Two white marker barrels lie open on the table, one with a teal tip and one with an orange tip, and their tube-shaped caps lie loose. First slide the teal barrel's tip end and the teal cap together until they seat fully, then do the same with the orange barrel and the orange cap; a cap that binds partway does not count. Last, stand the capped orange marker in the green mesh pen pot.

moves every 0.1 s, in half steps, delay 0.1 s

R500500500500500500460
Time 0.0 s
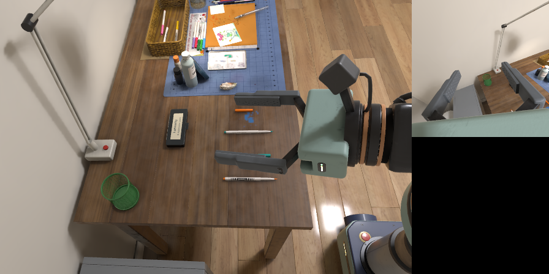C558 R496578298408524531532501595080e616514231

R502504501494502500460
R503510505487504502460e495504496
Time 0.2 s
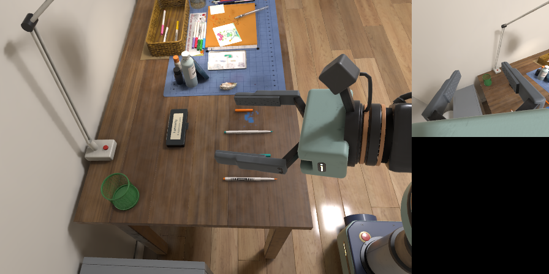C558 R496578298408524531532501595080e616514231

R508522512470510504500e488506495
R511540520452516506460e482502506
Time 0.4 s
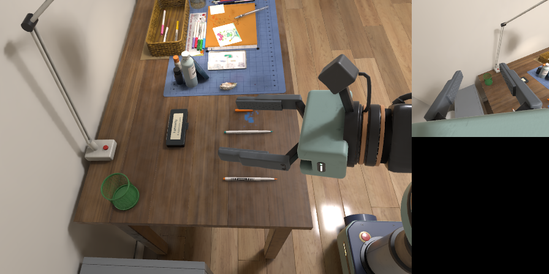C558 R497579299408525532534505594059e616514231

R515560529430526508476e472490526
R518578537410534509500e465470562
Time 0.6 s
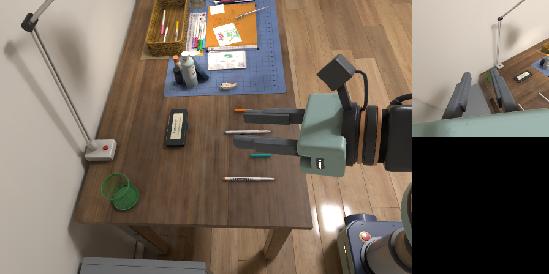C558 R498583300409528532538519591024e614514231

R521590542396542513500e458456591
R526596544389550515500
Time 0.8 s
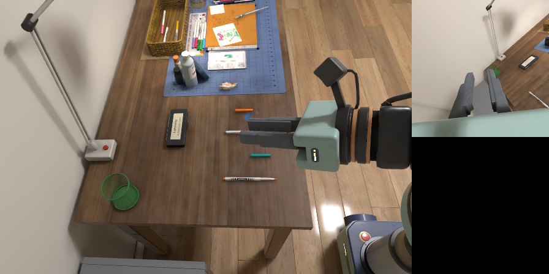C558 R499590303412534533546543578022e612513234

R526598544388554514500
R526596544389558515500
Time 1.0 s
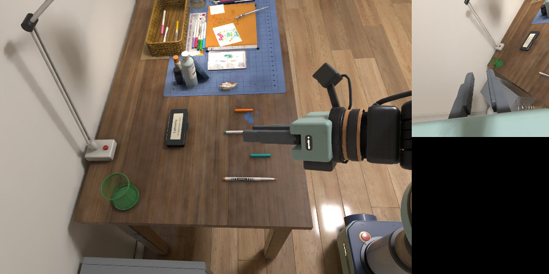C558 R501598307415540534553567553022e608509243

R524596542392562515500
R526596544393566516500
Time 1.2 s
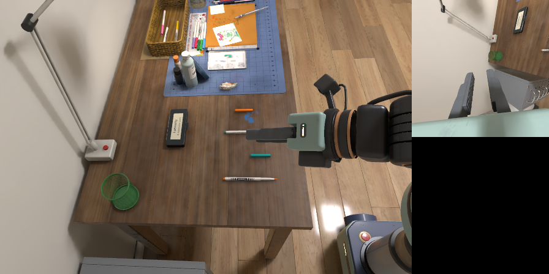C558 R503606311419548534555581520022e603506253

R526596541395570515500
R526594541398574514500
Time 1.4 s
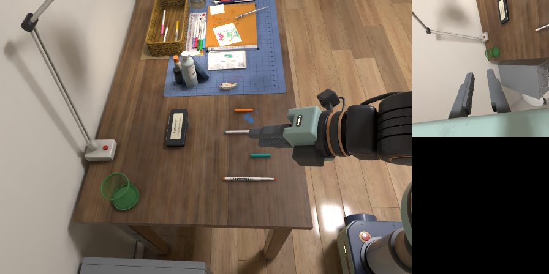C558 R505614314423554533552584484022e598505261

R526594541400576514500
R524594539402580516500
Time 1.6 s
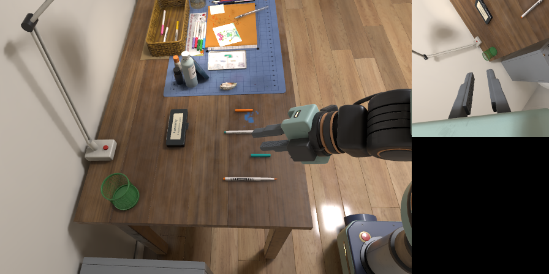C558 R507622318427561533541576449022e594505268

R526594541405584515500
R526592541408586515500
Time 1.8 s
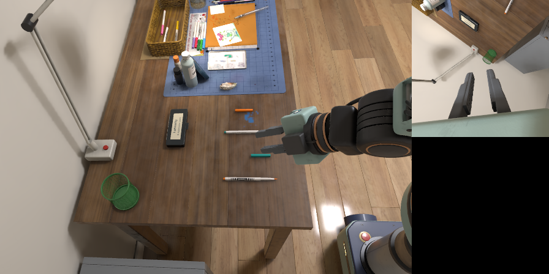C558 R509630321432566531522559423022e588507276

R524590539409588514500
R524588537412590513500
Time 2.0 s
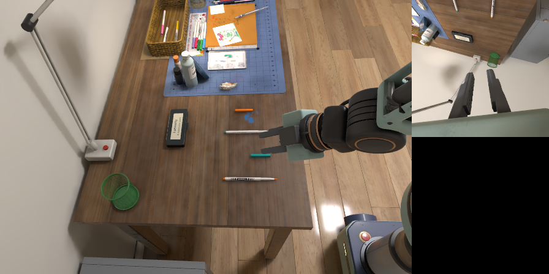C558 R511636324435570530505543410022e584509283

R524588539414594513500
R525588538417596513500
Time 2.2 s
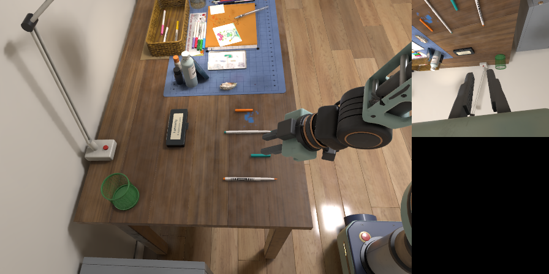C558 R513646327441576526473512405022e580511293

R524586537419598514500
R524586537422598514500
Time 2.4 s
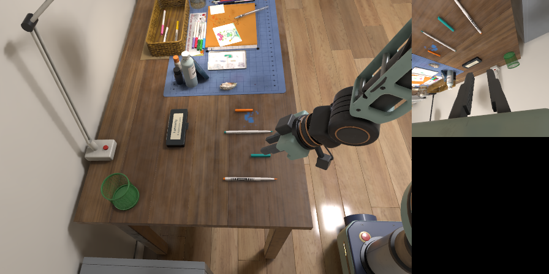C558 R515653330445580524447489416022e576514302

R523584538423600513500
R521584537426602512500
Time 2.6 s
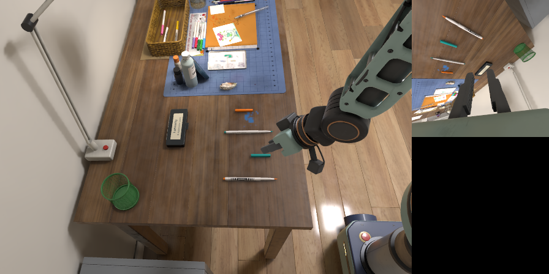C558 R517661334448583521427469439022e574519313

R521582537427604511500
R522584535428604509500
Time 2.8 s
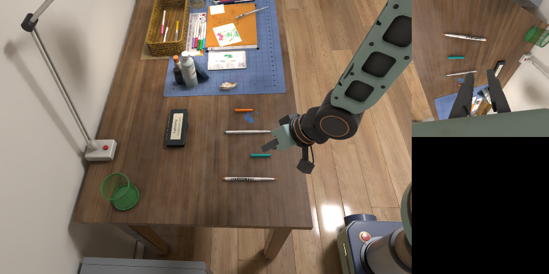C558 R519668337451585518414457471022e574524325

R521582534431604509500
R521582534431606509500
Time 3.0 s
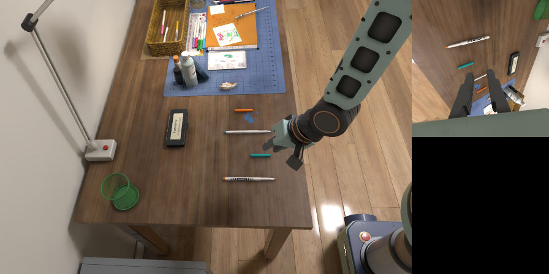C558 R521675340454587515412452507022e575530336

R520580535434608509500
R520580535435608507500
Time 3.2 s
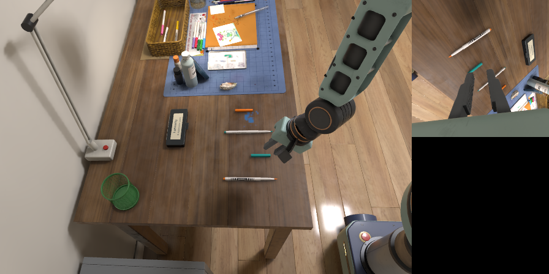C558 R522682342455589511421455543022e577537348

R520580535437608506500
R518578534439606506500
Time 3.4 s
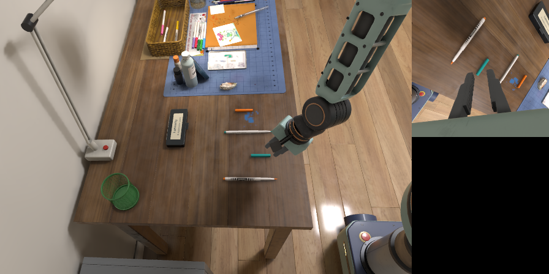C558 R524689346457590509441465572022e581546359

R518570531445598505500
R515560529454586505500
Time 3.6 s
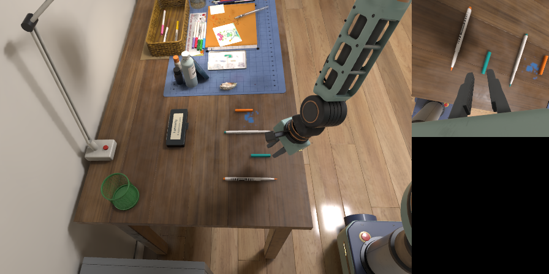C558 R525695348458590506467479592022e586555368

R511546520465566504500
R507532514476546503500
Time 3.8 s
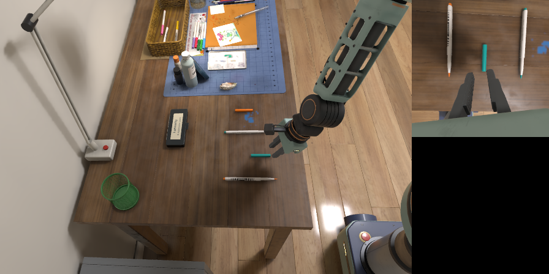C558 R526700351458591504491491599022e592564375

R505518507486526501500
hold
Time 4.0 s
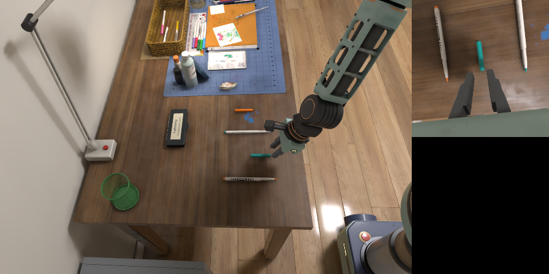C558 R527703352458590504504498600022e596569379

hold
hold
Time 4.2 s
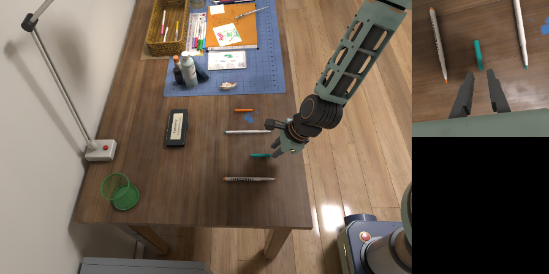C558 R527704352458591503508500600022e597571380

R480506501
R461514503
R449526504
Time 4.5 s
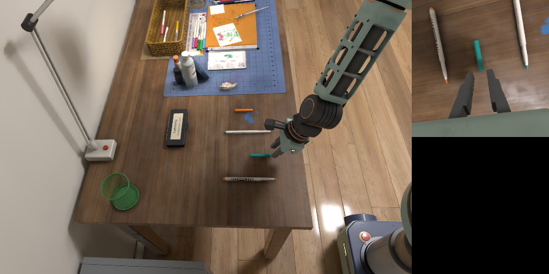C558 R527704352458591503508500600022e597571380

R454532505
R472534502
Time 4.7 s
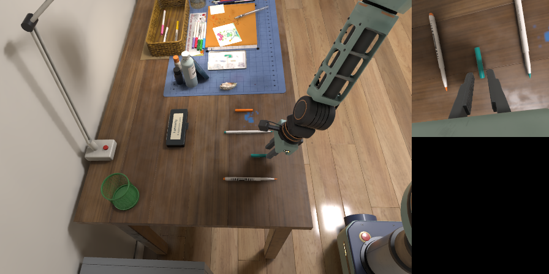C558 R522706353458591503507500600022e593573378

R486530501
R497522500
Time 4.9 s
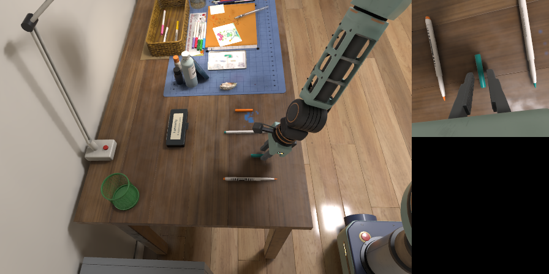C558 R519709353458591503507500600022e590575377

hold
hold
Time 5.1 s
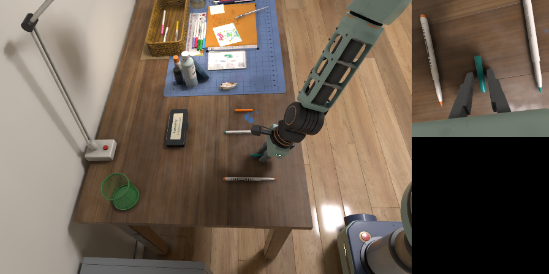C558 R518711353458591503507500600022e589577377

hold
R500506500500500500490
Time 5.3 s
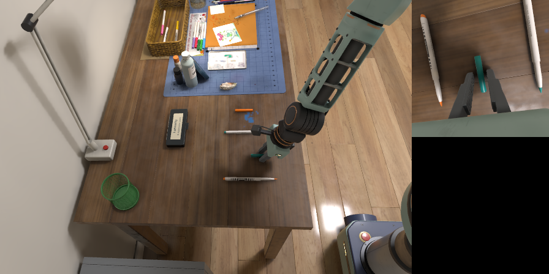C558 R518711353458591503507500600022e589578377

R500508500500500500490
R500508500500500500490
hold
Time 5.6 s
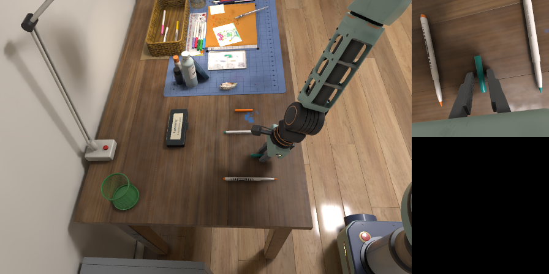C558 R518711353457590503507500600022e589578377

R500504500500500500487
hold
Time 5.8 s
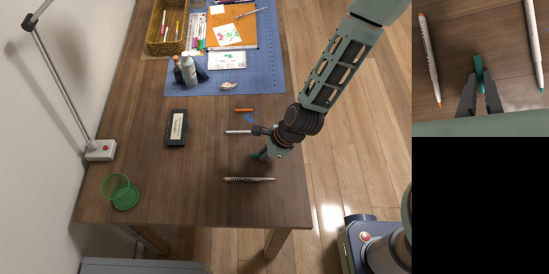C558 R519712353458591503507500600011e590578378

hold
hold
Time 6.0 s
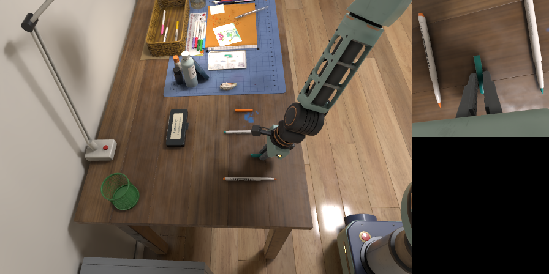C558 R519712353458591503507500600009e589579378

hold
R500482500
R506466505
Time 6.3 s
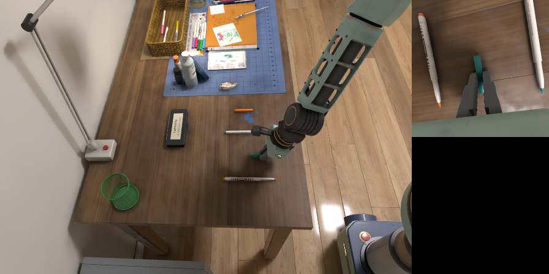C558 R518712353458591503507500600009e589579378

R529458525
R557466547
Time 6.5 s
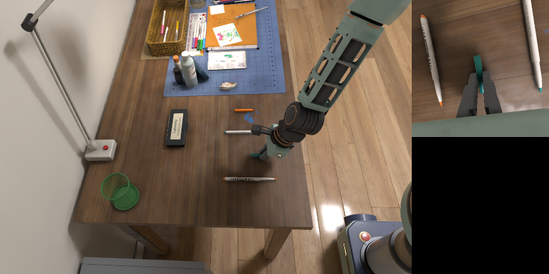C558 R518710353457590503507500600009e590577377

R581482568
R593492576
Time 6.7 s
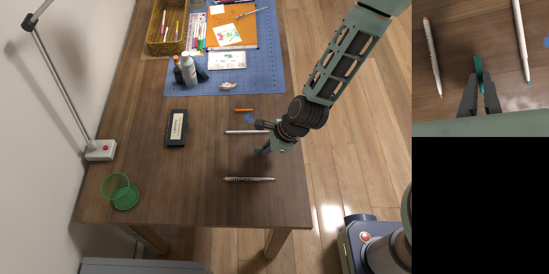C558 R522706356458590503507500600009e594573379

R595500577
R589506574
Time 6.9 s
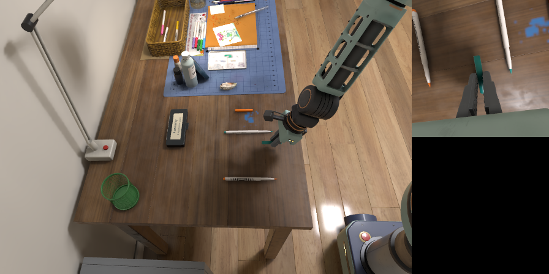C558 R530706362457590503507500600009e601571382

R565514559
R538520538
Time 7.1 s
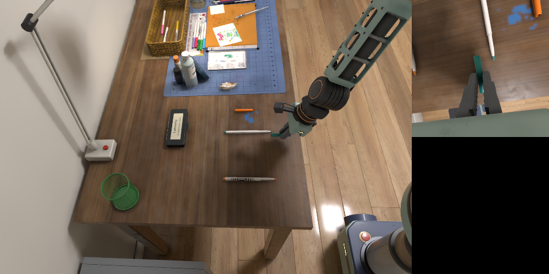C558 R538706369457590503507500600009e609571384

R514518517
R503510508
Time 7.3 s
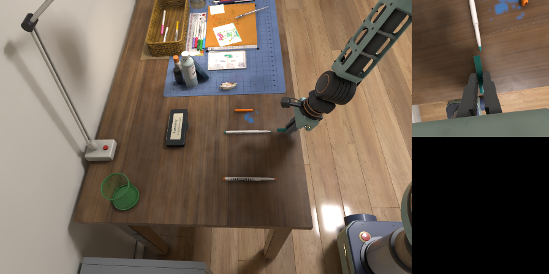C558 R542707373457590503507500600009e614572386

hold
hold
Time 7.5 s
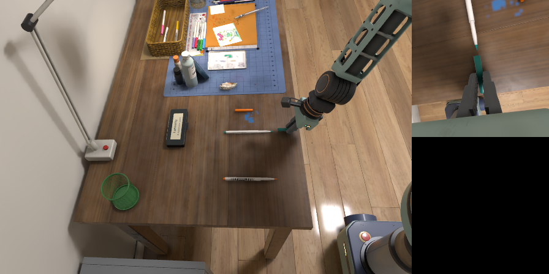C558 R542709374457590503507500600009e614573386

hold
R498508499
R496516499
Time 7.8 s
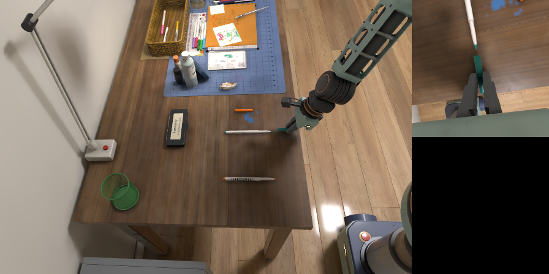C558 R542709374458590503507500600009e614573386

R490520499
R483514501
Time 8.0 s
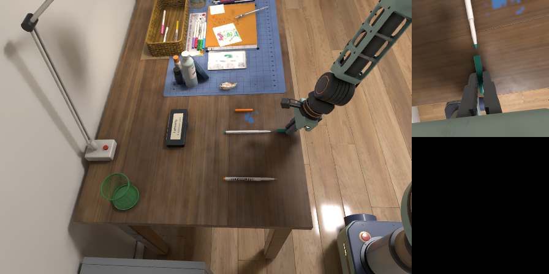C558 R542710374458590503507500600009e614574386

R472506502
R462502501
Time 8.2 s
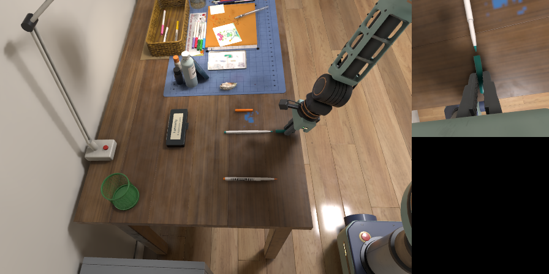C558 R540712374457590503507500600009e613576386

R452500503
R448500505
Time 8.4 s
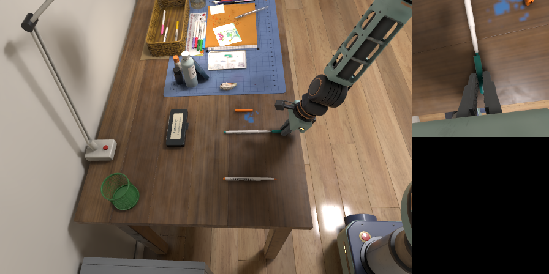C558 R537712374458590503507500600009e610576386

R456500502
R470500501
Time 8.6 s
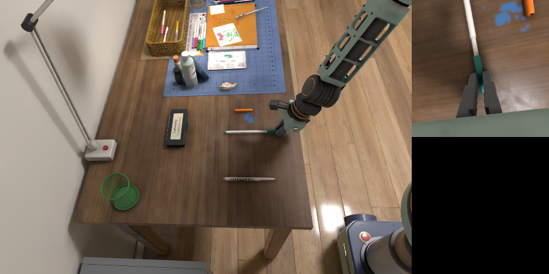C558 R533712375458591503507500600009e606575384

R486500501
hold
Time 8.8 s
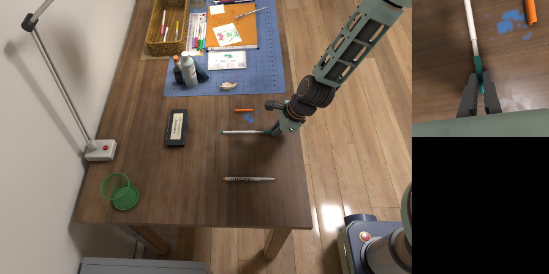C558 R530712375458591503507500600009e602575383

hold
R501496498500500506500
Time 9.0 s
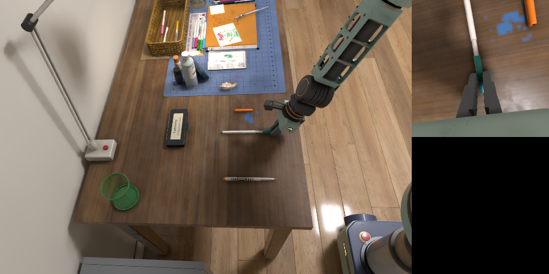C558 R530712375458590503507500600009e602575383

R503490500501500517500
R504482498502500528500
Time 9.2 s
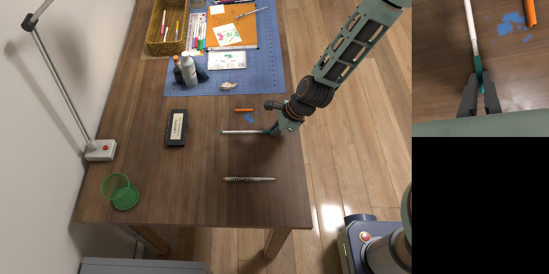C558 R530712375457590503507500600009e602576383

R507472501503500539500
R518468500503500545500
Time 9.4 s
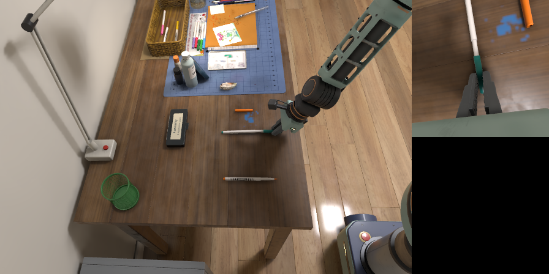C558 R531710374449586504507500600009e611580387

R537470500503500545500
R575482499502500531500
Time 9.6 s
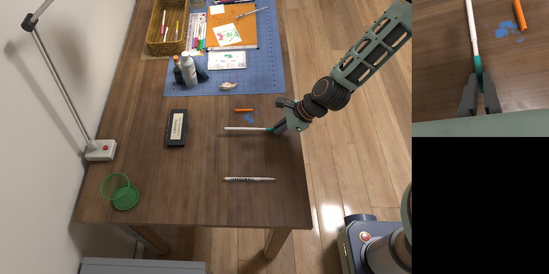C558 R532708374439579504507500600009e626589391

R607496495501500517500
R631508492
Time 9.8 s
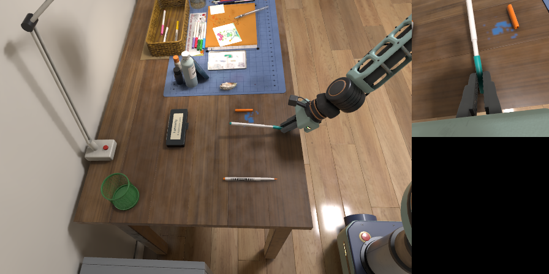C558 R538706374432573505507500600009e643598391

R641514490
R644516490
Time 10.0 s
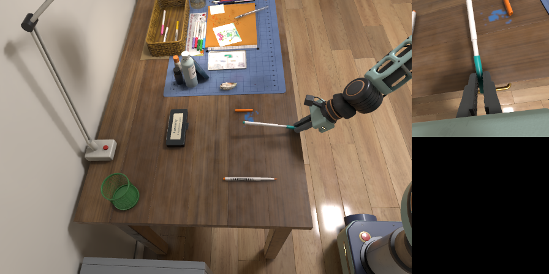C558 R549707374431572505507500600009e656601390

R644516490
R642516488
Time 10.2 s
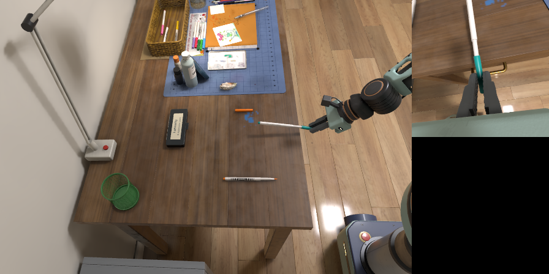C558 R561708373431572505507500600009e669602386

R643516491500498497500
R643514491
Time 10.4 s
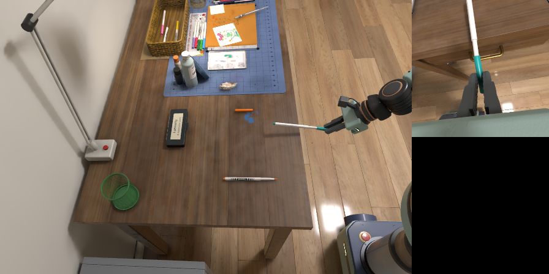C558 R573710372431572505507500600009e680602382

R637516492498498496500
R609524491498500487500
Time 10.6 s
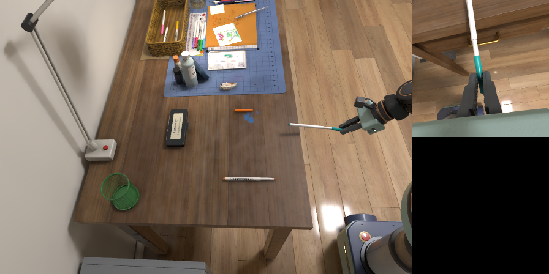C558 R585711371431573505507500600009e691601377

R572532493498500477500
R528530498498500475500
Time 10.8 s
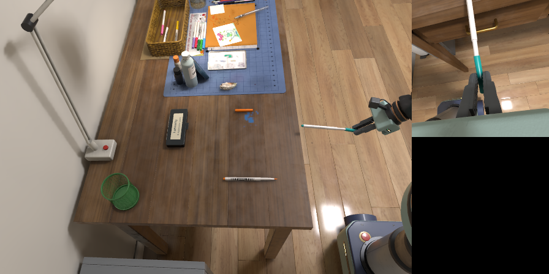C558 R595713370434575504507500600009e699599372

R496522502498500477500
R480510504500500482500
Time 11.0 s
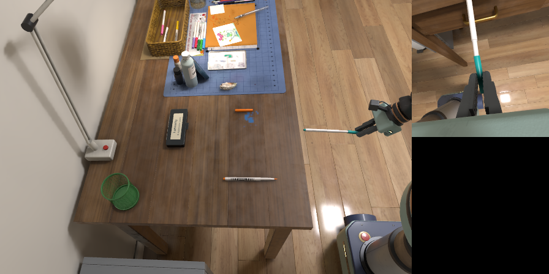C558 R596716370440580504507500600009e694595374

R477502502500500482500
R476498503500500482500
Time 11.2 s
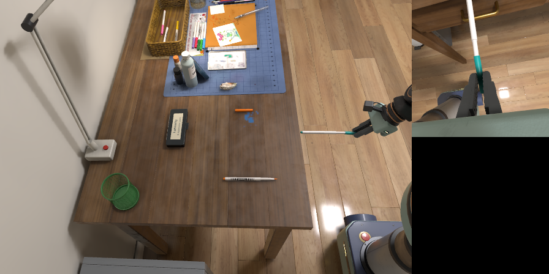C558 R595716370444583504506500600009e687593379

R475496502499500483500e398452539
R472496502499500489500e414466529
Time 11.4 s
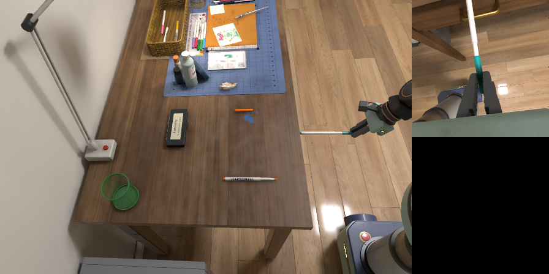C558 R594716370447585503506500600009e679589383

R470498501498500493500e432480520
R470500501e451494513
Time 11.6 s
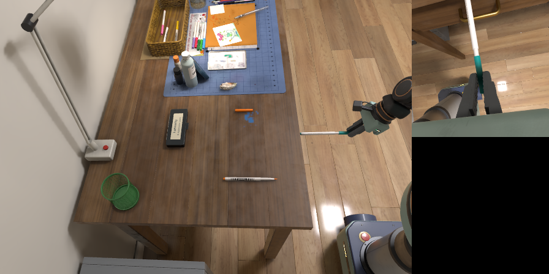C558 R590716371452587503506500600009e671585385

R477500502500500497500e462498510
R479498500
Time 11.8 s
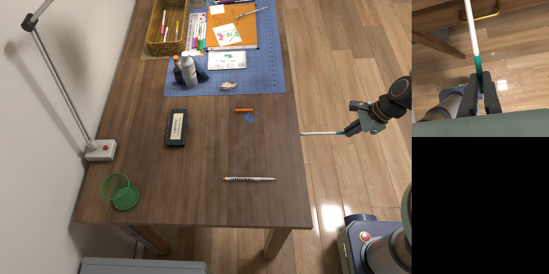C558 R589716371453588503507500600009e667584387

hold
hold
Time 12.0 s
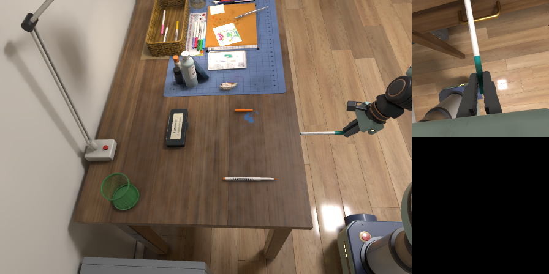C558 R588716371454589503507500600009e664584387

hold
R504496498
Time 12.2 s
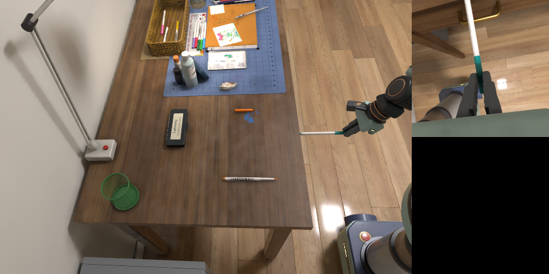C558 R588716371454589503507500600009e664583388

R518490497
R522464496
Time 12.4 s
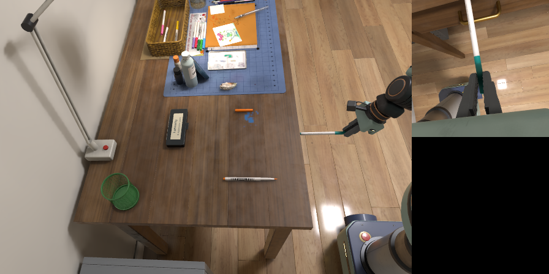C558 R588716371454589503507500600009e664583388

R517438499
R472434502
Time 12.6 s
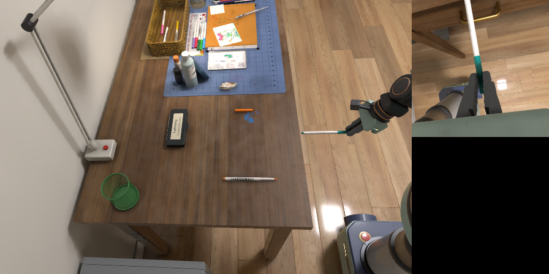C558 R590713371453588503506500600009e667582387

R424450505
R383474507
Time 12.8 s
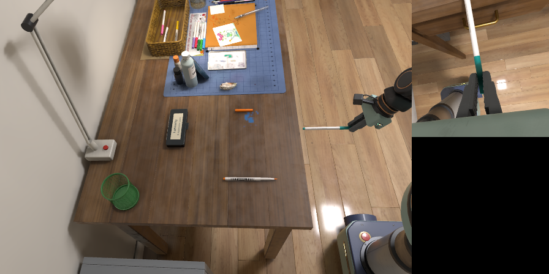C558 R588707371453588503507500600009e667576386

R363488508500500497500
R359498507
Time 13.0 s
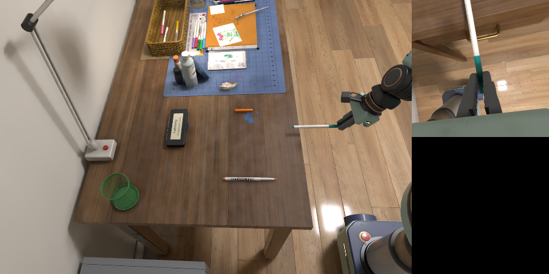C558 R578705372453588503506500600009e658573387

R356500507
R356502507
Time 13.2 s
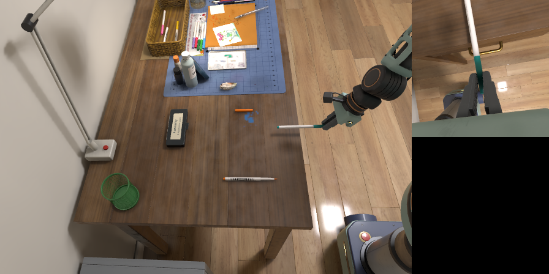C558 R566705372454589503506500600009e645572389

R357500509
R359502507500502500500
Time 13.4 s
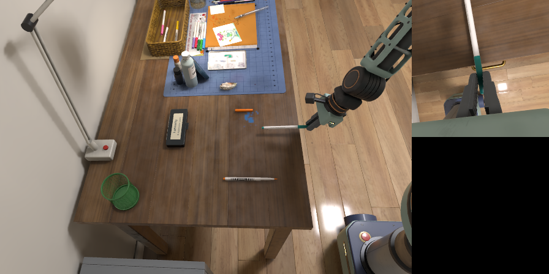C558 R557705373454589503507500600009e633572389

R363502508
R383510507
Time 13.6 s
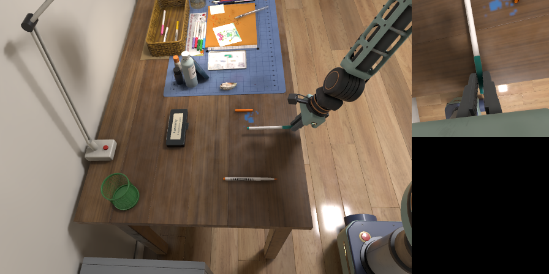C558 R542706374454589503507500600009e621572387

R408518505
R442526503
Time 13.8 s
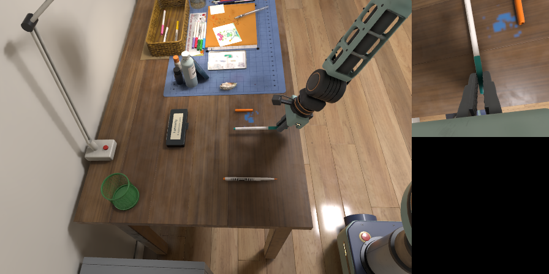C558 R532707375455589503507500600009e610572385

R467530501500500500510
R487522502500500500509
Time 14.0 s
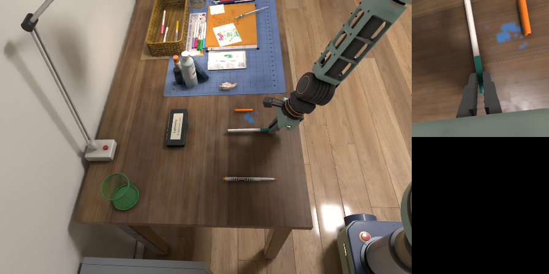C558 R527709375455589503507500600009e604574383

hold
hold
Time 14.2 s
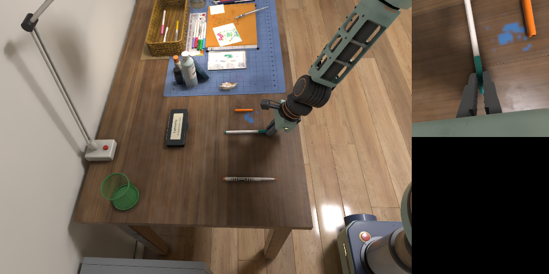C558 R526711375455589503507501600009e602576383

hold
R500502503
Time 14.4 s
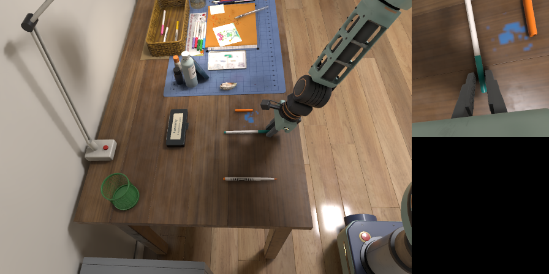C558 R527711375454589503507501600018e602577383

hold
hold
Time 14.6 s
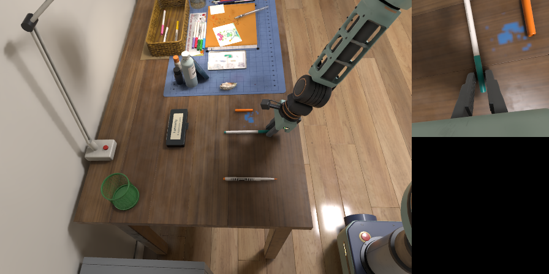C558 R527711375455589503507500600017e602577383

hold
R500500500500500500504
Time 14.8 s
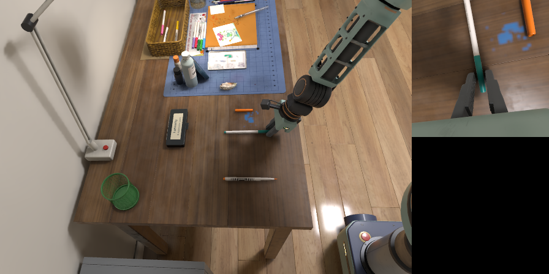C558 R527711375455589503507500600017e602577383

R500486500
R497468503
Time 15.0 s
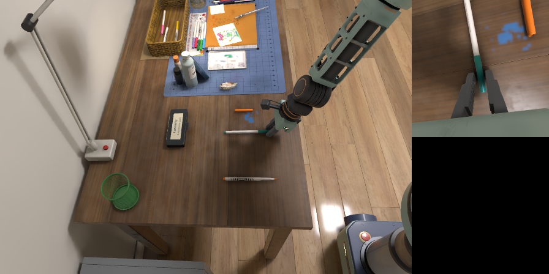C558 R527711375455589503507500600018e602577383

R488450516
R478446534
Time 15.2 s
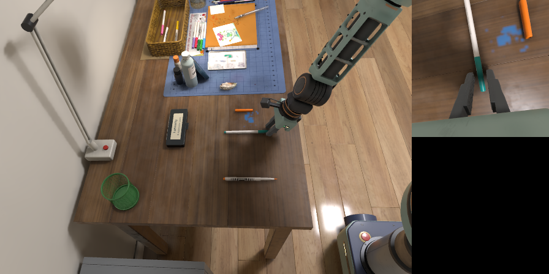C558 R526708375455589503507500600021e602575383

R460460561
R446480580
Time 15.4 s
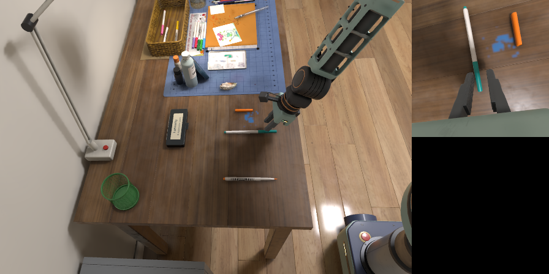C558 R525705377455589503508500600021e601570381

R440496591
R441502589
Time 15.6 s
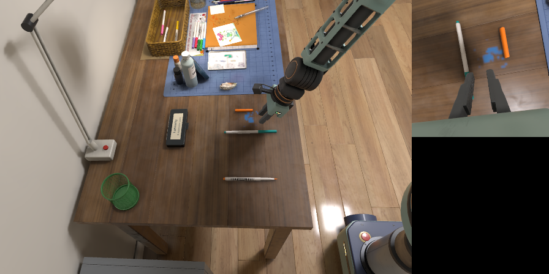C558 R520702385455589503507501600021e596567378

R453504573
R466502555
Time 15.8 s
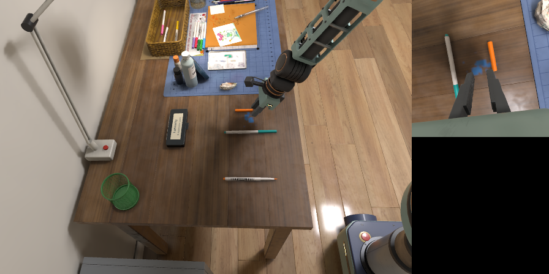C558 R515703393455589503507501600021e590568375

R481500531502500501500
hold
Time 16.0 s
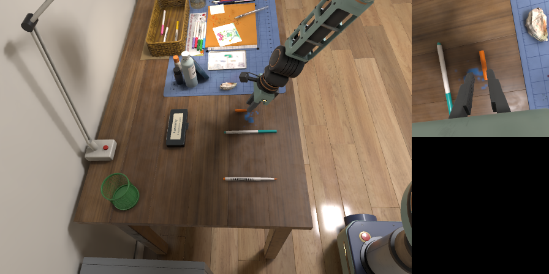C558 R512703398455589503507501600021e586570374

R499500504
hold
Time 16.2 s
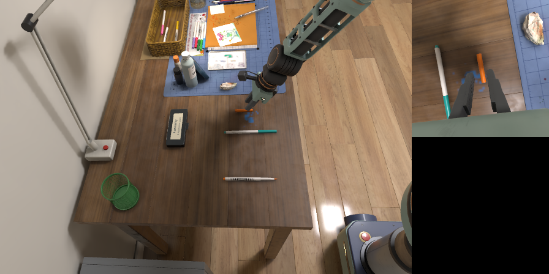C558 R511703398454589503507500600021e585570373

hold
hold
R494512500
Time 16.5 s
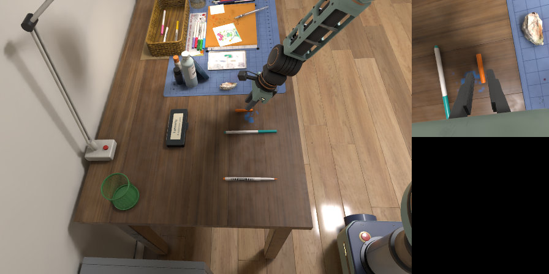C558 R511703399454589503507500600021e585571373

R486524501500498500500
R483534501
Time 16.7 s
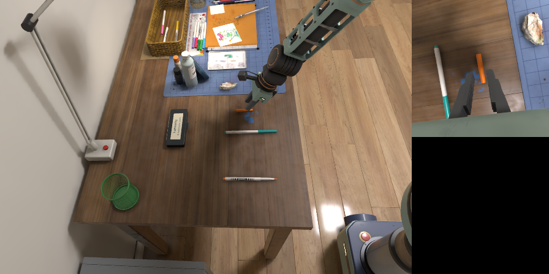C558 R511703399454589503507500600021e585571373

R487534502
R494532500
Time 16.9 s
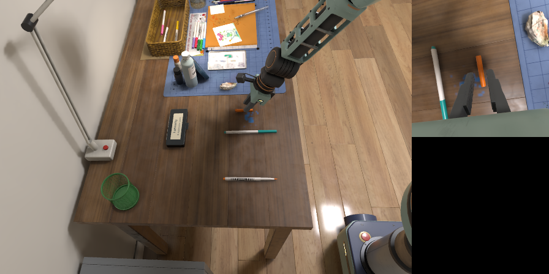C558 R510706399454589503507500600021e584574373

R497528500
R498518499
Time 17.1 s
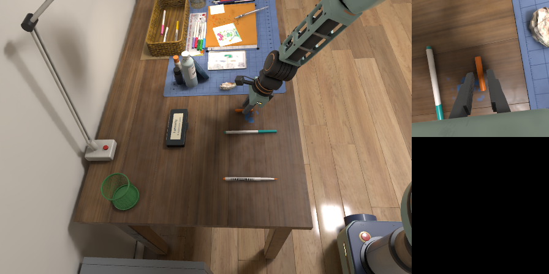C558 R509709399454589503506500600021e583577373

hold
hold
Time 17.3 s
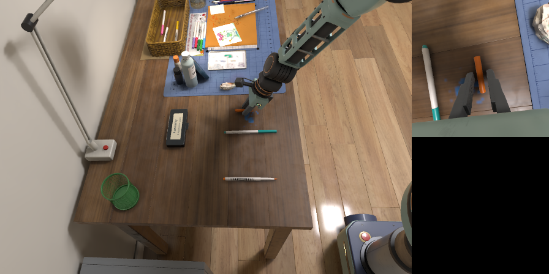C558 R509711399454589503506500600021e583578373

R500506497500500500490
R500506497500500500490
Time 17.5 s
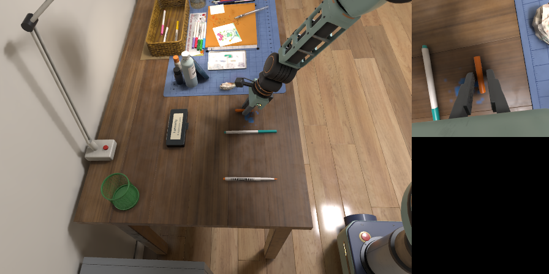C558 R509711399454589503506500600021e583578374

R500506497500500500490
R500504500500500500483
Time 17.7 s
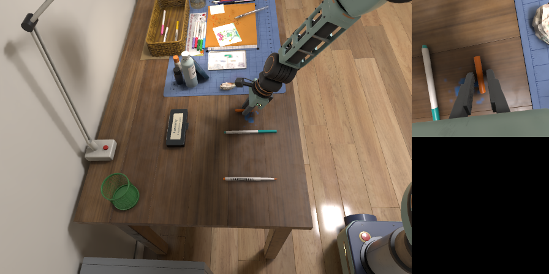C558 R509711399454589503506500600017e583579374

hold
hold
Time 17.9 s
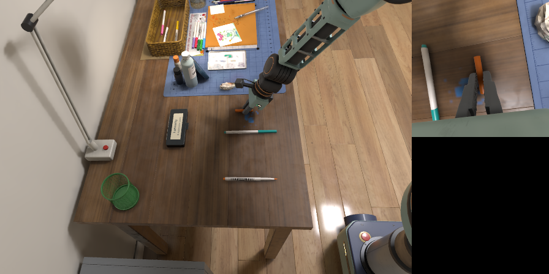C558 R509712399454589503506500600009e583579374

hold
hold
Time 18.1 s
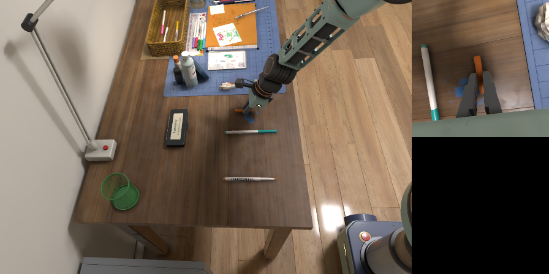C558 R509712399454589503506500600009e583579374

R501478498
R505460491
R521456457
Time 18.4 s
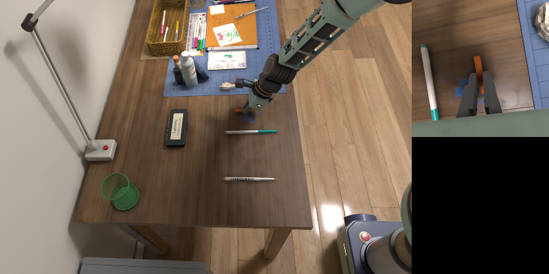C558 R509711399454589503506500600009e583579374

R538468419
R554486388
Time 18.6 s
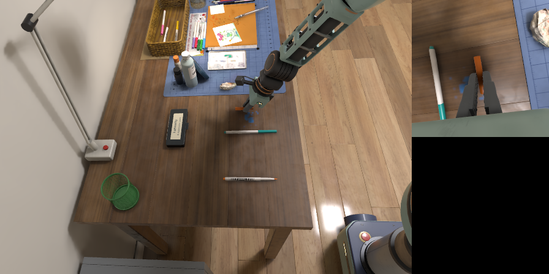C558 R510707397454589503506500600009e584574374

R561494375e565486532
R562498371e560502531
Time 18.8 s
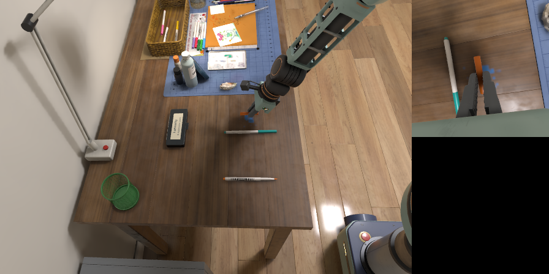C558 R514706388454589503507500600009e589571376

R560500370500500500500e555510529
R560500370e550522528
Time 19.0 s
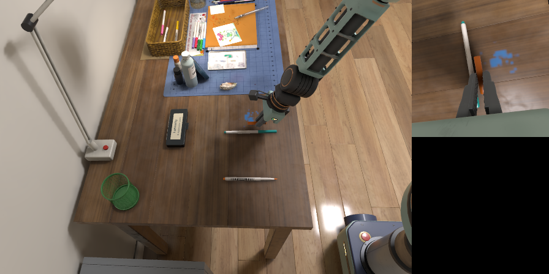C558 R519705378454589503506500600009e595571379

R562500371498502499500
R560500370
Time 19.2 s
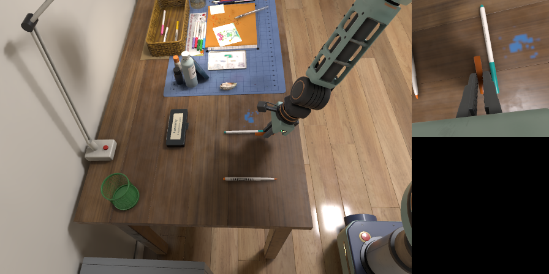C558 R524705367454589504507499600009e599572381

R560502370
R560502372
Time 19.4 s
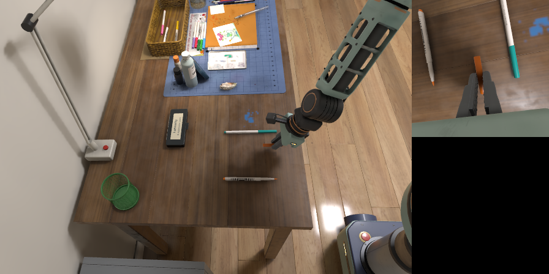C558 R529706356455589503507500600009e602575383

R557504380
R540512405
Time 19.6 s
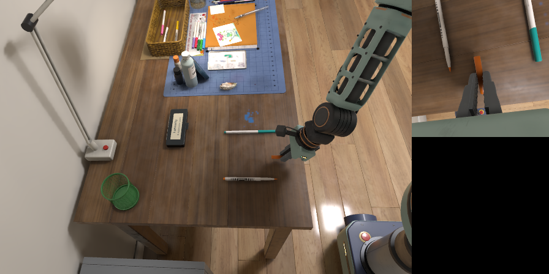C558 R534706345455589503507500600009e604578384

R521520436
R506518466500500500500
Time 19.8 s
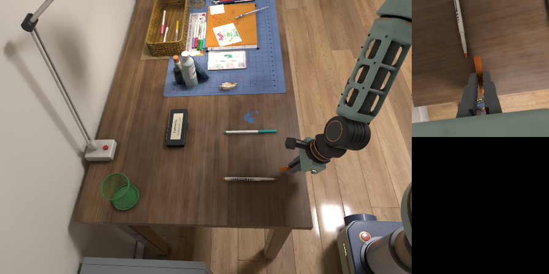C558 R538706336454589503507500600009e604583385

hold
hold
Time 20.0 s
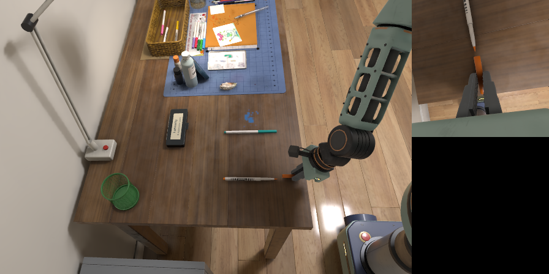C558 R539708332454589503507500600009e602586385

hold
hold
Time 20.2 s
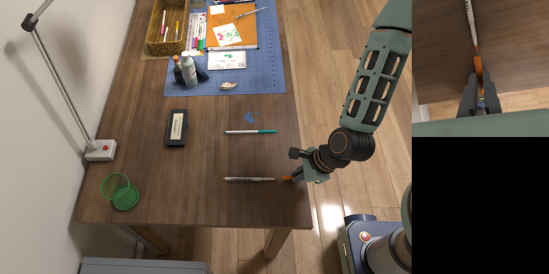C558 R539708331454589503507500600009e602587385

R499510502
R496518502
R490520502
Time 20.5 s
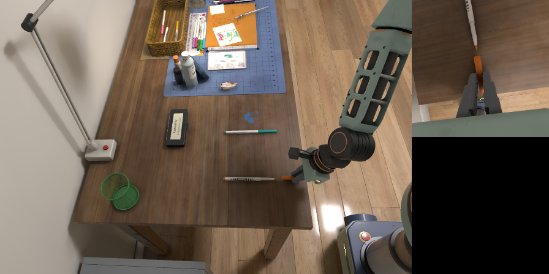C558 R539709331454589503507500600009e602587385

R483514501
R472506502
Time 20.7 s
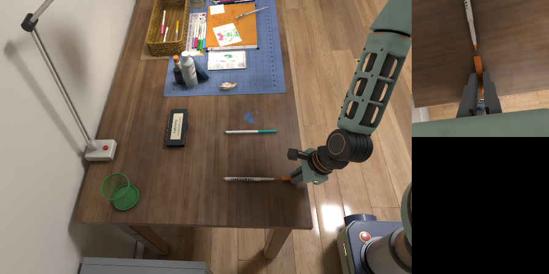C558 R538711332455589503507500600009e602589384

R461502503
R451500505
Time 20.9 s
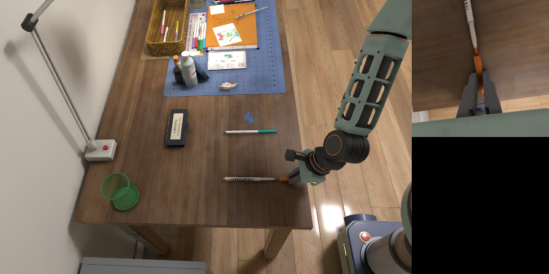C558 R537712332454589503507500600009e600590384

R446500504
R455500503
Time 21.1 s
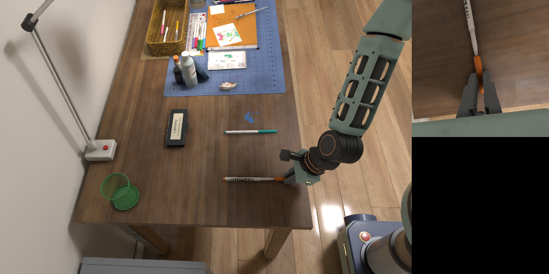C558 R533712332455589503507500600009e597589383

R472500502
R487500499
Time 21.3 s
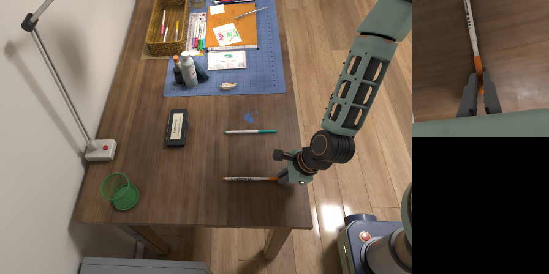C558 R528712332455589503507500600009e594588381

hold
hold
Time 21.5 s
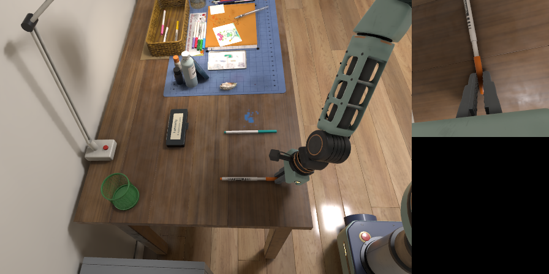C558 R527712333455589503508500600009e593588381

R500500500
hold
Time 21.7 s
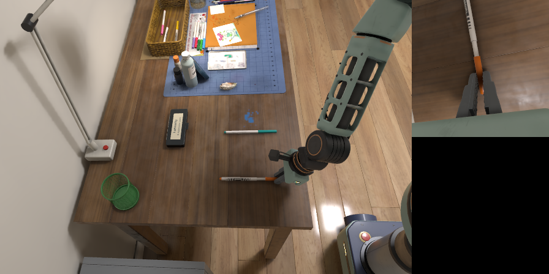C558 R527712332455589503507500600009e593588381

hold
R502496501501500508500
R502490501501500517500
R503482500502500528500
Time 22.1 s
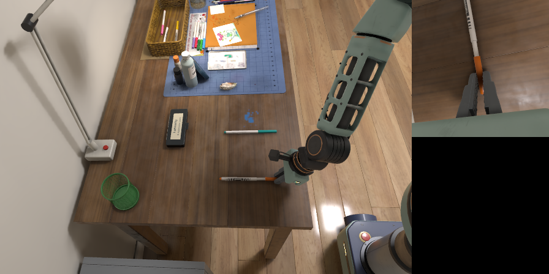C558 R527712332454589503507500600009e594588381

R504474501504500538500
R515470505503500545500
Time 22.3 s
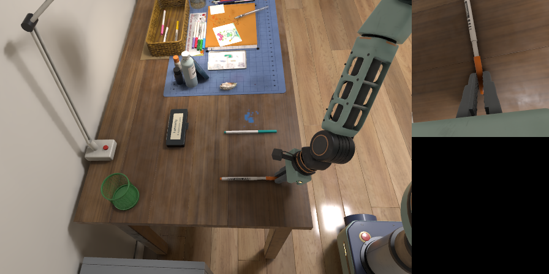C558 R527710333448585504507500600009e599592383

R532470515503500545500
R566480531501500533500
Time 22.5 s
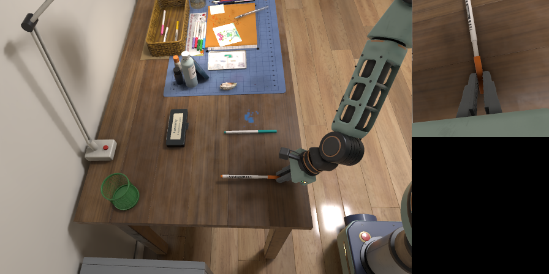C558 R527708333438579505507500600009e608599387

R595494546
R619506555
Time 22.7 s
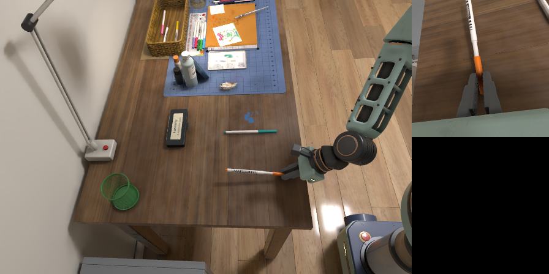C558 R532706335430571505507500600009e621606389

R628512560500500500500
R630514560
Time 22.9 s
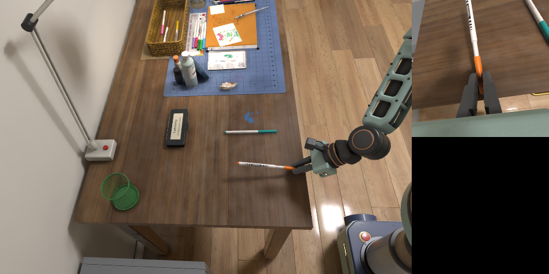C558 R541706339428569505507500600009e634606391

R628514560
R628514560
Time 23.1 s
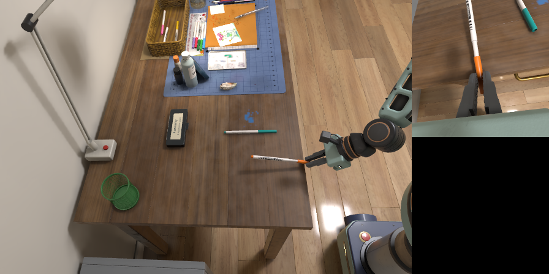C558 R552707344428569505507500600009e647604390

R628514560
R629512562500500497500e648470454
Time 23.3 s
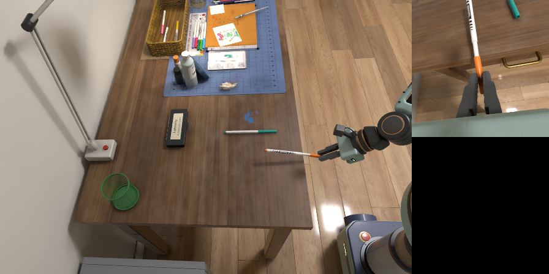C558 R562708349428569505507500600009e660603389

R630514560e645474443
R628512560e645480430
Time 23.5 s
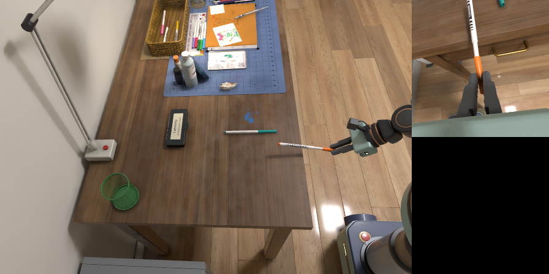C558 R573710354428569505507500600009e674601385

R623516556500498497500e632486427
R594524544498498487500
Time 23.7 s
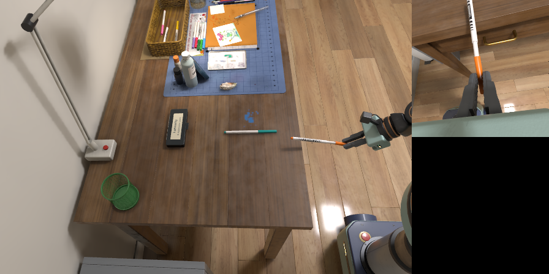C558 R584711359429570505507500600009e686598380

R557532529498498477500
R515528516498500475500
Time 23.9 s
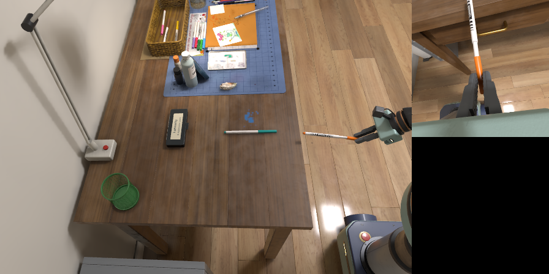C558 R594712363430571505507500600009e695597374

R489520509501500477500
R478508504500500482500
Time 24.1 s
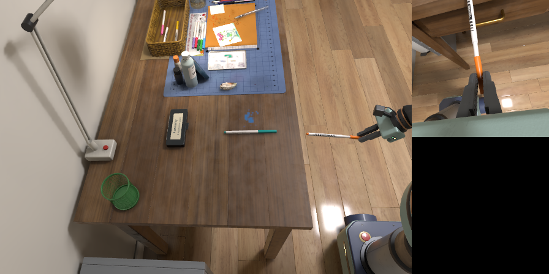C558 R596715365435576504506500600009e689593378

R473502501500500482500
R473498501497500482500
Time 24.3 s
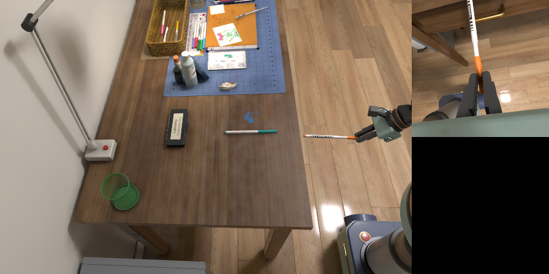C558 R595716366440580504506500600009e679589383

R473496501499500483500
R475496502499500486500
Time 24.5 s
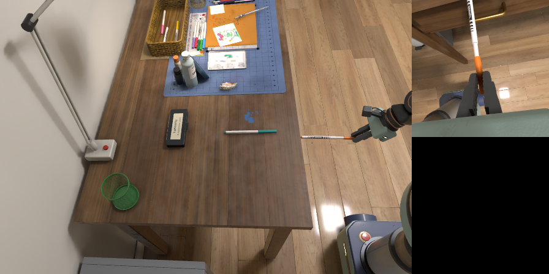C558 R592716366444583504507500600009e670586386

R470498501
R467498501500500497500
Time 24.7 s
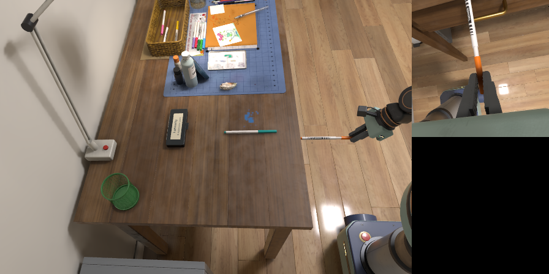C558 R591716366448586503507500600009e662582388

R475500502
R483498501
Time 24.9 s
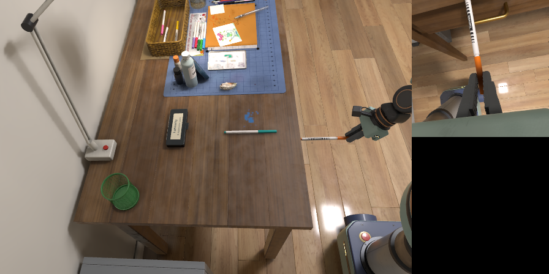C558 R588716366449586503507500600009e657581389

hold
R487498499502500501500
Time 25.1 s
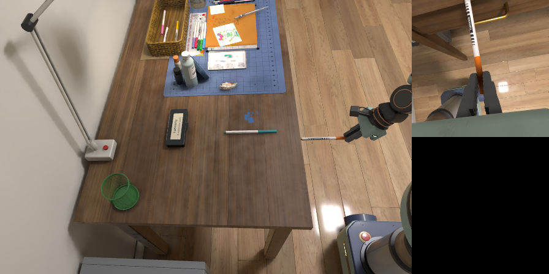C558 R588716366451587503507500600009e655580389

R487500499
hold
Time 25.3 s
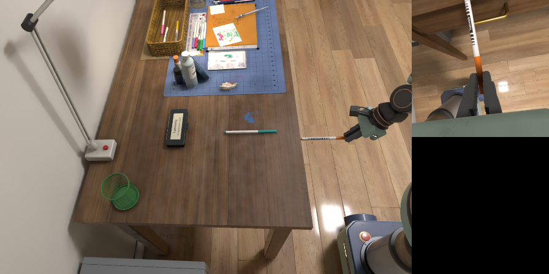C558 R588716366451587503507500600009e655580389

hold
R504496498
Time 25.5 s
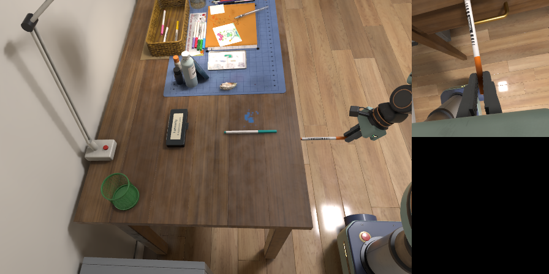C558 R588716366451587503507500600009e654580389

R518488500503496503500
R525460508510490501500
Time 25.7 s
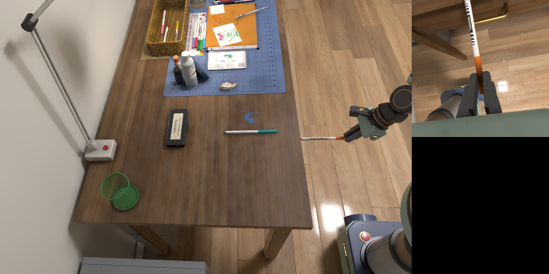C558 R588716366451587503507500600009e654580389

R518432519517482496500
R486418525528474492500
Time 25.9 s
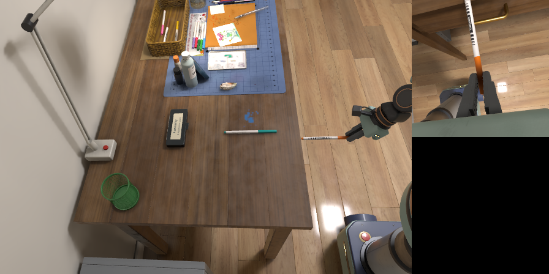C558 R589714366450587504505498600009e657579388

R451424523532470491500
R425440520535468490500e347414484
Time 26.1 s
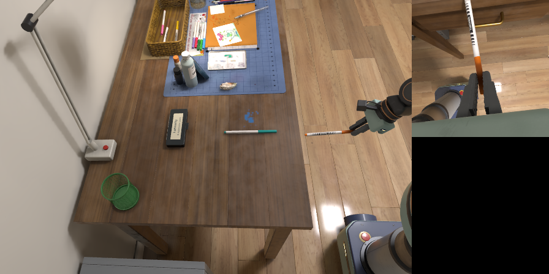C558 R590707368451587507498492600009e654570387

R410450515536466489500e332428477
R400454511538466490500e329436465
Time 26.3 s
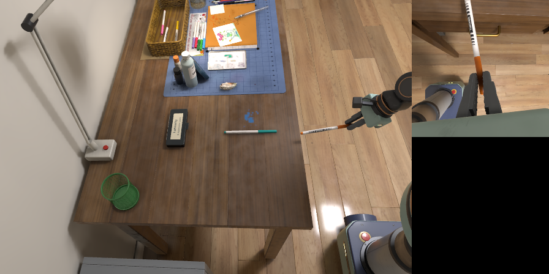C558 R584702370453588511489482598009e643562386

R396456510538466490500
R393452508538466490500
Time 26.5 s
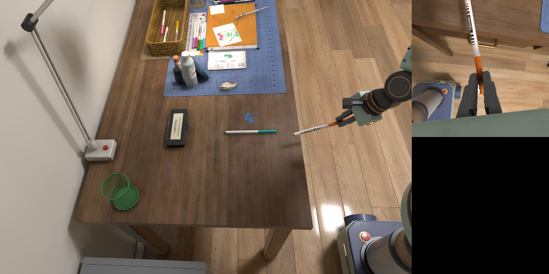C558 R576698371455588516478472594009e628556384

R391450506538466490500
R390448502538466490500
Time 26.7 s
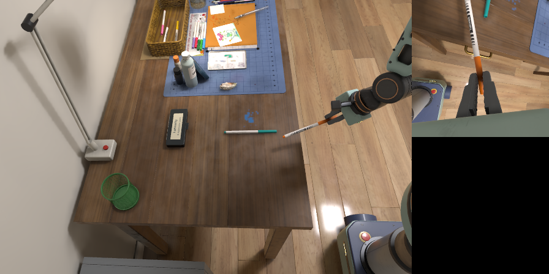C558 R567694372455587520468463587009e615551379

R387448500538466490500
R385446498538466490500
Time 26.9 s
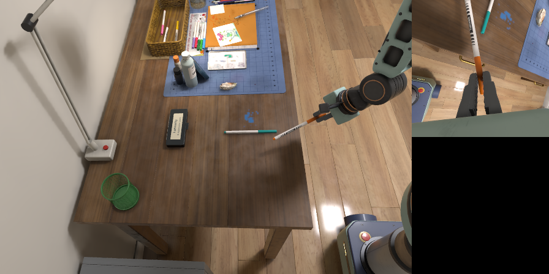C558 R558690373455586525459455579009e603547373

R382446496538466490500
R383444491538466490500
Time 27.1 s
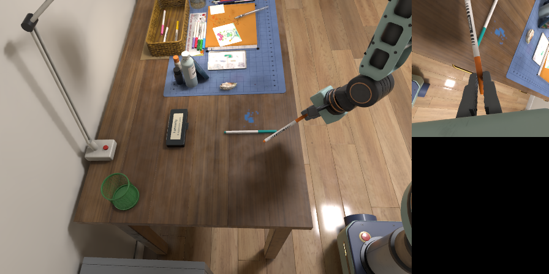C558 R549686373455584530450448569009e593542365

R382444490538466490500
R380442486538466490500
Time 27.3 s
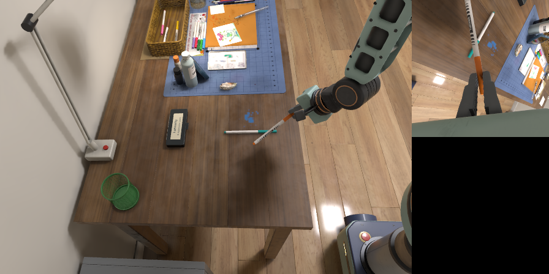C558 R539681372454582534442443558009e584539356

R378442482538466490500
R378442479538466490500
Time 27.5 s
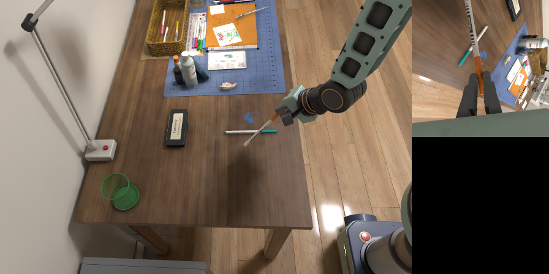C558 R529677372453579539435439545009e577536347

R375442476536466492500
R375442474536466492500
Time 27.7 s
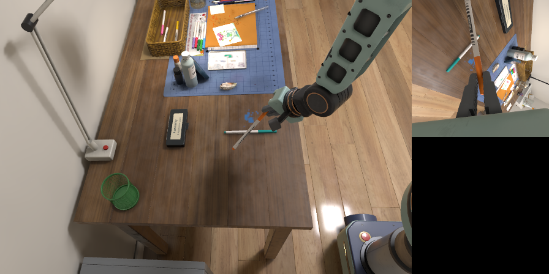C558 R518672370451576542429437532009e571534337

R375442471536466492500
R374444465538466490500e449502382
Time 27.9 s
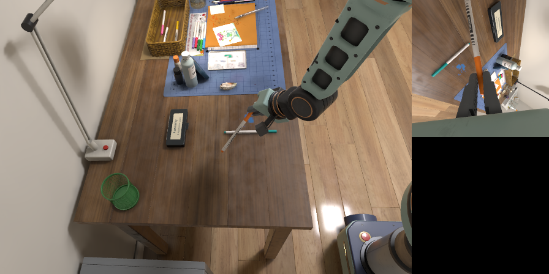C558 R508667368449573545425436518009e567533328

R374444462538466490500
R375446458538466490500
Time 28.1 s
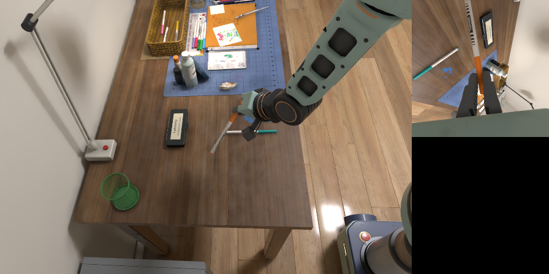C558 R497662366446570547422437504009e562533319

R376446456538466490500
R376450454538466490500
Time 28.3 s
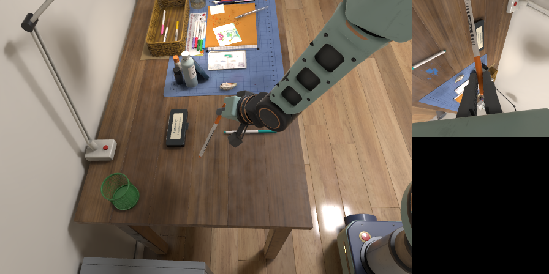C558 R487658362443566549420440489009e558534310

R374454449538466490500
R377460446538466490500
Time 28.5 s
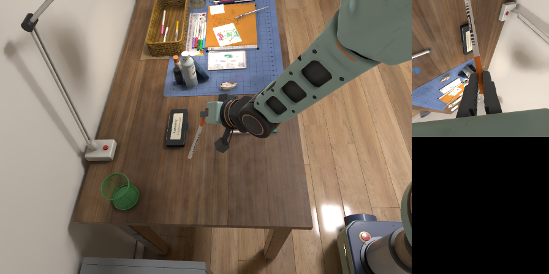C558 R476654359441563550421445475009e555536301

R377462444536466492500
R381468442536466492500
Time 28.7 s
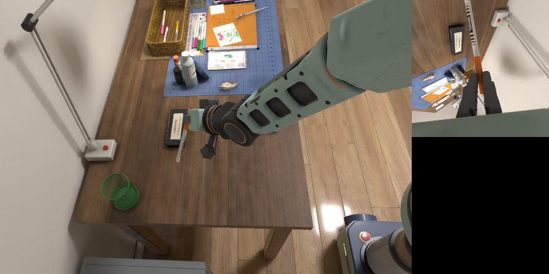C558 R466650354437559551422451461009e552540293

R381474439536466492500
R383480436538466490500
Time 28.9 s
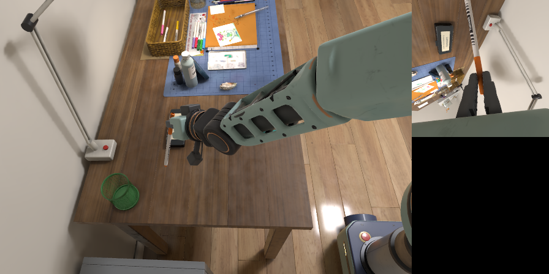C558 R455647350434556550425457449009e550544286

R383484433538466490500
R386488430538464490500
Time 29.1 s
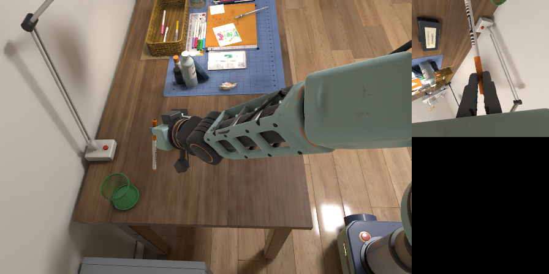C558 R445646345431552549430466438009e547550280

R389494430536464492500
R393498431536466492500
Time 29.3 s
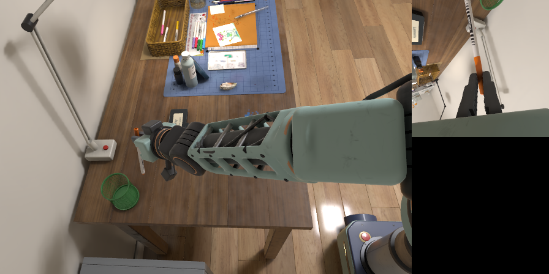C558 R435644339427549548436475428009e545557274

R399500434533468492500
R415502442529472494500
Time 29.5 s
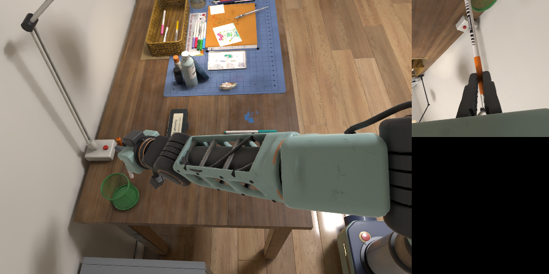C558 R426644333424546545443485419009e543564270

R437500456522478496500
R464500477
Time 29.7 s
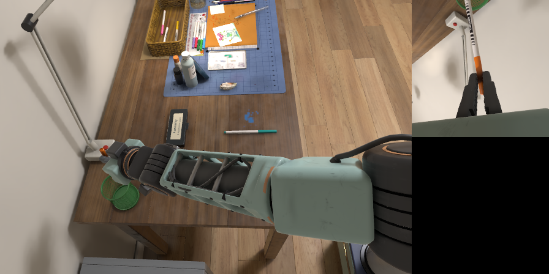C558 R418644328421544543450494414009e541572268

hold
hold
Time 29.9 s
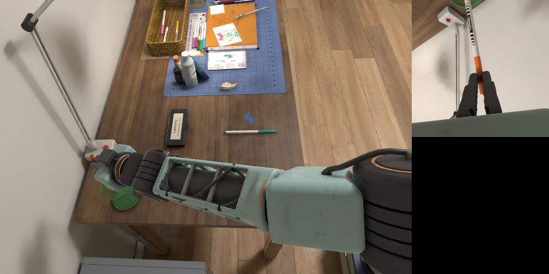C558 R414645325420543541454499411009e540576267

R500500500500500500500
R502500501
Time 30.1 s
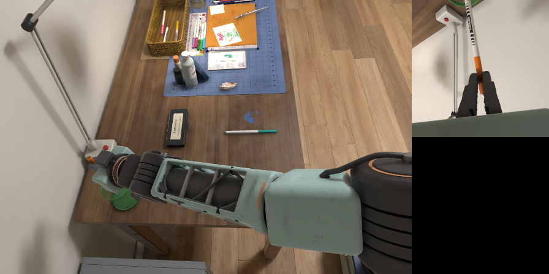C558 R413645325419543541455500411009e540577267

hold
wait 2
R502496501
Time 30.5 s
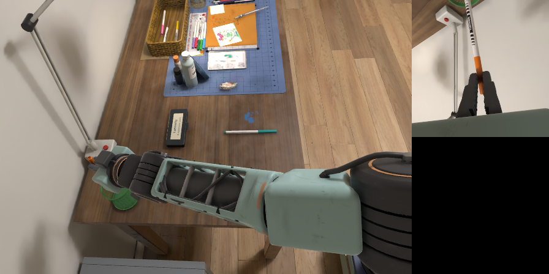C558 R413645325419543541455500411009e540577267

R503496503
hold
hold
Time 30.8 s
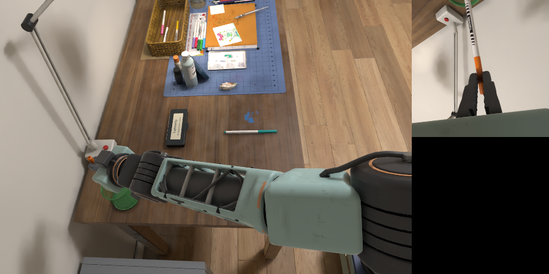C558 R413644325419543541455500411009e540577267

hold
hold
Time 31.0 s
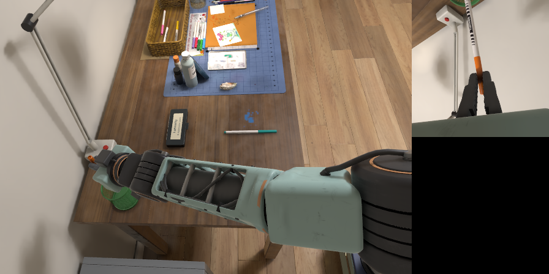C558 R414644325419543541455500411009e540576268

R501516498
R504536498
R508566497
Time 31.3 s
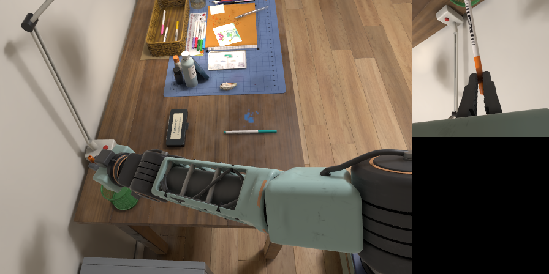C558 R414645325419543541455500411009e540577268

R512584495
R514594493
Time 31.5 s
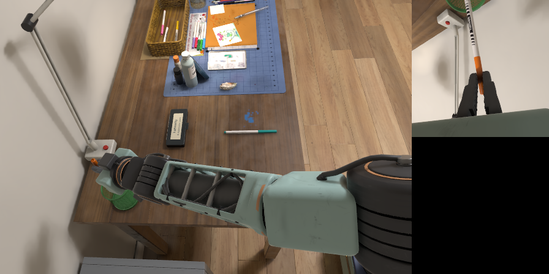C558 R414649325419543541455500411009e540580267

R515596492
R515586492
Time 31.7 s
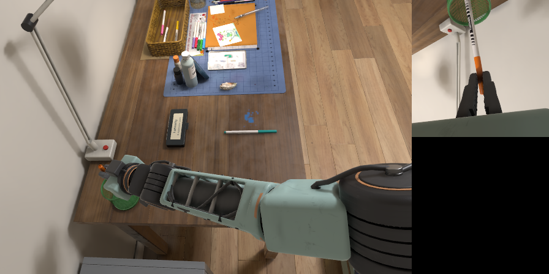C558 R415657324419543541455500411009e539585267

R514570493
R512550495
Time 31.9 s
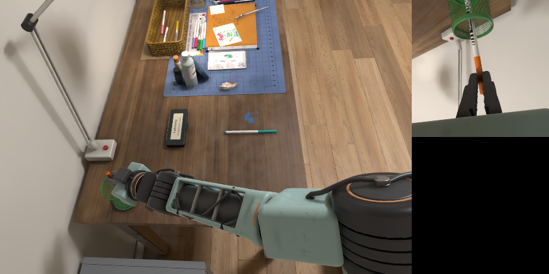C558 R416665324419543541455500411009e539590267

R508536497500500500531
R505520497
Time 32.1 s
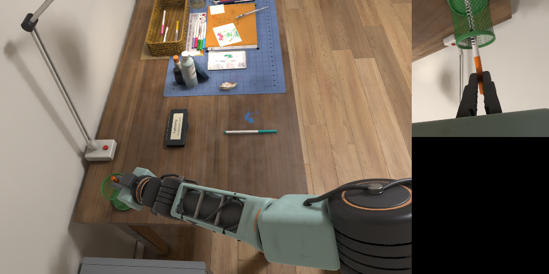C558 R417670323419543541455500411009e539594266

hold
R501500498
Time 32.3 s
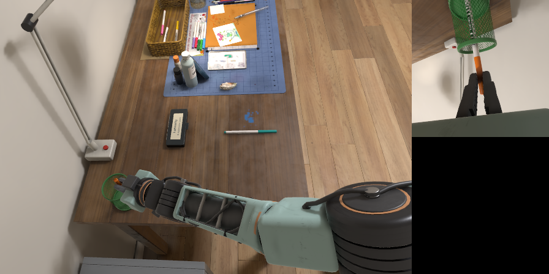C558 R418673323419543541455500411009e539596266

hold
hold
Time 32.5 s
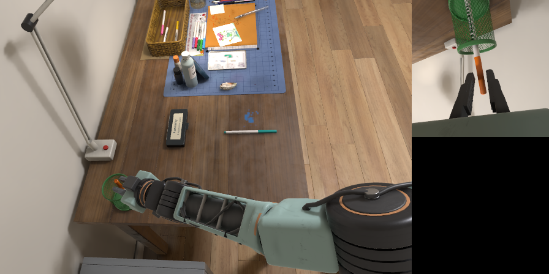C558 R418673323419543541455500411032e539596266

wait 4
R498500499
hold
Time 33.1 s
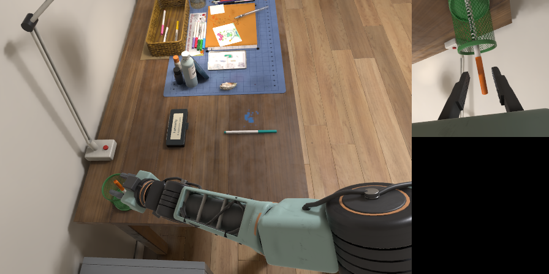C558 R418673323419543541455500411040e539596266

R500500497
hold
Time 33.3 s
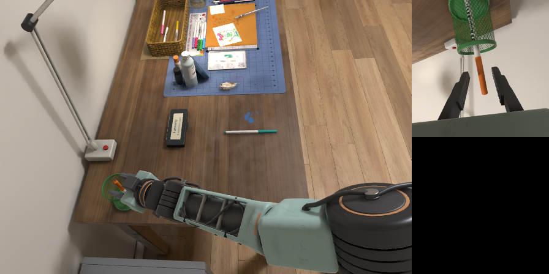C558 R418673323419543541455500411040e539596266

hold
hold
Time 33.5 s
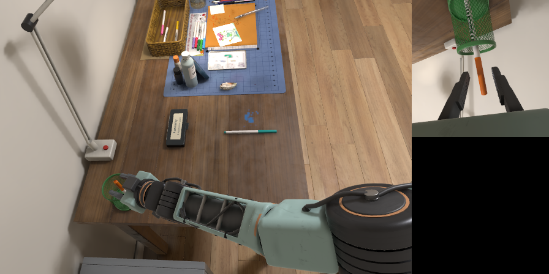C558 R418673322419543541455500411040e539596266

R517490493
R534480485
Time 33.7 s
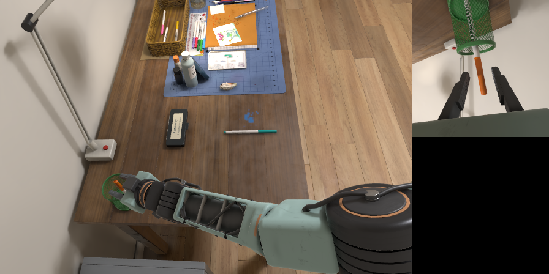C558 R418673322419543541455500411040e539596266

R555460473
R570448465500500500540
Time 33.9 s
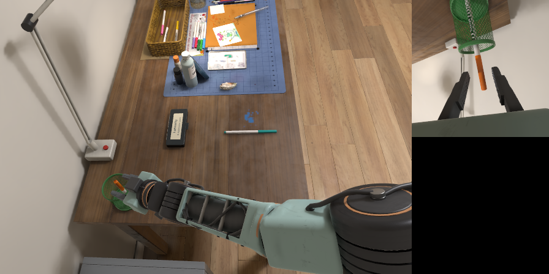C558 R421671321419543541455500411040e539593264

R575432462
R577424460e537390448
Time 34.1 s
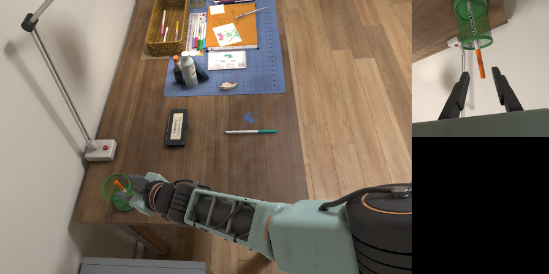C558 R427667318419543541455500411040e541584261

R564428468e536408455
R549444477e530430468
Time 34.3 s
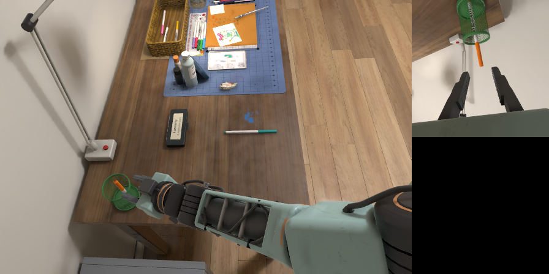C558 R433660315419543540455500411041e544575257

R529466488
hold
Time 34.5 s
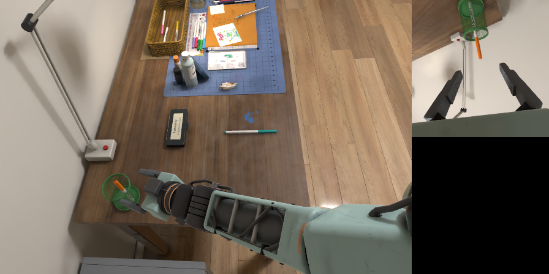C558 R437656313419543541455500411080e546568254

hold
hold
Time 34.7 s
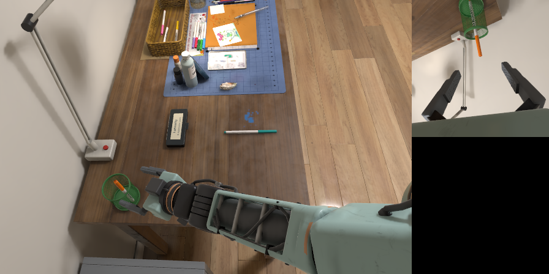C558 R438655312419543541455500411080e547565253

R502500501
hold
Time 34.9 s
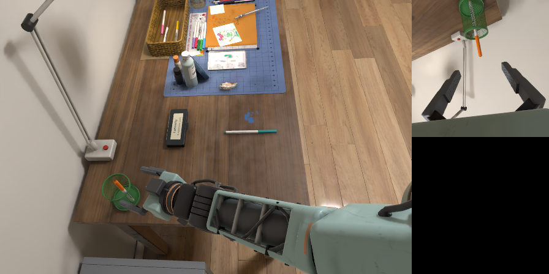C558 R438655312419543541455500411080e548565253

hold
hold
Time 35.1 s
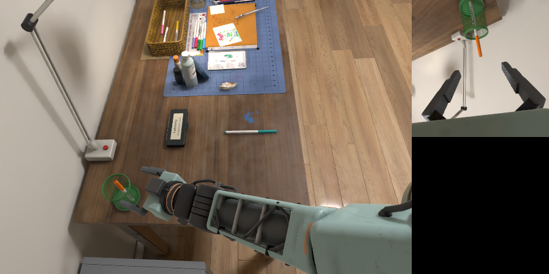C558 R438655312419543541455500411080e548565253

hold
hold
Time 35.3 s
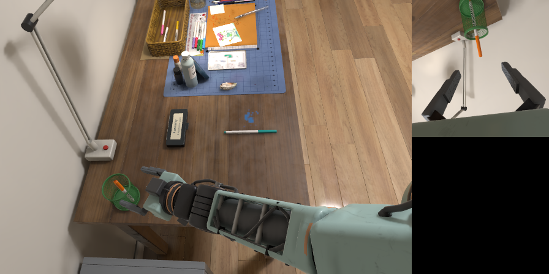C558 R438655312419543541455500411080e548565253

hold
hold
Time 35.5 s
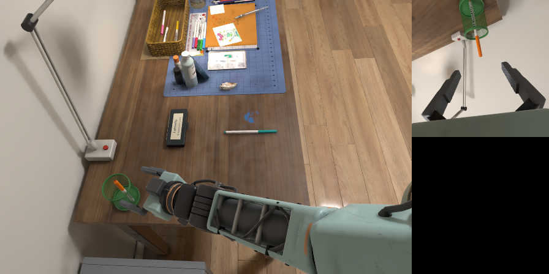C558 R438655312419543541455500411080e548565253

done
